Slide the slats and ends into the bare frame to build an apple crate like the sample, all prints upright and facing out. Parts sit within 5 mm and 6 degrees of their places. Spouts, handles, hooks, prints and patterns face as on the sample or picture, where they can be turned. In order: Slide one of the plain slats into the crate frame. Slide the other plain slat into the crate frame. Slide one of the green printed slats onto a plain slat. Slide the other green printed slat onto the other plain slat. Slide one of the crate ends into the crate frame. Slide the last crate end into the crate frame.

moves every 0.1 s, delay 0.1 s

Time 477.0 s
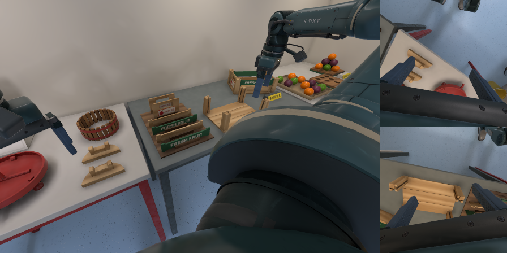C538 R566568388500600500439500421110e585503316 L424563295500600500439500421110e394521228 E447539

hold
B500499499
B501497497
B502495494
B502492492
B502489489
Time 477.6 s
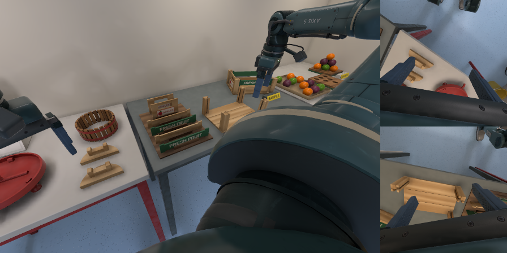C538 R566567388500600500439500421110e585503316 L424562295500600500439500421110e394521228 E447539

B503486486
B504484483
B505482480
B506479477
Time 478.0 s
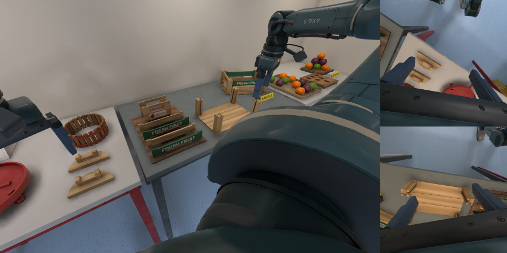C538 R566568388500600500439500421110e585503316 L424562295500600500439500421110e394521228 E447539

B506477475
B506474473
B506472471
B507470469
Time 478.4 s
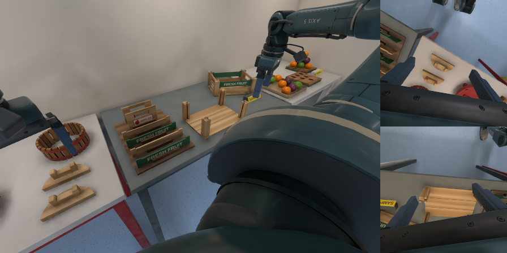C538 R566567388500600500439500421110e585503316 L424563295500600500439500421110e394521228 E447539

B508469467
B508467466
B508466464
B508464462
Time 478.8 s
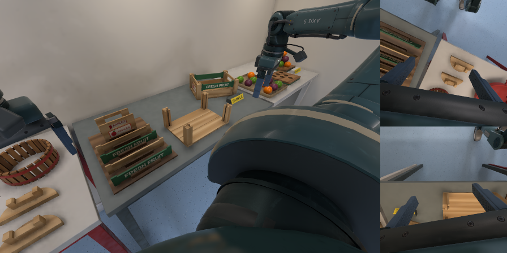C538 R566568388500600500439500421110e585503316 L424563295500600500439500421110e394521228 E447539

B509463461
B509461460
B509461459
B509460458
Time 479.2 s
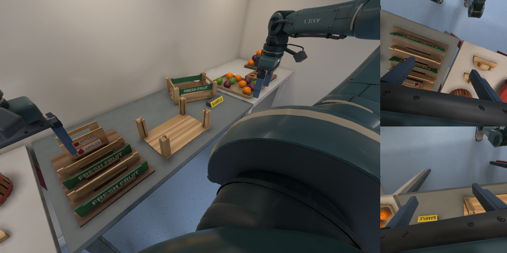C538 R566568388500600500439500421110e585503316 L424563295500600500439500421110e394521228 E447539

B509460457
B509459457
B509459457
B509460458
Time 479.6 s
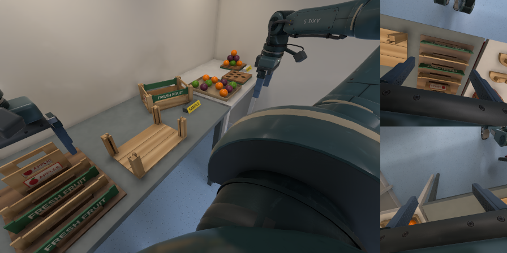C538 R566568388500600500439500421110e585503316 L424563295500600500439500421110e394521228 E447539

B509460458
B509460458
B509461459
B509462459
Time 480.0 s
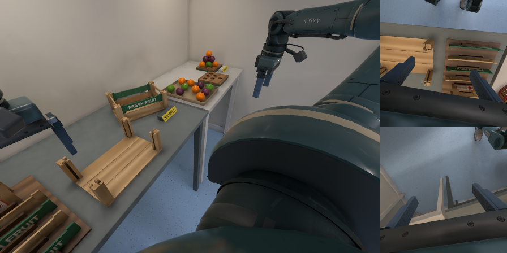C538 R566568388500600500439500421110e585503316 L424563295500600500439500421110e394521228 E447539

B509463461
B509464462
B508465463
B508466464
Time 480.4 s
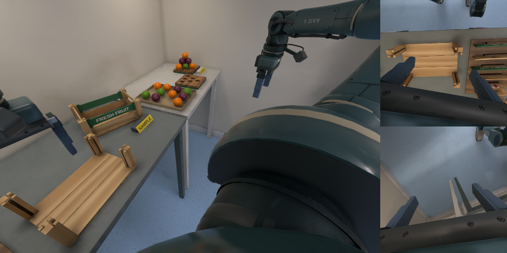C538 R566568388500600500439500421110e585503316 L424563295500600500439500421110e394521228 E447539

B507468466
B507470469
B507472471
B507474473
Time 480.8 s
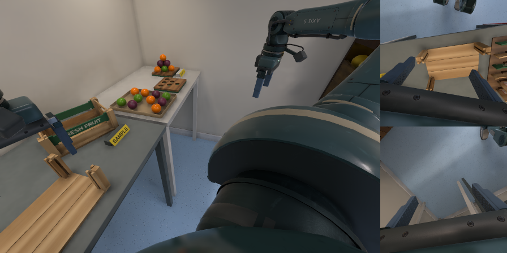C538 R566568388500600500439500421110e585503316 L424563295500600500439500421110e394521228 E447539

B506476475
B505479477
B504481480
B504484483
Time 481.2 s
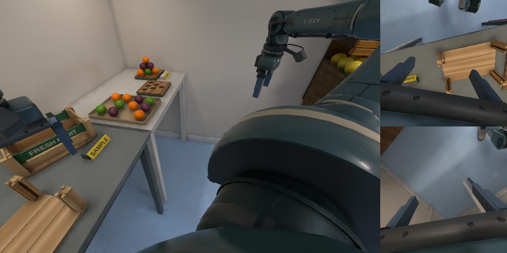C538 R566568388500600500439500421110e585503316 L424563295500600500439500421110e394521228 E447539

B504486485
B503489488
B502491491
B501494494
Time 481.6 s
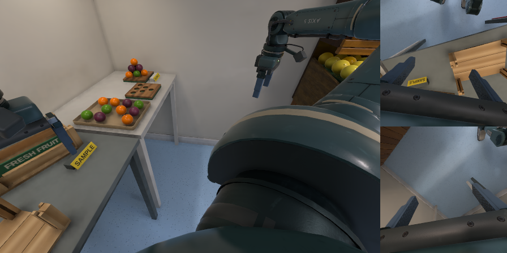C538 R566568388500600500439500421110e585503316 L424563295500600500439500421110e394521228 E447539

B501496496
hold
hold
hold
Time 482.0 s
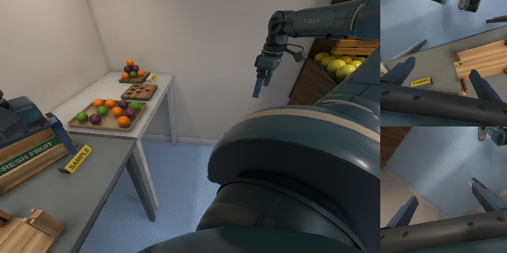C538 R566568388500600500439500421110e585503316 L424562295500600500439500421110e394521228 E447539

hold
hold
E501500
E513500
E537501
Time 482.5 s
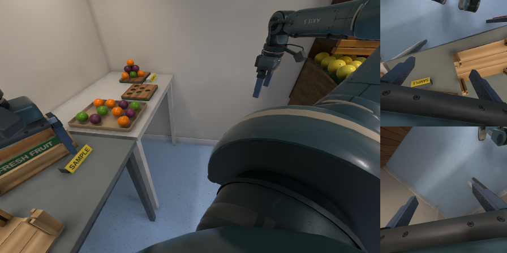C538 R567568388500600500439500421110e586503316 L425562295500600500439500421110e394521228 E448539

E569502
E601504
E627505
E645505
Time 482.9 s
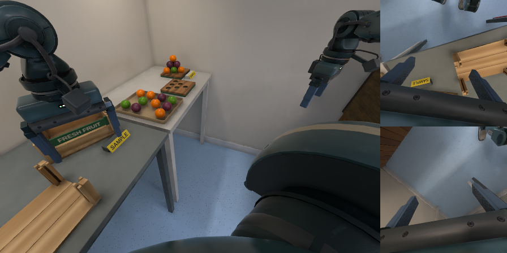C539 R611567360500600500418500443110e607503286 L447562314500600500418500443110e398521259 E465540

E654505
E651505
E639505
E616504
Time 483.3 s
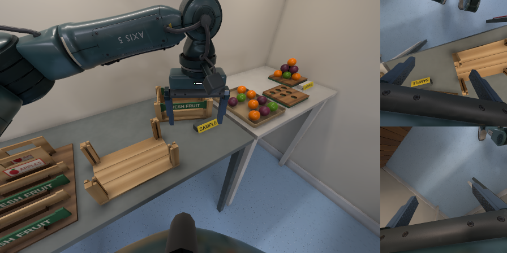C540 R666567265500600500400500504110e618503208 L508562327500600500400500504110e436520314 E502541

E586503
E551502
hold
hold
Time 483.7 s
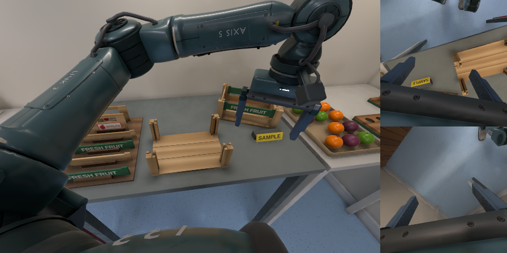C541 R667567203500600500408500539110e602503167 L542562317500600500408500539110e469520330 E523542

hold
hold
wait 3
L499500501500499500500
L497501504500498500500
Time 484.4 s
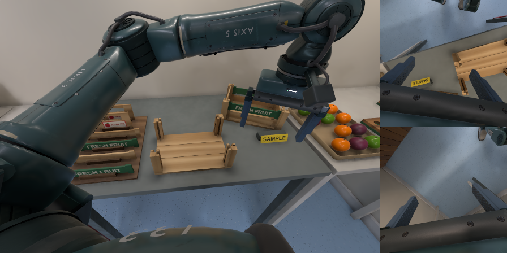C541 R667567200500600500409500541110e601503165 L543562316500600500409500540110e470520330 E524542

L493501509499496499500
L489502513499493499500
L485503517498490498500
L481505521498488498500
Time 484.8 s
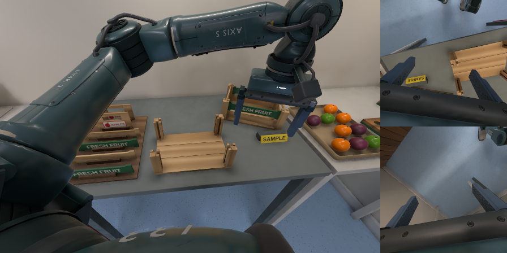C541 R667567200500600500409500541110e601503165 L539562321501600499406502533110e467521332 E524542

L477506525498486498500
L472507527498484498500
L467508528498482498500e463515506
L462510529497480498500e458516504
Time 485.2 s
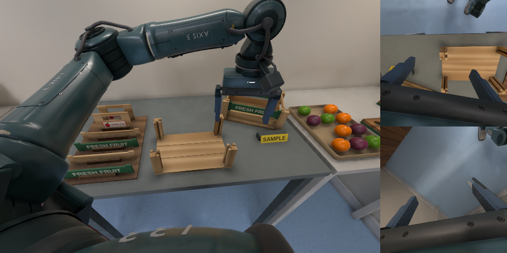C541 R667567200500600500409500541110e601503165 L529565331505600496401506511110e454524335 E524542

L458512529497478498500
L454513527497476499500
L449515525497475499500
L445516523497475500500
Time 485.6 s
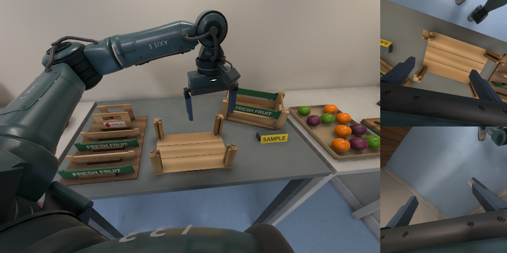C541 R667567200500600500409500541110e601503165 L510571344510599494403508477110e435531335 E524542

L443516520498474500500
L442516516498473500500
L439517511498473501500
L438516507498474502500
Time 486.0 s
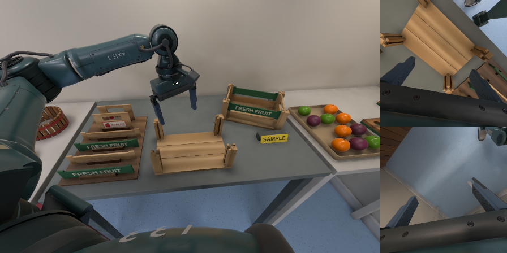C541 R667567200500600500409500541110e601503165 L484578352512599495420507441110e412536328 E524542

L439515503498474502500
L440514498498474502500
L442512494498475503500
L444511491499476504500
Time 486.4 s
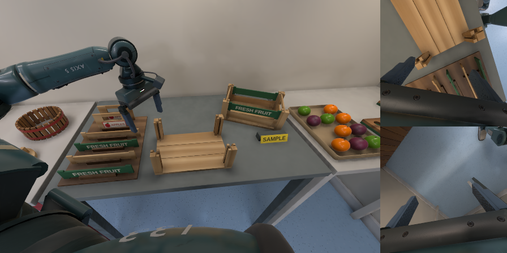C541 R667567200500600500409500541110e601503165 L458584352511599497448503414110e392538314 E524542

L448509489499477504500
L453508487499479503500
L457506486499481503500
L461504485500482504500
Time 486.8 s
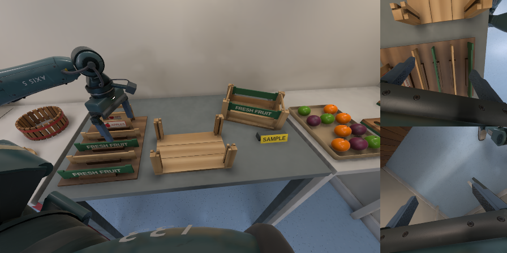C541 R667567200500600500409500541110e601503165 L436588347507600499480500402110e379538298 E524542

L466503485500484504500
L472502487500487503500
L477502489500489503500
L482501490500491502500
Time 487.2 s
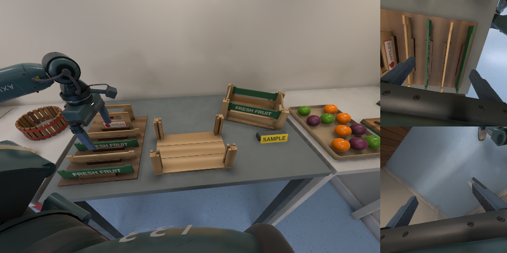C541 R667567200500600500409500541110e601503165 L422589341502600500502500400110e373537284 E524542

L487500492500494502500e498494488
L492500496500497501500
hold
L500500500500499500500
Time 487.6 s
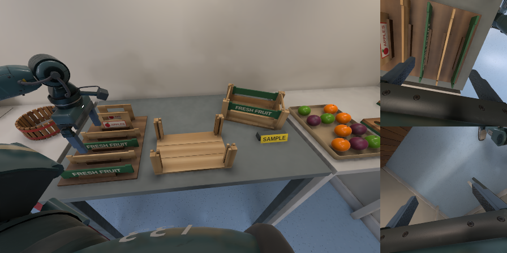C541 R667567200500600500409500541110e601503165 L417589338500600500510500400110e371535278 E524542

L500500500
hold
L500500500500500500460
L500505500500501500460
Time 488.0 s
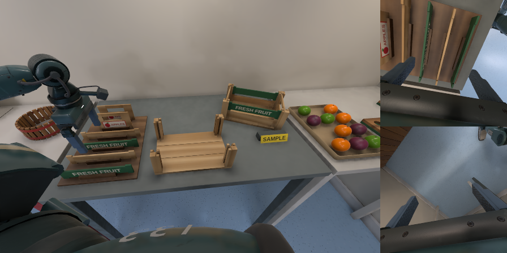C541 R667567200500600500409500541110e601502165 L417589338500600500511500401110e371535278 E524542

L500512500500501500460
L499517500500500500460
L499519501500500500460
L499519501500500500460
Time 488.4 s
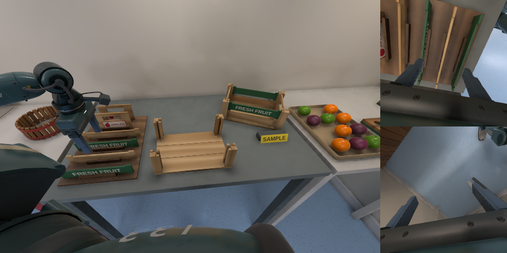C541 R667567200500600500409500541110e601502165 L417594338500600500510500400076e371535278 E524542

L499519500500500500460
L500519500500500500465
L500519500
L500519501
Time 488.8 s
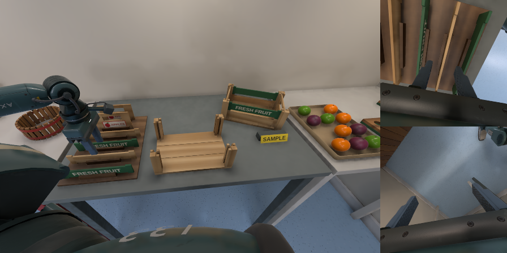C541 R667567200500600500409500541110e601502165 L417603338500600500510500400040e372534279 E524542

L500518500
L500517500
L500516500
L500514500
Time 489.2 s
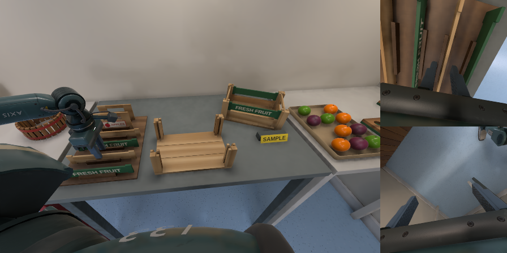C541 R667567200500600500409500541110e601503165 L416610338500600500510500400028e372535281 E524542

L500513500
L500509500
L500503500
hold
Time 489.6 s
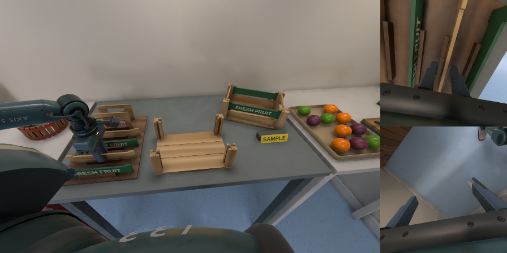C541 R667567200500600500409500541110e601502165 L416615338500600500510500400028e373535283 E524542

hold
L500500500500500500472
hold
hold
hold
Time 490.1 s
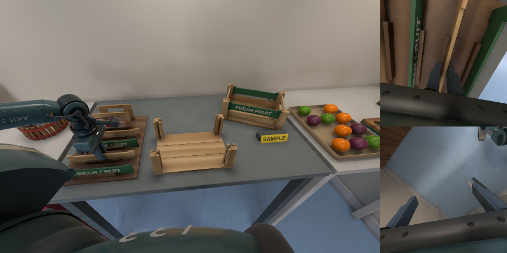C541 R667567200500600500409500541110e601503165 L416615338500600500510500400009e373535283 E524542

hold
hold
L500497501
L500489501
L500478501
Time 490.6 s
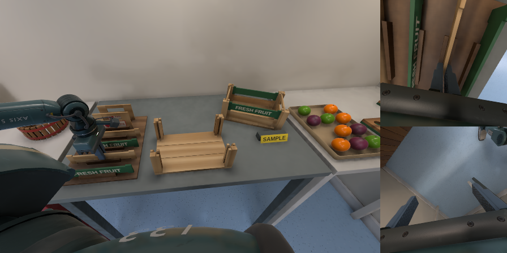C541 R667567200500600500409500541110e601502165 L416615338500600500510500400005e373535283 E524542

L500467501
L501458499e497501491
L505452499
L513452498
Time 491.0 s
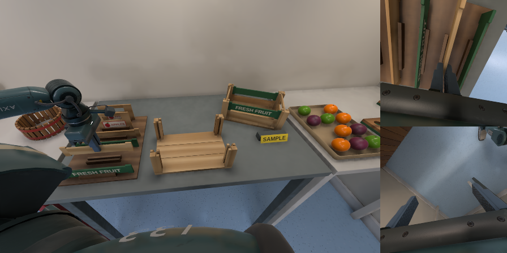C541 R667567200500600500409500541110e601502165 L417602338500600500510500400005e372534279 E524542

L528461497
L542473496
L550486496
L553495496
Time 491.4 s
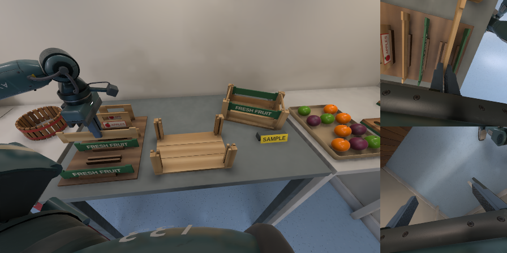C541 R667567200500600500409500541110e601503165 L428585337500600500510500400005e374536286 E524542

L554500496
L554500496
L554500495
L554500495e538505543
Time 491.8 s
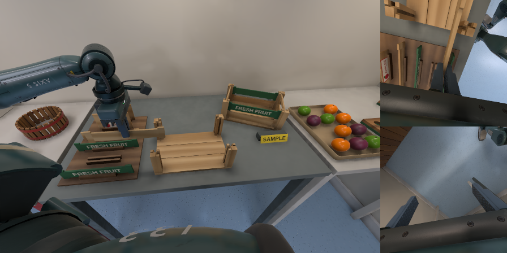C541 R667567200500600500409500541110e601503165 L451583335500600500510500400005e384540304 E524542

L554500496e541503540
L554500496e545503537
L554500495500500500500e549503534
L553500496
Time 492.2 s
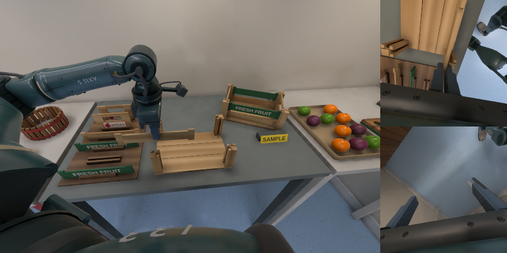C541 R667567200500600500409500541110e601503165 L474584333500600500510500400005e402542322 E524542

L550503496
L544506496
L529509497
L515510499
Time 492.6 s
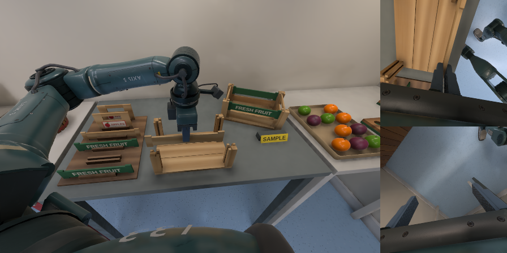C541 R667566200500600500409500541110e601502165 L496585332499600500510500400005e422543333 E524542

L506506500
hold
hold
hold
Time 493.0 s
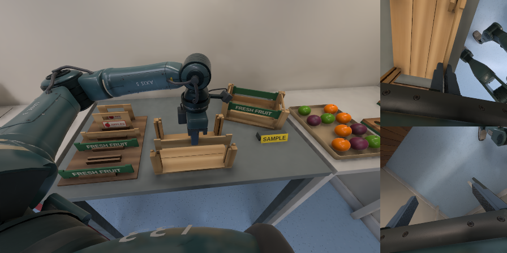C541 R667566200500600500409500541110e601502165 L500587331500600500510500400005e426544334 E524542

L500504500
L502509500
L502511500
L501511500
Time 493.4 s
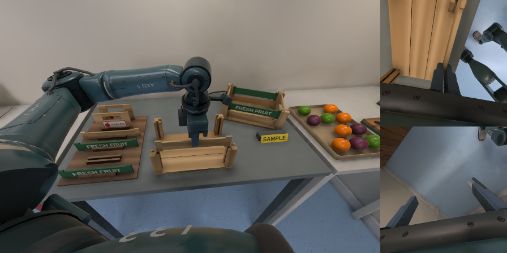C541 R667566200500600500409500541110e601502165 L501590331500600500510500400005e426545334 E524542

L500514500
L500518500
L500522500
L500524501
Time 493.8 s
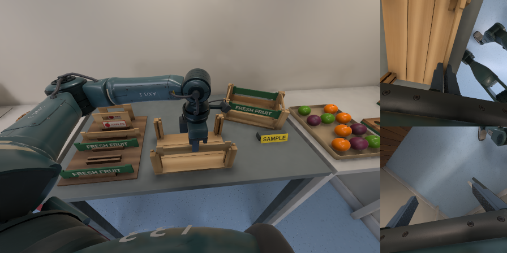C541 R667566200500600500409500541110e601502165 L501596331500600500510500400005e426548333 E524542

L500524500
L500522500
L500519500
L500517500
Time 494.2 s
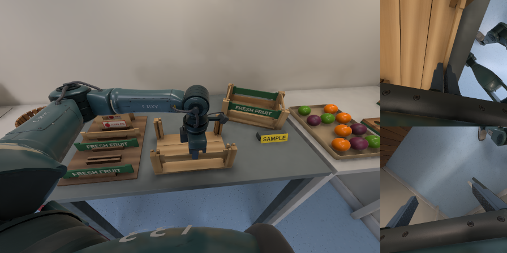C541 R667566200500600500409500541110e601502165 L501607331500600500510500400005e426553332 E524542

L500515500
L500514500
L500512500
L500510500
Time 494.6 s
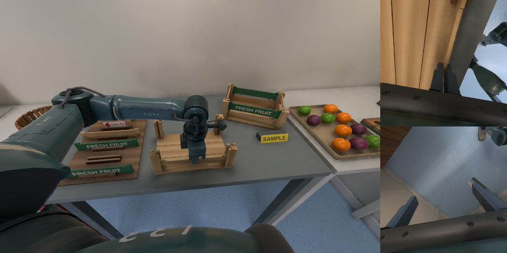C541 R667566200500600500409500541110e601502165 L501613331500600500510500400005e426556332 E524542

hold
hold
hold
L500501500500499500523
hold
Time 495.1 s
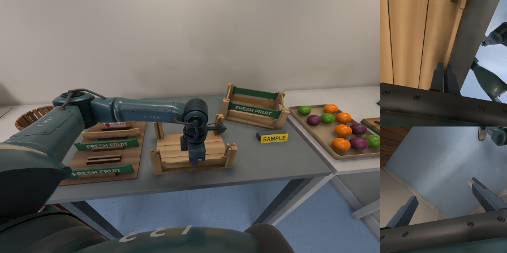C541 R667566200500600500409500541110e601502165 L501615331500600500510500400005e426557331 E524542

hold
hold
hold
hold
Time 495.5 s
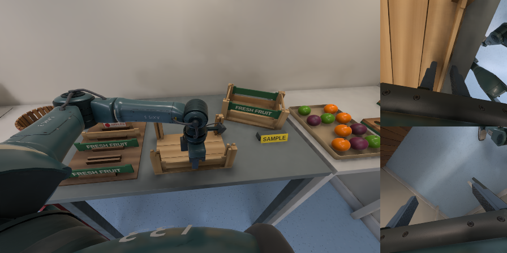C541 R667566200500600500409500541110e601502165 L501615331500600500511500401028e426557331 E524542

L500494500
L500485500
L500473500
L500460500
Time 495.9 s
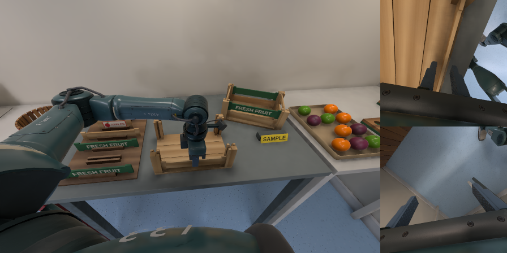C541 R667566200500600500409500541110e601502165 L501611331500600500511500401028e426556332 E524542

L494454502
L485456506e486477499
L472466511e476479494
L460481517
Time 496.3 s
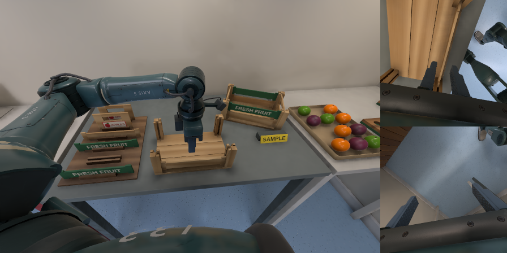C541 R666567200500600500409500541110e601503165 L496593333500600500511500401028e423548332 E524542

L452493520
L449498522
L449500521500501500500
L449500521
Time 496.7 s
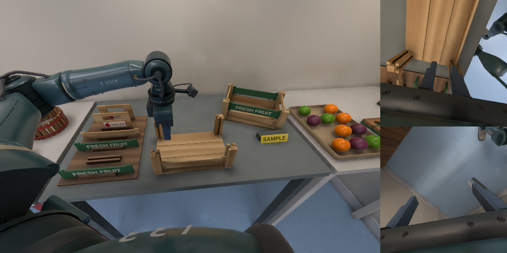C541 R667567200500600500409500541110e601503165 L476589342500600500511500401028e406544325 E524542

L450500521
L449500522
L449501522
L449501522
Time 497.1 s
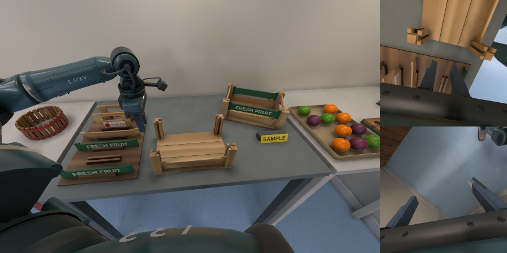C541 R667567200500600500409500541110e601503165 L453589351500600500510500400028e391542313 E524542

L450500522500500500500
L450500521
L450503521
L451507521
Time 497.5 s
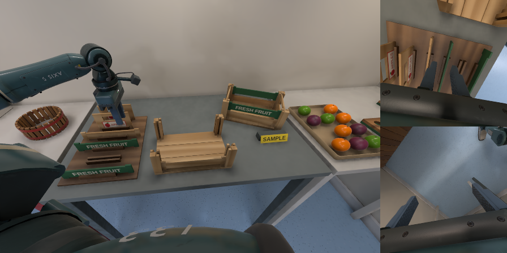C541 R667567200500600500409500541110e601503165 L431589360500600500510500400028e384541304 E524542

L457517519
L467530515
L480533509
L492527504
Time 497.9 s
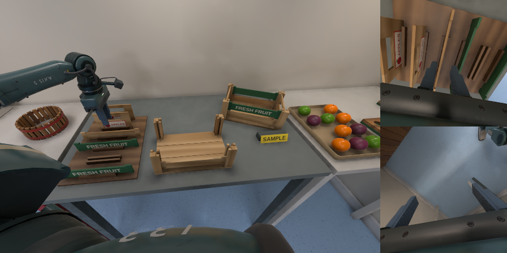C541 R667567200500600500409500541110e601503165 L415598368500600499510499400028e381541301 E524542

L498517501
L501507500
hold
hold
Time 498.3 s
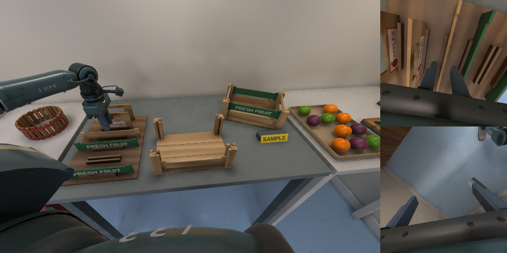C541 R667567200500600500409500541110e601502165 L413604368500600500510500400028e381542301 E524542

L500500500
L500504500
L499512499
L499518499
L499520499
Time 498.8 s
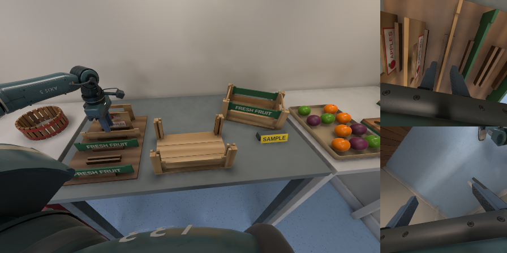C541 R667567200500600500409500541110e601502165 L413608368500600500510500400028e381542301 E524542

L500518500
L500514500
L500509500
hold
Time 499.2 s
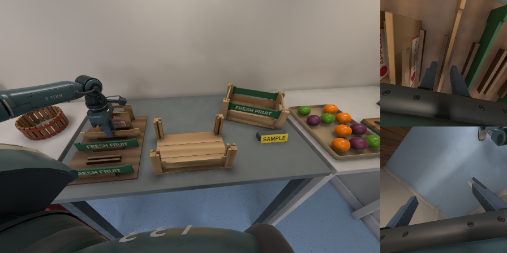C541 R667567200500600500409500541110e601502165 L413615368500600500510500400028e382543302 E524542

hold
hold
L500500500500500500472
hold
hold
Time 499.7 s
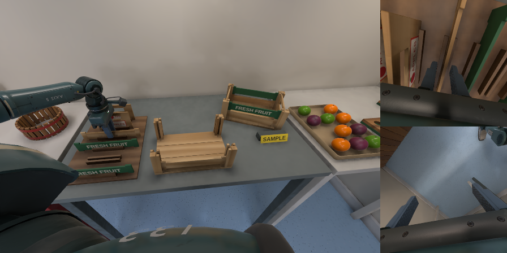C541 R667567200500600500409500541110e601502165 L413615368500600500510500400022e382543302 E524542

hold
hold
hold
L500495500
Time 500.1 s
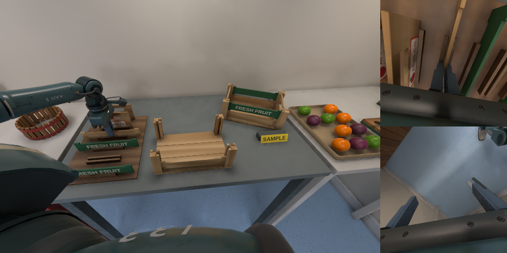C541 R667567200500600500409500541110e601502165 L413615368500600500510500400005e382543302 E524542

L500487500
L500475500
L500464500
L502456500
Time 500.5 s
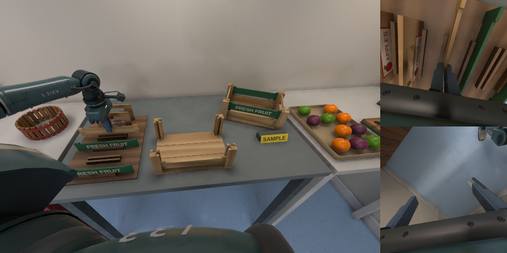C541 R667567200500600500409500541110e601502165 L413608368500600500510500400005e381542301 E524542

L506451500
L517454500
L532464501e510497516
L544477502e515498523
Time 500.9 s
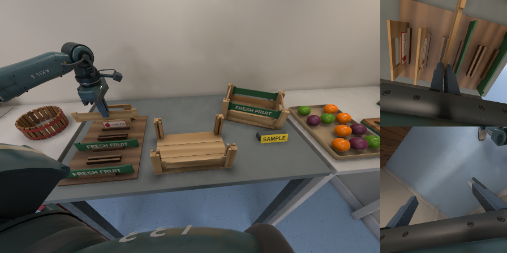C541 R667567200500600500409500541110e601503165 L418588368500600500510500401005e382540302 E524542

L551489503e519500525
L553497503
L554499502
L553500502
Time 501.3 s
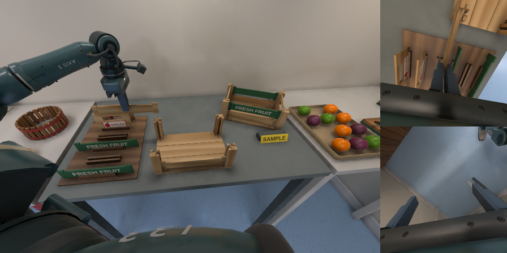C541 R667567200500600500409500541110e601503165 L440584369500600500510500400005e390540312 E524542

L553500502
L553500503
L554500503
L553500502
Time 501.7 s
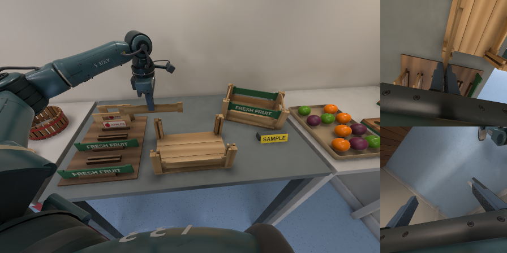C541 R667567200500600500409500541110e601502165 L464584370500600500510500401005e404542323 E524542

L553500502
L552501502
L549503503
L538506502
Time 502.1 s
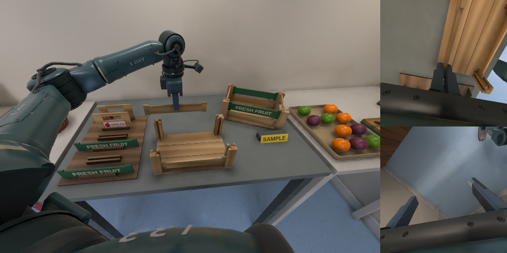C541 R667567200500600500409500541110e601502165 L486584371500600500510500400005e421543332 E524542

L525510501
L512510501
hold
hold
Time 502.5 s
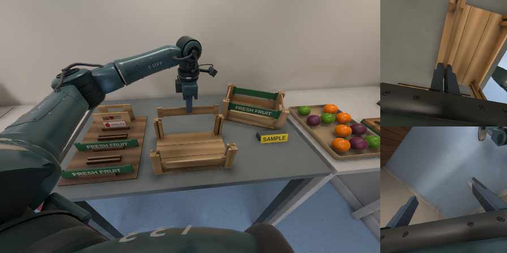C541 R667567200500600500409500541110e601502165 L496588372500600500510500400005e431544335 E524542

hold
hold
L501504500
L502509501
L501511501
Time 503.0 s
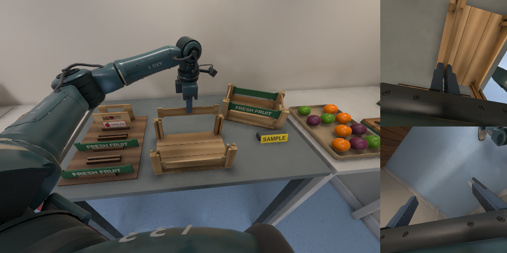C541 R667567200500600500409500541110e601503165 L496588372500600500510500400005e431544335 E524542

L500512500
L500514500
L500518500500499500500
L500522500
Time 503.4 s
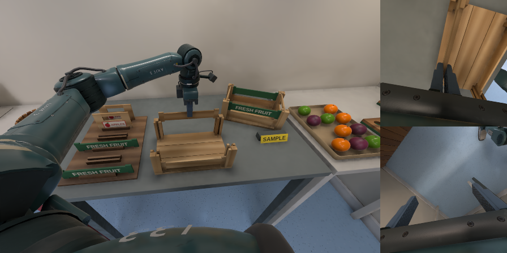C541 R667567200500600500409500541110e601503165 L496594372500600500510500400005e432547335 E524542

L500525500
L500523501
L500522501
L500520500
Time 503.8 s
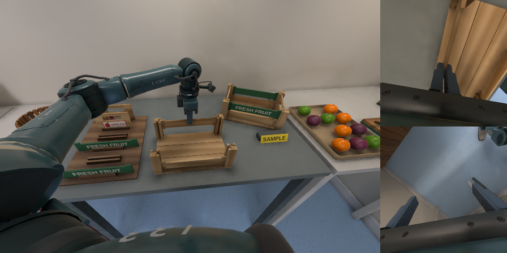C541 R667567200500600500409500541110e601503165 L496604372500600500511500401005e432551334 E524542

L500518500
L501515500
L500514500
L500512500
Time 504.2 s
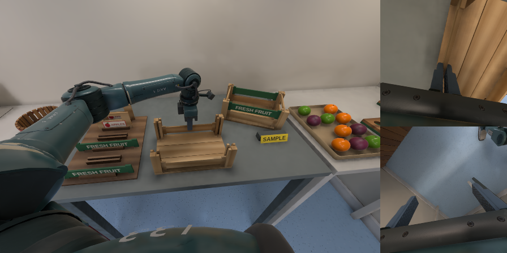C541 R667567200500600500409500541110e601503165 L496612372500600500511500401005e432554334 E524542

L500509500
L500505500
hold
hold
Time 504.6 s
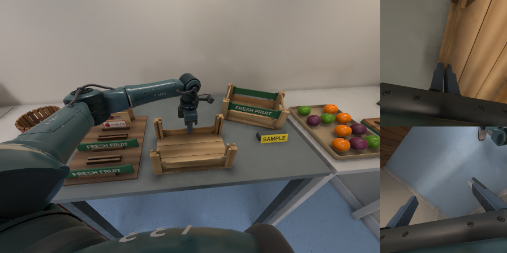C541 R667567200500600500409500541110e601503165 L496615372500600500511500401005e432556333 E524542

L500501500500500500523
hold
hold
L500500500
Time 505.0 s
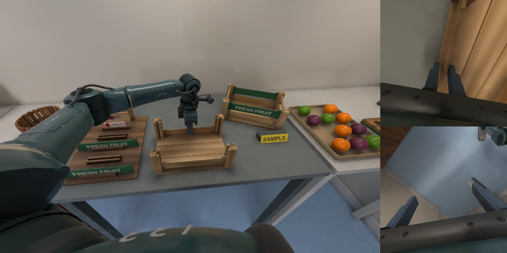C541 R667567200500600500409500541110e601503165 L496616372500600500511500401022e432556333 E524542

hold
hold
L500498500
L500490500
L500479500
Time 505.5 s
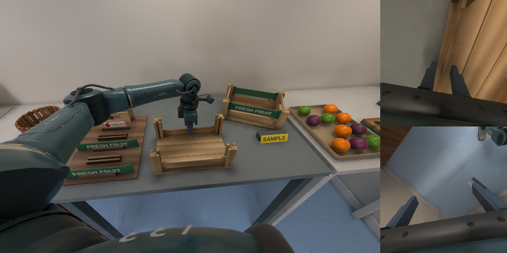C541 R667567200500600500409500541110e601502165 L496615372500600500511500401028e432556333 E524542

L500466500e500482504
L498456500
L489454497
L477460494
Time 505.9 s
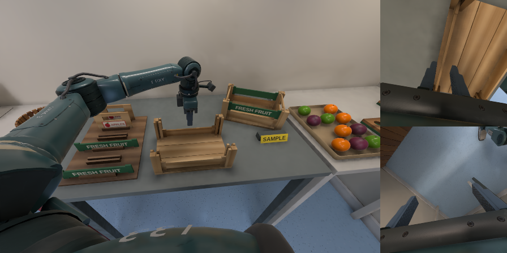C541 R667567200500600500409500541110e601502165 L495599372500600500511500401028e431549334 E524542

L462474491
L451488489
L446497488
L446500487
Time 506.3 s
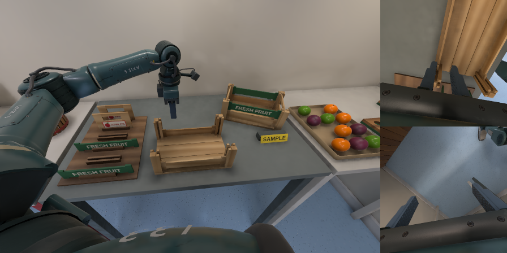C541 R667567200500600500409500541110e601503165 L478590368500600500511500401028e417544330 E524542

L446501487
L446501487
L446500487
L446500488
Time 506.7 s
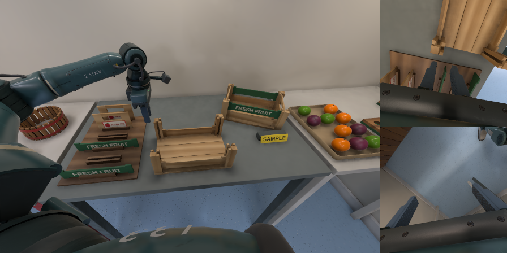C541 R667567200500600500409500541110e601503165 L455590362500600500511500401028e397543319 E524542

L446500488
L446501488
L446505487
L450511488500501500500
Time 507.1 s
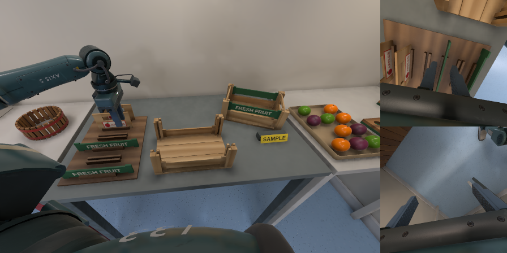C541 R667567200500600500409500541110e601503165 L431590357500600500511500401028e383540303 E524542

L460523490
L470532494
L484530497
L495523499
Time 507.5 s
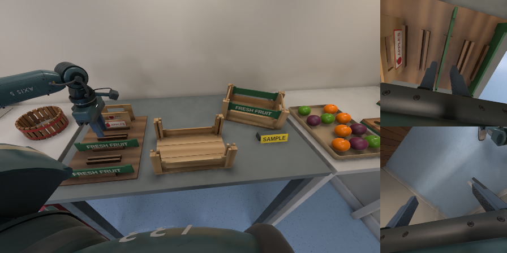C541 R667567200500600500409500541110e601503165 L415600353500600500510500400028e376537290 E524542

L499512500
L500504500
hold
hold
L500507501
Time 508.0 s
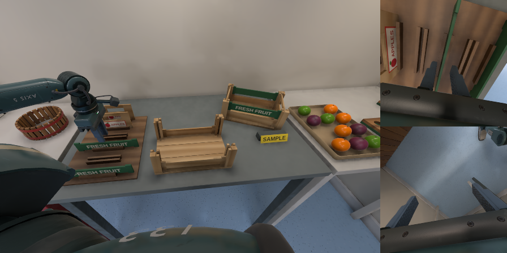C541 R667567200500600500409500541110e601502165 L415605353500600500510500400028e375537290 E524542

L501515501500499500500
L501519501
L500518501
L500515500
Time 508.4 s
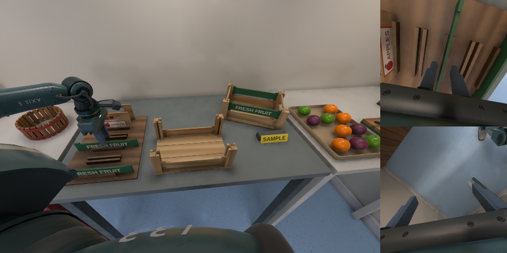C541 R667567200500600500409500541110e601502165 L415610353500600500510500401028e376538291 E524542

L500511500
L500506500
hold
hold
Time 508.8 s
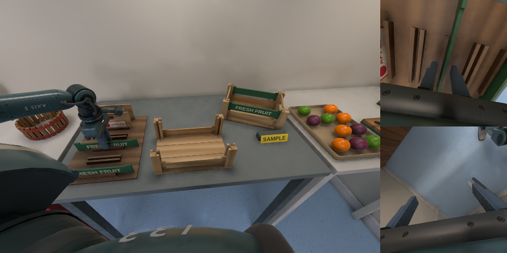C541 R667567200500600500409500541110e601502165 L415615353500600500510500401028e376538292 E524542

hold
L500500500500500500472
hold
hold
hold
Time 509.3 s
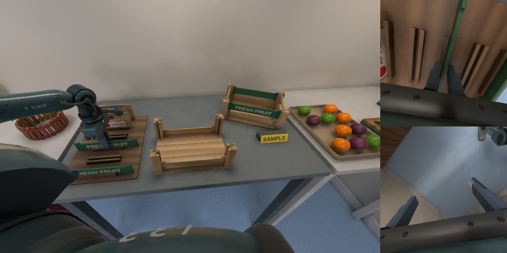C541 R667567200500600500409500541110e601502165 L415615353500600500510500401011e376538292 E524542

hold
hold
L500495500
L500486500
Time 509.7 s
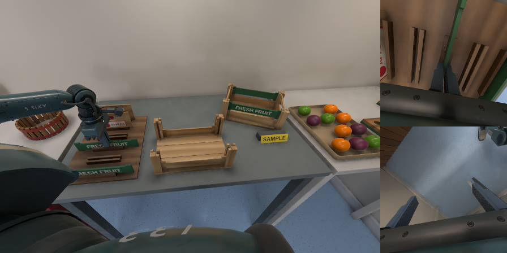C541 R667567200500600500409500541110e601503165 L415615353500600500510500401005e376538292 E524542

L500474500
L500462500
L503453499
L508449497
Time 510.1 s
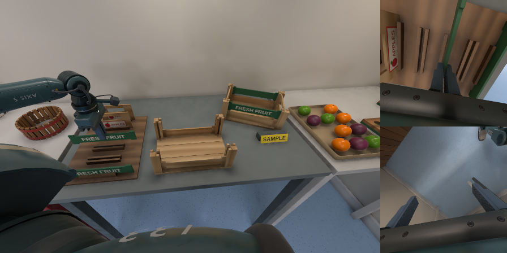C541 R667567200500600500409500541110e601502165 L415602353500600500511500401005e376537290 E524542

L520454494
L535466491
L546480489
L552491487
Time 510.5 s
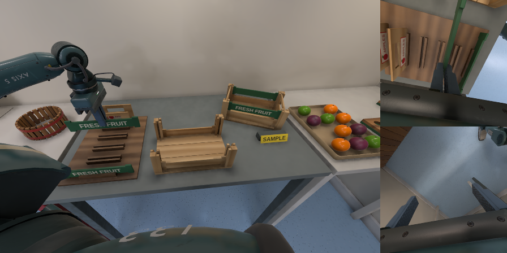C541 R667567200500600500409500541110e601502165 L426584350500600500511500401005e377537292 E524542

L555498486e518506531
L555500486500501500500e521505533
L554500487e525505534
L554500487e530505535
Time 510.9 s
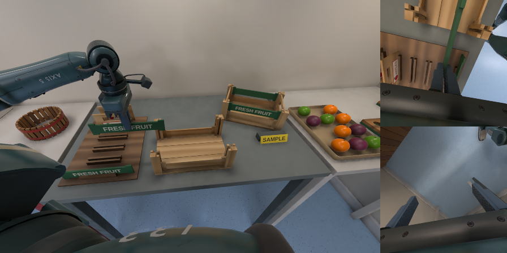C541 R667567200500600500409500541110e601502165 L449584344500600500510500400005e384540305 E524542

L554500486
L554500486
L554500486
L554500487
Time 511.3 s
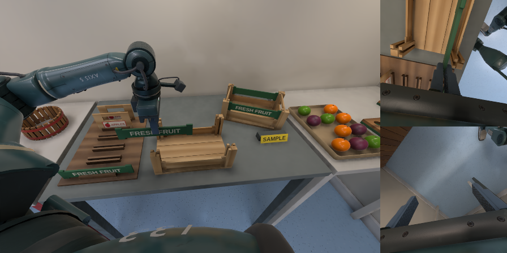C541 R667567200500600500409500541110e601503165 L473583338500600500510500400005e399542320 E524542

L552501487
L550503488
L541507490500500500500
L526510493
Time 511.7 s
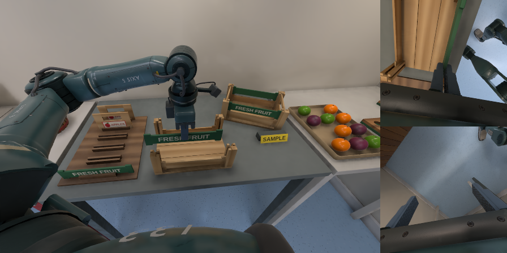C541 R667567200500600500409500541110e601503165 L495584333500600500510500400005e420544331 E524542

L512510497
L504505499e503498501
hold
hold
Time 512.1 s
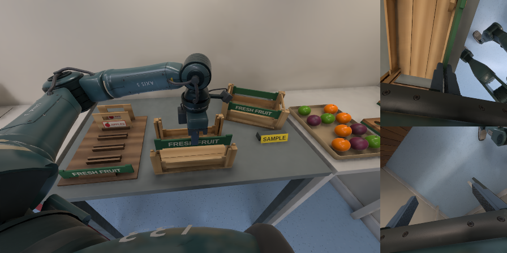C541 R667566200500600500409500541110e601502165 L500587331500600500510500400005e427545334 E524542

hold
hold
L501505500
L502510500500499499500
L501512500
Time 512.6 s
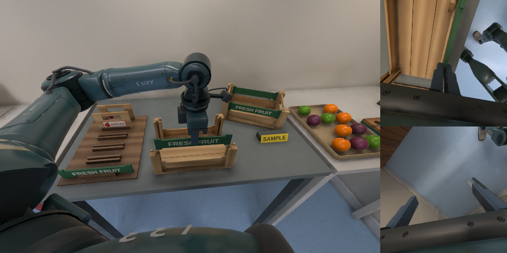C541 R667566200500600500409500541110e601502165 L500588331500600500510500400005e426545334 E524542

L500512500
L500516500
L500521500
L500521500
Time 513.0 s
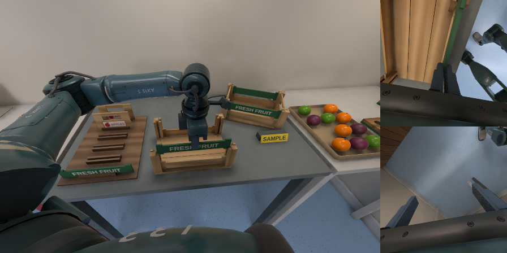C541 R667566200500600500409500541110e601502165 L501594331501600500511500401005e426548333 E524542

L500519500
L500515500
L500511500
L501505500
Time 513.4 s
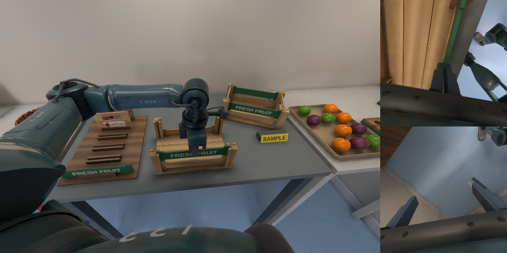C541 R667566200500600500409500541110e601502165 L500602331501600500511500401005e425552332 E524542

hold
L500501500
hold
L500501500500500500523
hold
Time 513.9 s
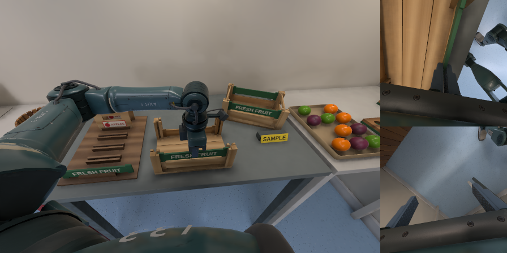C541 R667566200500600500409500541110e601502165 L501603331501600500511500401005e425552332 E524542

hold
hold
hold
hold
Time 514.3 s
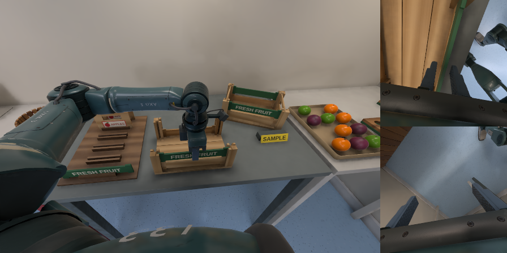C541 R667566200500600500409500541110e601502165 L501603331501600500511500401028e425552332 E524542

L500498500
L500490500
L498480500
L490471499
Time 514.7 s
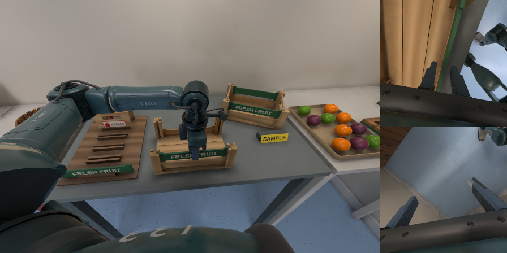C541 R667566200500600500409500541110e601502165 L501601331501600500511500401028e425551332 E524542

L478468498
L463476496
L451489495
L445497495
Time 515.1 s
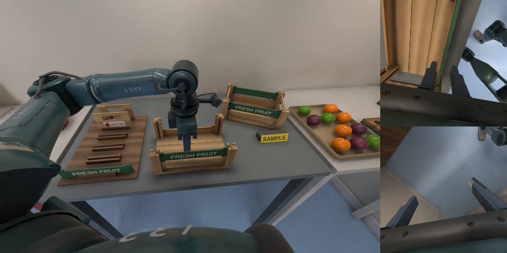C541 R666566200500600500409500541110e601502165 L492590330501600500511500401028e417546330 E524542

L444499494
L445500494
L446501494
L444501494
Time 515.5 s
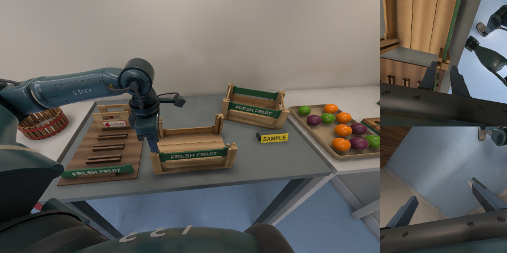C541 R667566200500600500409500541110e601502165 L468589328501600500511500401028e394543316 E524542

L444500494
L445500495
L445501495
L445505494
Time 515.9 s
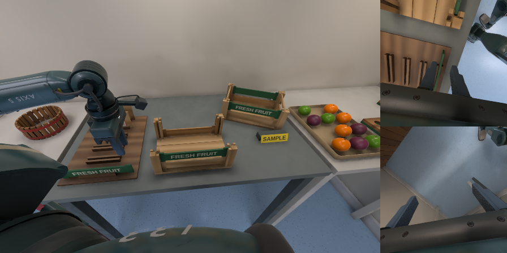C541 R667566200500600500409500541110e601502165 L444589326501600500511500401028e376537292 E524542

L448511495e486487446
L459523496e493492462
L471533498
L484531499
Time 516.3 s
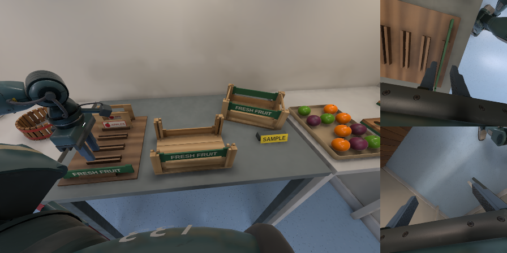C541 R667567200500600500409500541110e601503165 L422594324501600500511500401028e370532270 E524542

L494523500
L499512500
hold
hold
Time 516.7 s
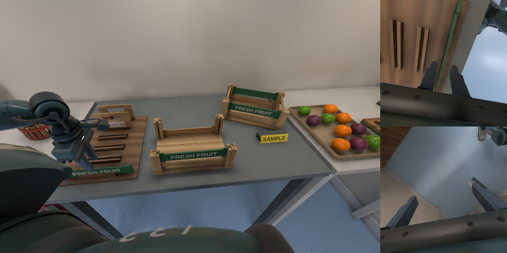C541 R667567200500600500409500541110e601503165 L418605323500600500510500401028e370530268 E524542

hold
hold
L501508500
L501516500
L500519500
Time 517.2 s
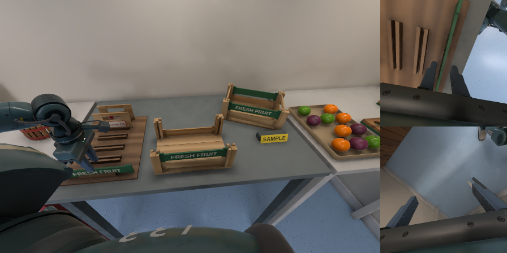C541 R667567200500600500409500541110e601503165 L418607323500600500510500401028e370530269 E524542

L500517500
L500515500
L500511500
L500506500
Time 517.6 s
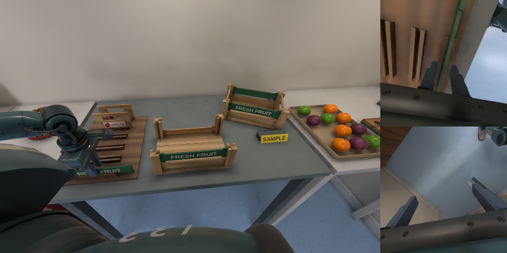C541 R667567200500600500409500541110e601503165 L418614323500600500510500401028e370531272 E524542

L500502500
hold
hold
L500500500500500500472
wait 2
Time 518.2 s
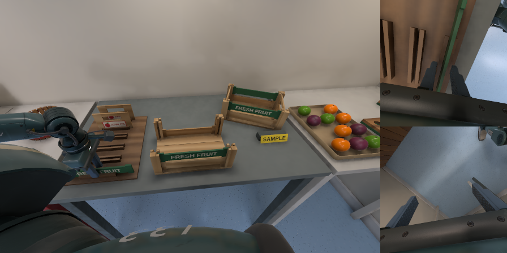C541 R667567200500600500409500541110e601503165 L418615323500600500510500401027e371531272 E524542

hold
hold
hold
L500495500
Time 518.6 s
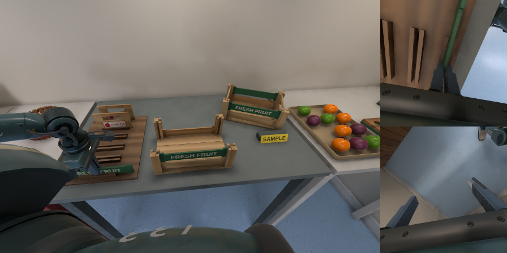C541 R667567200500600500409500541110e601503165 L418615323500600500510500401005e371531272 E524542

L500487500
L500476500e498502489
L500465500
L502456501
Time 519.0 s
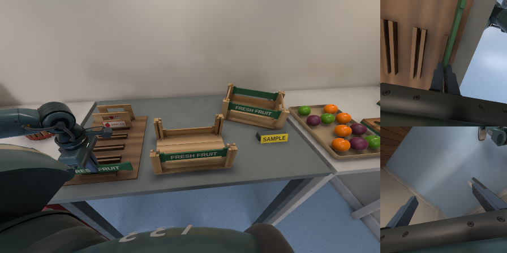C541 R667567200500600500409500541110e601503165 L418609323500600500510500401005e370531270 E524542

L506451504
L516455510499495500500
L527466517499486500500
L532479521499477500500
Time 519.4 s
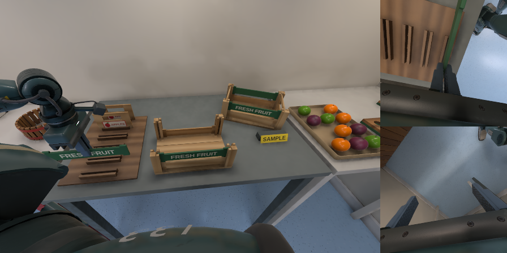C541 R667567200500600500409500541110e601503165 L421590325500600500513500401005e370532270 E524542

L531490520500471500500
L529497517500467500500
L526500516500466500500
L524500515500466500500
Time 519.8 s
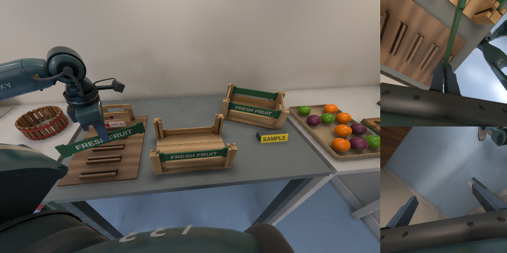C541 R667567200500600500409500541110e601502165 L434584333500600500551500414005e375536288 E524542

L524500515500466500500
L523500515500466500500
L523500515501466500500
L524500515501466500500e517504525
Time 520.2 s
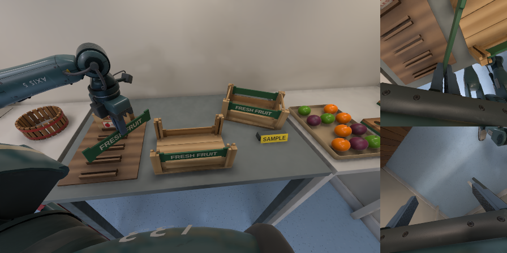C541 R667567200500600500409500541110e601502165 L445584340500600500586500450005e381540301 E524542

L524499515500466500500e520502525
L524499515500466500500
L523500514500466500500
L523500514500467500500
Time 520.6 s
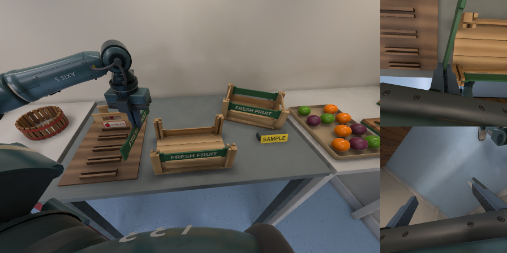C541 R667567200500600500409500541110e601503165 L455584346500600500600500498005e390542312 E524542

L523500515500466500500
L524500515500466500500
L524499515501466499500
L523499514501466500500
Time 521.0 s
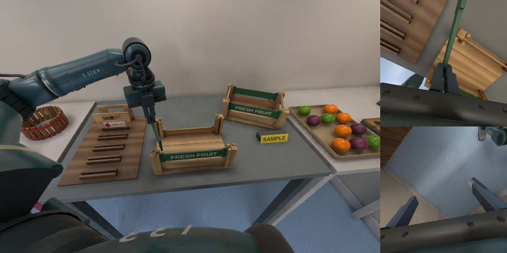C541 R667567200500600500409500541110e601503165 L465584353500600499589501546005e399544320 E524542

L523500514500467500500
L524500515500467500500
L523500515500466500500e524499513
L524500515500466499500e524497512
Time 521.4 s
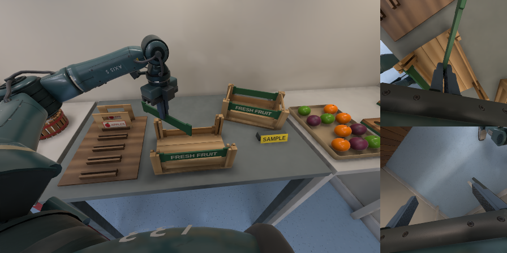C541 R667567200500600500409500541110e601503165 L475584359500600500556500583005e410545327 E524542

L526500516501467499500
L529501518500468500500
L533503520500472500500
L530506518500480500500
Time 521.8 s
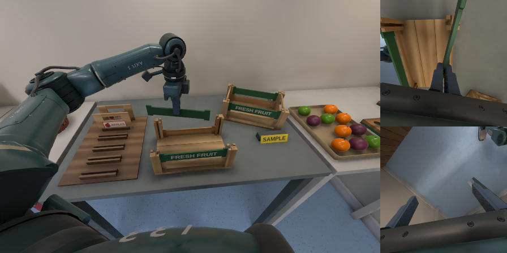C541 R667567200500600500409500541110e601503165 L487585366500600500509500600005e422545332 E524542

L520510512501490500500
L510509507501496500500
L503505503
hold
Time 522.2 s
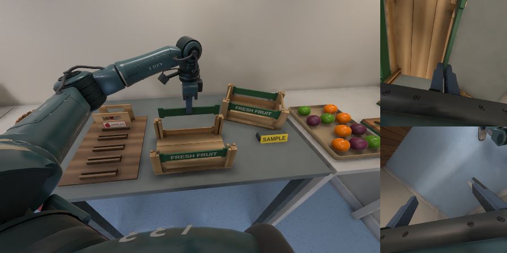C541 R667567200500600500409500541110e601503165 L496588372500600500490500599005e432546335 E524542

hold
hold
L499504499
L498509499
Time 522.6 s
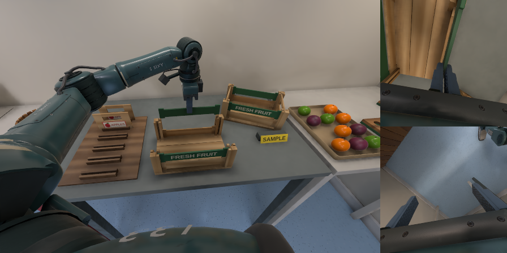C541 R667567200500600500409500541110e601503165 L496588372500600500490500599005e432546335 E524542

L498511500
L499512500
L500517500
L500521500
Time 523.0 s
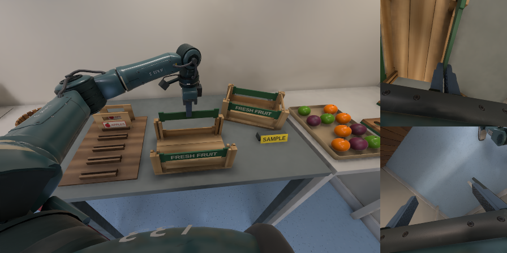C541 R667567200500600500409500541110e601503165 L495594372500600500490500599005e431548334 E524542

L499521500
L499518500
L500514500
L501510500
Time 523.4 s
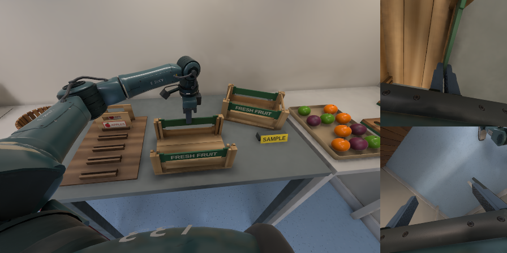C541 R667567200500600500409500541110e601503165 L495602372500600500490500599005e431551334 E524542

L501505501
L500502500
hold
hold
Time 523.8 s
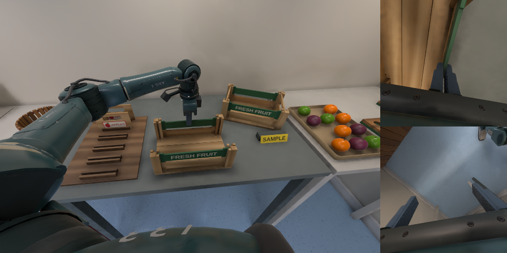C541 R667567200500600500409500541110e601503165 L495604372499600500490500599005e431552334 E524542

L500501500499500499523
hold
hold
hold
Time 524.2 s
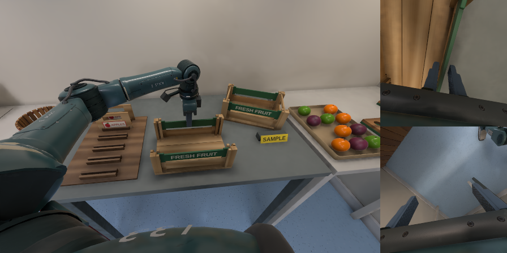C541 R667567200500600500409500541110e601503165 L495604372500600500490500599024e431553334 E524542

L500498500
L500490500
L498480501
L490471503
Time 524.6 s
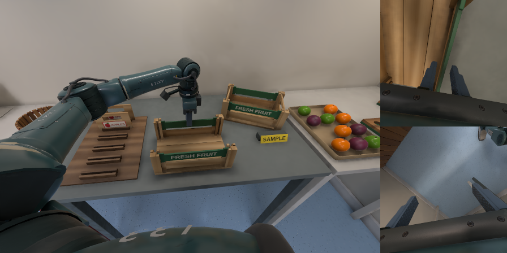C541 R667567200500600500409500541110e601503165 L495601372500600500490500599028e431552334 E524542

L480468506
L466477510
L454488514
L449496516
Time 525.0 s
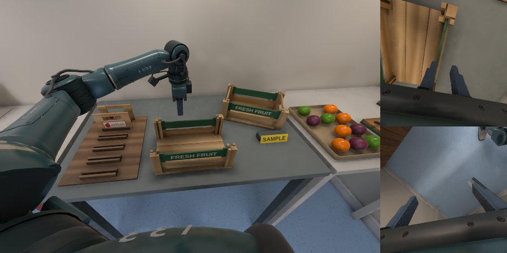C541 R666567200500600500409500541110e601503165 L484590375500600500490500599028e425547333 E524542

L448499516
L447500516
L448500516
L448501516
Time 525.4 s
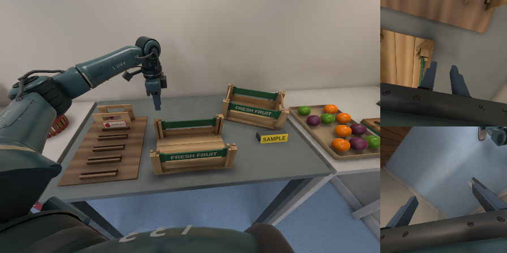C541 R667567200500600500409500541110e601503165 L462590382500600500490500599028e412546328 E524542

L448501516
L448500516
L448500516
L448500516501500500500
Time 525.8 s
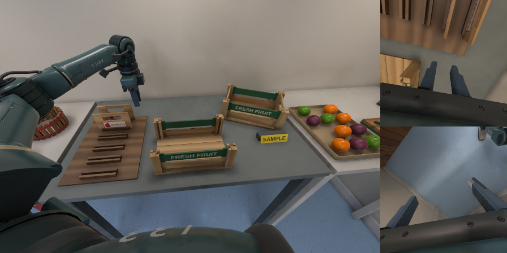C541 R667567200500600500409500541110e601503165 L439590389500600499490501599028e405545324 E524542

L449500516
L452501516
L456503514
L469507510
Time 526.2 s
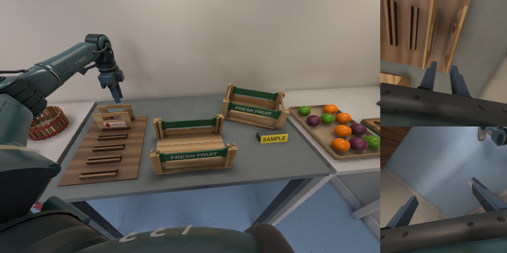C541 R667567200500600500409500541110e601503165 L417590396501600500490500599028e402543322 E524542

L484509506
L494507502
hold
L500500500
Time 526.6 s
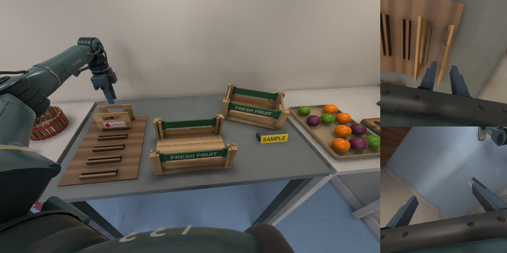C541 R667567200500600500409500541110e601503165 L410593397500600500490500599028e403544323 E524542

hold
L500501500
L499508500
L497516500
L497525500
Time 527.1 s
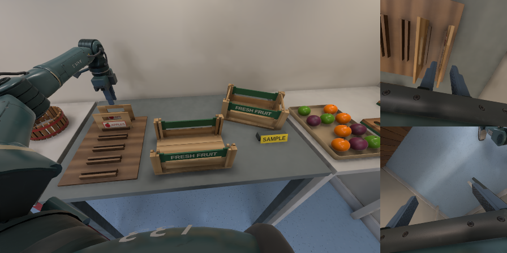C541 R667567200500600500409500541110e601503165 L410595398500600500490500599028e403544323 E524542

L499530500
L501528500
L500522500
L500516500
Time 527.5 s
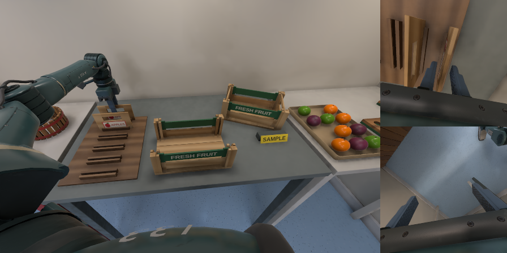C541 R667567200500600500409500541110e601503165 L410607397500600500490500599028e404548323 E524542

L500512500
L500506500
hold
hold
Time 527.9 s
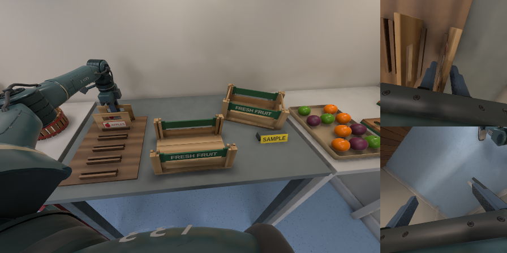C541 R667567200500600500409500541110e601503165 L409611397500600500490500599028e404550323 E524542

L500500500500500500472
hold
hold
hold
hold
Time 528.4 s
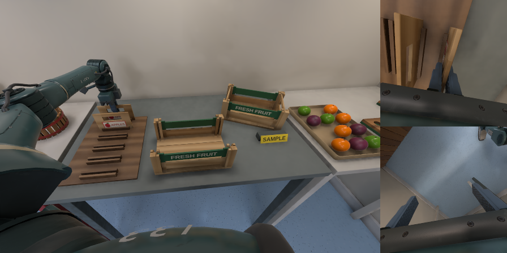C541 R667567200500600500409500541110e601503165 L409611397500600500490500599006e404550323 E524542

hold
L500498500
L500491500
L500481500
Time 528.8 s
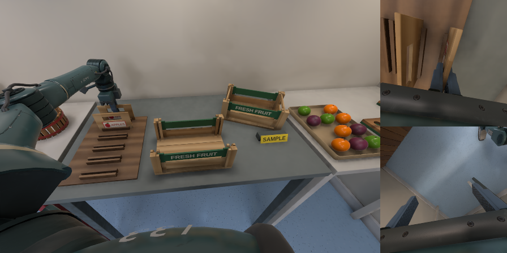C541 R667567200500600500409500541110e601503165 L409610397500600500490500599005e404550323 E524542

L500469500
L500459499
L503452496
L508451492500502500500
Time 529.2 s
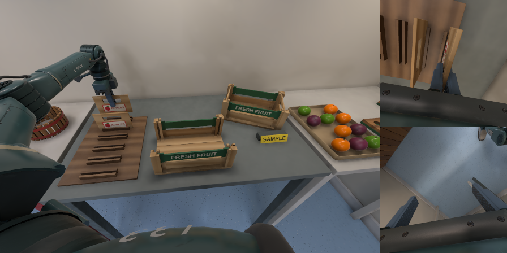C541 R667567200500600500409500541110e601503165 L410596397500600500490500599005e403546323 E524542

L519459483500508500500
L529471474500515500500e484492489
L533484469499524500500e484495487
L535494468499531500500
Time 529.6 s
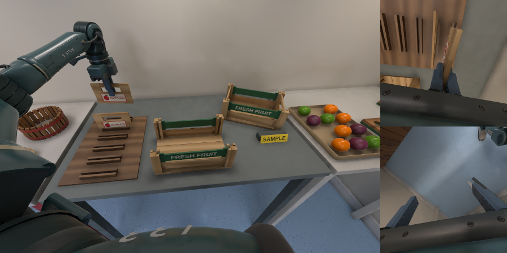C541 R667567200500600500409500541110e601503165 L419580389500600501506499600005e398541319 E524542

L535500469499534500500
L535501469500534500500
L535501469500534500500
L534501470499534500500
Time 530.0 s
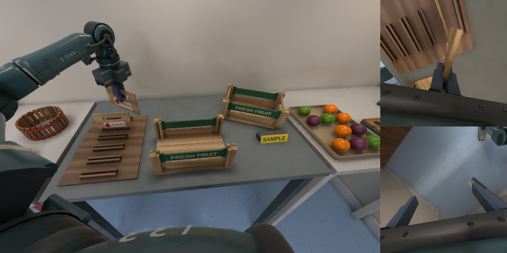C541 R667567200500600500409500541110e601503165 L434579376499600501552500585005e393541315 E524542

L535501470499534499500
L535501470499534499500
L534501469500534500500
L534501469500533500500
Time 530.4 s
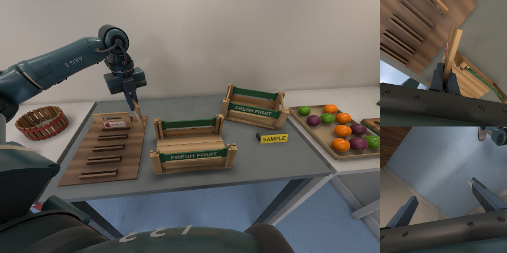C541 R667567200500600500409500541110e601503165 L449579363500600500587500549005e393541315 E524542

L535502470500528500500
L533505472499521500500e511500510
L524509479499513500500
L513510488
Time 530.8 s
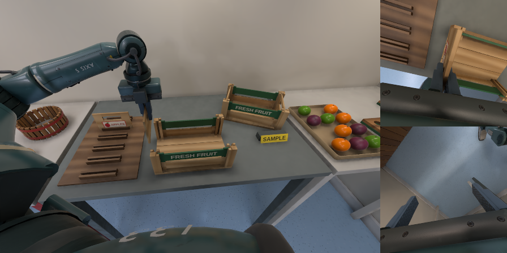C541 R667566200500600500409500541110e601502165 L463580350500600500599500512005e397541318 E524542

L505507495500501499500
hold
L500500500500500500500
hold
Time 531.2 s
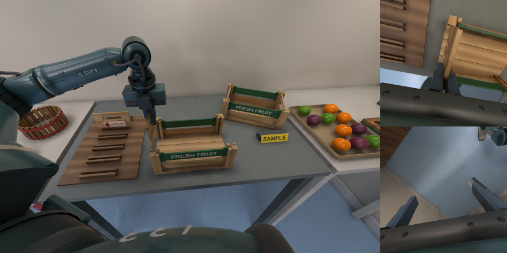C541 R667566200500600500409500541110e601502165 L465583348500600500600500510005e398542319 E524542

hold
L502504502
L504507503
L503510502
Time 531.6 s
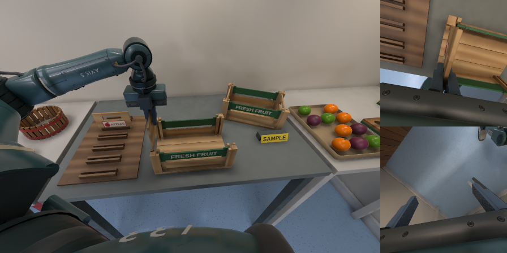C541 R667566200500600500409500541110e601502165 L466584348500600500600500510005e398542319 E524542

L501512500
L500515500
L499517500
L499524501
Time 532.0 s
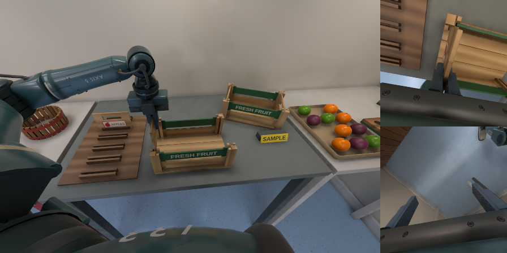C541 R667566200500600500409500541110e601502165 L467589349500600500600500510005e398544320 E524542

L500525501
L500524501
L500521500
L500519500
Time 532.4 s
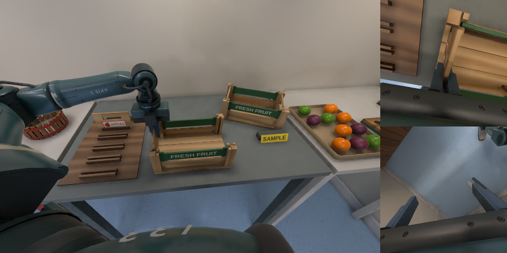C541 R667566200500600500409500541110e601502165 L466599349500600500600500510005e398547319 E524542

L500518500
L501516500
L500514500
L500511500
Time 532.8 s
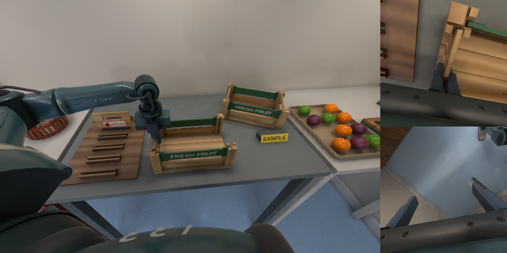C541 R667566200500600500409500541110e601502165 L466607349500600500600500510005e398549318 E524542

L500509500
L500505500
L500503500
hold
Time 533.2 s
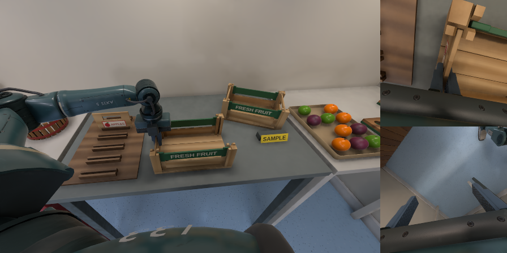C541 R667566200500600500409500541110e601502165 L466610349500600499600500510005e398550318 E524542

L500502500
L500502500501500500523
hold
hold
hold
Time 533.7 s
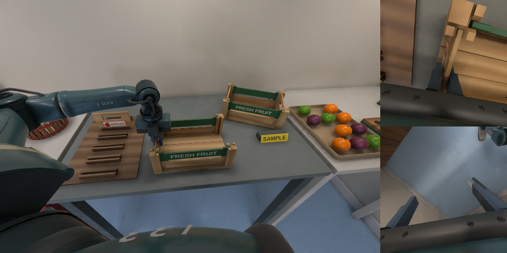C541 R667566200500600500409500541110e601502165 L466610349500600500600500510016e398550318 E524542

hold
hold
L500498500
L500490500
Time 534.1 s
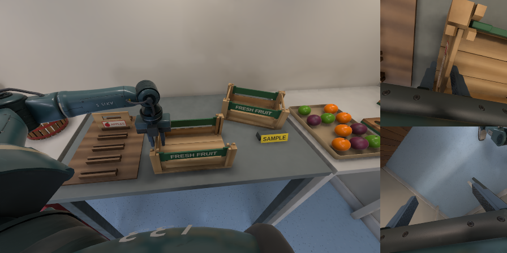C541 R667566200500600500409500541110e601502165 L466610349500600500600500510028e398550318 E524542

L500480500
L500467500
L498459501500501500500
L485461508500507500500
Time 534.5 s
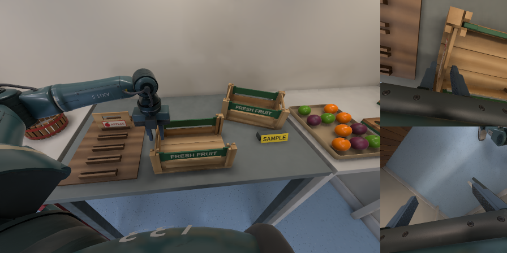C541 R667566200500600500409500541110e601502165 L466600349500600500600500510028e398548318 E524542

L472470516499515500500e488485491
L465483521499524500500
L464493522500531500500
L464499522500534500500
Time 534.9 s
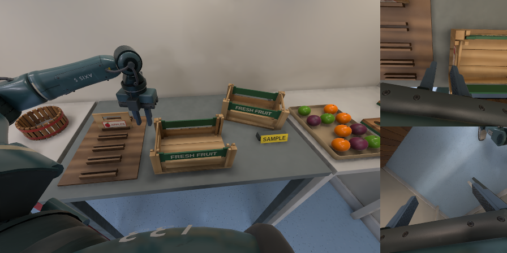C541 R667567200500600500409500541110e601502165 L455589356500600500599500483028e393543315 E524542

L465500522501534500500
L465501522501534500500
L466500521500534501500
L466500521500534501500
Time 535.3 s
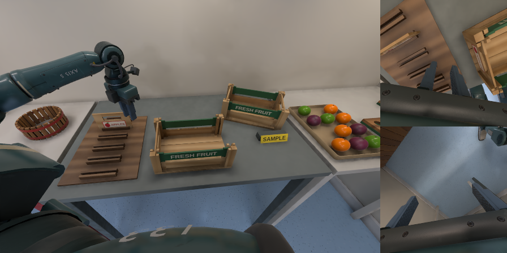C541 R667567200500600500409500541110e601503165 L439589365500600500578500438028e389542311 E524542

L466500521501534500500
L465500522501534500500
L464501522501533500500
L464503522500529500500
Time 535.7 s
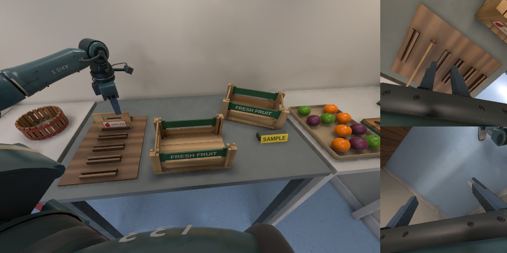C541 R667567200500600500409500541110e601503165 L424589375500600500539500408028e388542309 E524542

L465505522500524500500
L476508516501515500500
L488511509
L495508503
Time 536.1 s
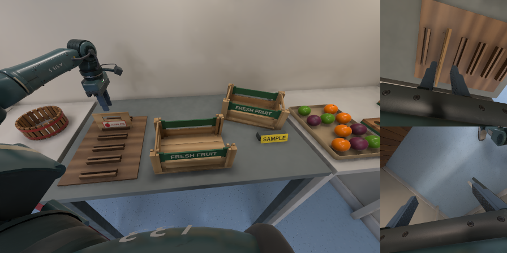C541 R667567200500600500409500541110e601503165 L412592382501600500511500401028e389542311 E524542

hold
hold
hold
L503508500
L504517500
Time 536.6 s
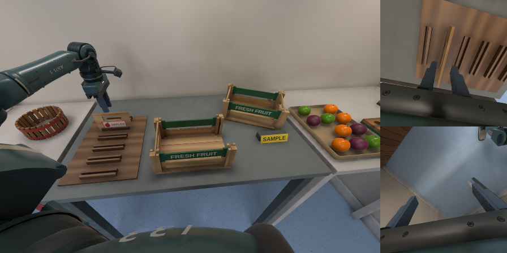C541 R667567200500600500409500541110e601503165 L411593383500600500511500401028e389543311 E524542

L503525500
L501529501
L500527501
L500522500
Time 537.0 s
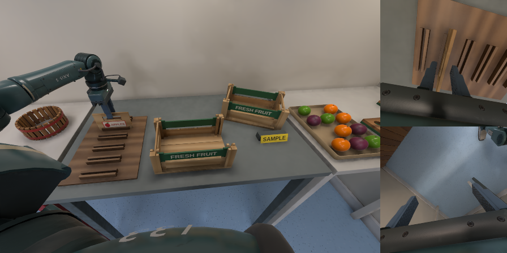C541 R667567200500600500409500541110e601502165 L412603383500600500511500401028e389545311 E524542

L501516500
L501511500
L500506500
hold
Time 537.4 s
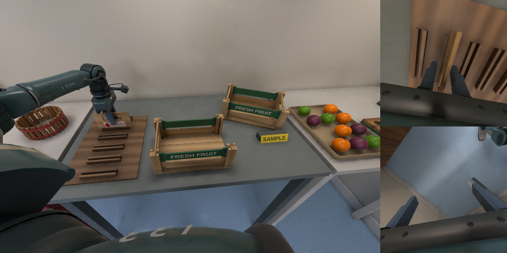C541 R667567200500600500409500541110e601502165 L412610383500600500510500401028e390547311 E524542

hold
hold
L500500500500500500472
hold
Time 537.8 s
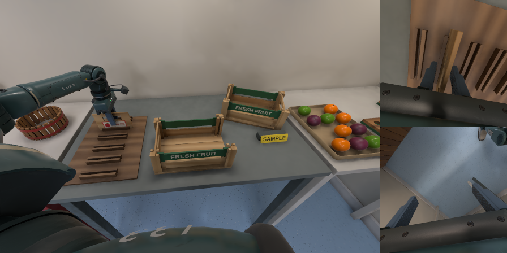C541 R667567200500600500409500541110e601502165 L412611383500600500510500401027e390547311 E524542

hold
hold
hold
hold
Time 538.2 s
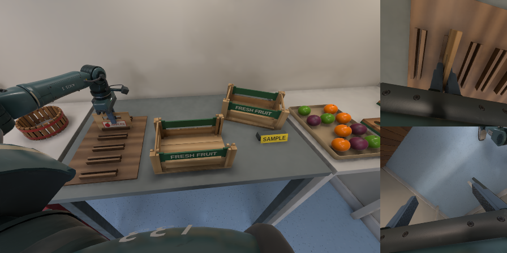C541 R667567200500600500409500541110e601502165 L412611383500600500510500401005e390547311 E524542

L500495500
L500486500e499494500
L500474500e498490499
L500464500
L502455499
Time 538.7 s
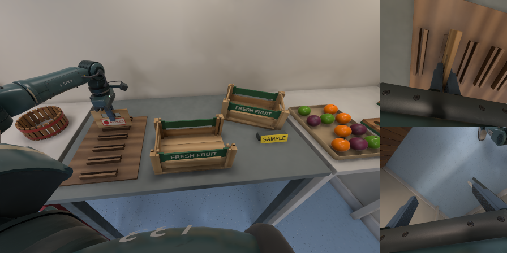C541 R667567200500600500409500541110e601503165 L412605383500600500510500401005e390545311 E524542

L507450498
L518454495499499500500
L533465491499496500500
L545478489500491501500
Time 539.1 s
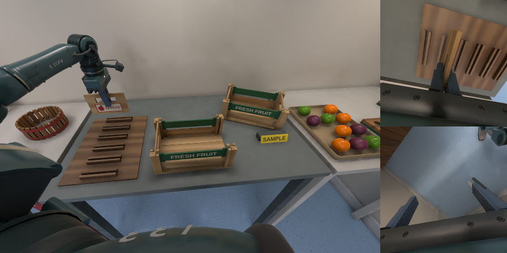C541 R667567200500600500409500541110e601503165 L416586382500600500511500401005e390541312 E524542

L550491488500485501500
L553497487500480500500
L553500487499477499500
L553500487499475499500
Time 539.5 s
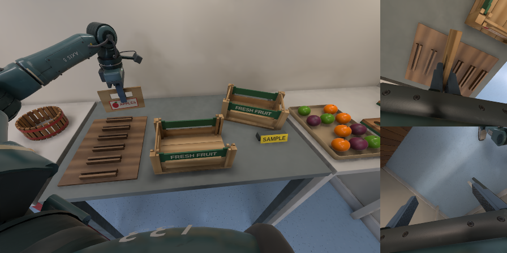C541 R667567200500600500409500541110e601503165 L436580377499600500531501405005e395541317 E524542

L553500487500474500500e520498516
L553500487500474500500e524498517
L553500487500474500500
L553501487500475500500
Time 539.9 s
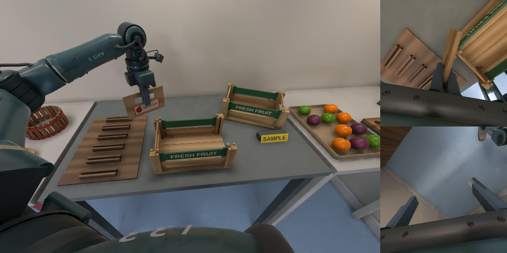C541 R667566200500600500409500541110e601502165 L460579371500600500564500423005e404541324 E524542

L552500488500475500500
L553499487500474499500
L553500487500474499500
L553500487500475500500e539491513
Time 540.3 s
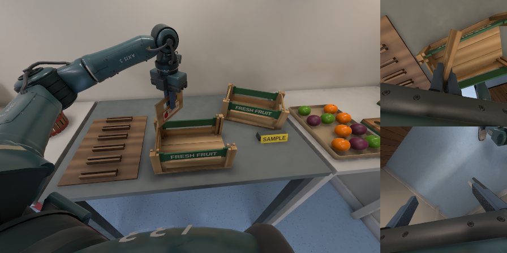C541 R667567200500600500409500541110e601502165 L483579366500600500588500452005e419542331 E524542

L553500487500474500500e542489511
L553499488500475500500e542493508
L553500487500478499500
L552502488500482499500
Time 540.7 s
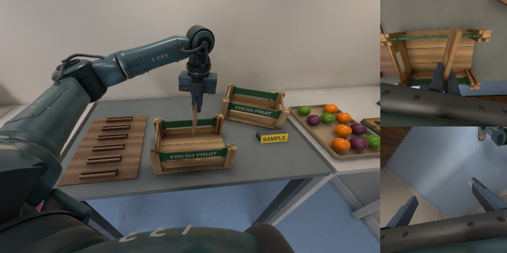C541 R667567200500600500409500541110e601502165 L506580360499600500599501487005e437539336 E524542

L548503488500487500500
L539506491500492500500
L525510494501496499500
L512510497
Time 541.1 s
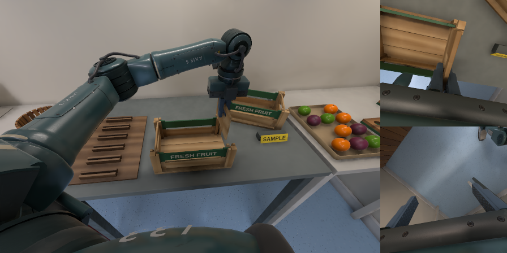C541 R666567200500600500409500541110e601502165 L526581355499600500600501508005e455539336 E524542

L503505499500500500500
hold
hold
L500503503
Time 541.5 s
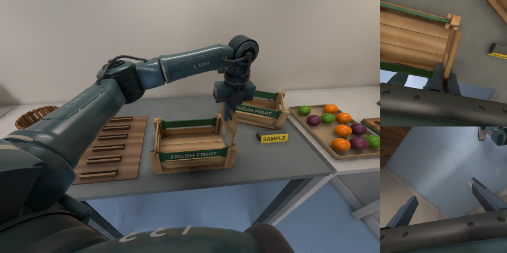C541 R667567200500600500409500541110e601503165 L529584354500600500600500509005e457540336 E524542

L501507505
L501510504
L500511502500499500500
L499514500
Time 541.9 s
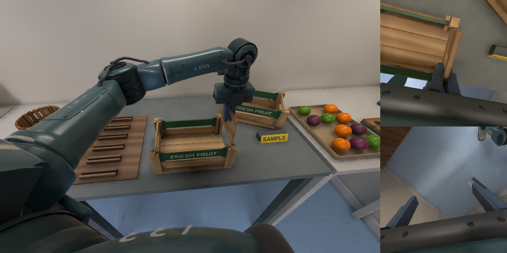C541 R667567200500600500409500541110e601503165 L529586356500600500600500509005e458541336 E524542

L500518500
L500522500
L500524500
L500524500
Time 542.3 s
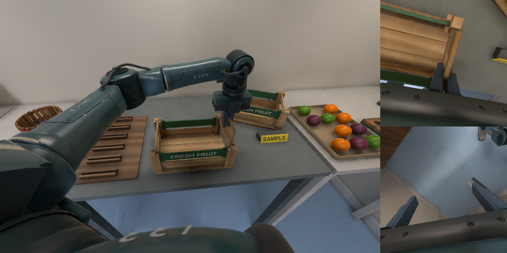C541 R667567200500600500409500541110e601503165 L529594356500600500600500510005e457545335 E524542

L500521500
L501520500
L501518500
L500516500
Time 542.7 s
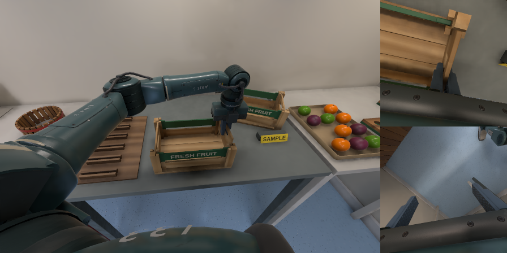C541 R667567200500600500409500541110e601503165 L529603356500600500600500510005e457549335 E524542

L500514500
L500512501
L500509500
L500505500
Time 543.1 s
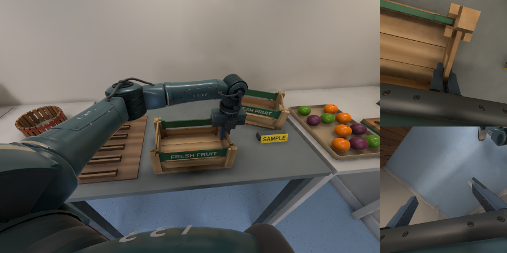C541 R667567200500600500409500541110e601503165 L529610356500600500600500510005e457552335 E524542

hold
hold
L500501501500500500540
L500501501500500500540
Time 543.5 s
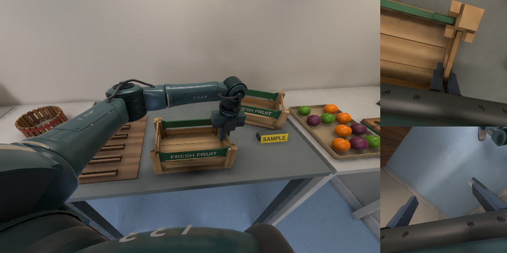C541 R667567200500600500409500541110e601503165 L529611356500600500600500510006e457553335 E524542

L500501500499500500540
hold
hold
hold
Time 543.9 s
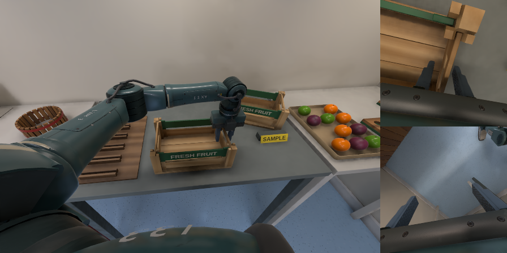C541 R667567200500600500409500541110e601503165 L529611356500600500600500510042e458553334 E524542

hold
hold
L500495500
L500487500
L500477500
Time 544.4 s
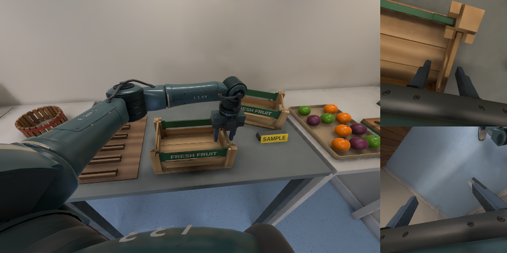C541 R667567200500600500409500541110e601503165 L529610356500600500600500510050e458553334 E524542

L500467500
L500458500
L499453499
L497452498
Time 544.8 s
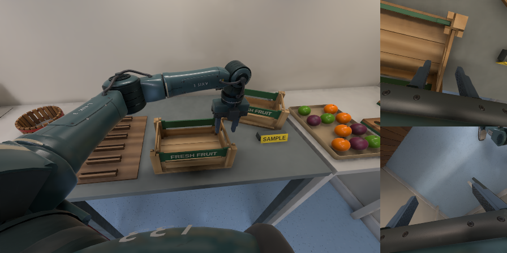C541 R667567200500600500409500541110e601503165 L529597356500600500600500510050e457546335 E524542

L495452496
L489459492
L480472486e477478501
L477486485e473484501
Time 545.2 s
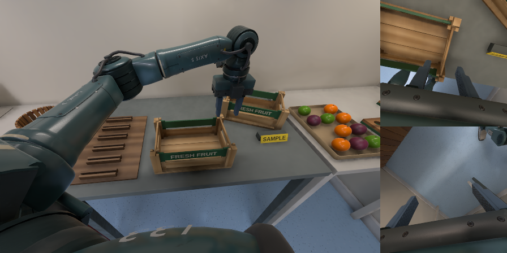C541 R667567200500600500409500541110e601503165 L527577354500600500600500510050e456537336 E524542

L481494487500500500500e480497501
L489499491e487501500
L495502496e494501500
hold
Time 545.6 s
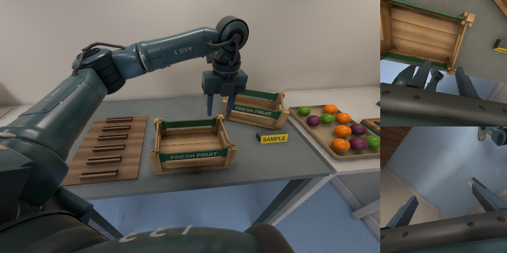C541 R667566200500600500409500541110e601503165 L519573348500600500600500510050e447533336 E524542

hold
hold
hold
hold
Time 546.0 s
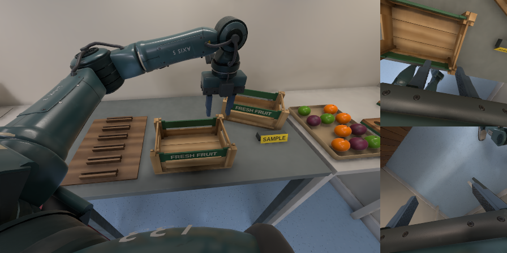C541 R667567200500600500409500541110e601503165 L519573348500600500600500510050e446534336 E524542

hold
hold
hold
hold
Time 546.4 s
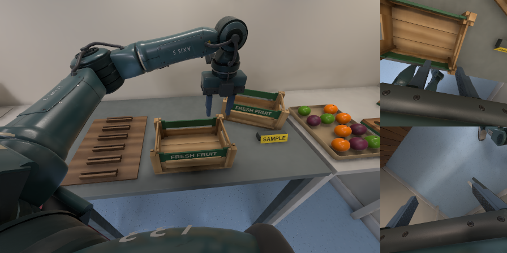C541 R667567200500600500409500541110e601503165 L519573348500600500600500510050e446534336 E524542

hold
hold
hold
hold
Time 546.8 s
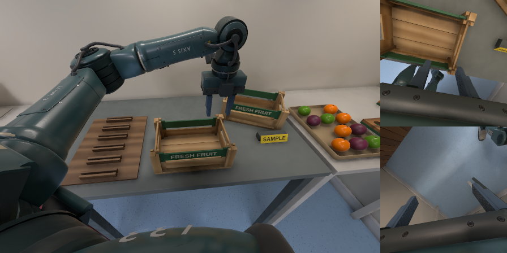C541 R667567200500600500409500541110e601503165 L519573348500600500600500510050e446534336 E524542

done
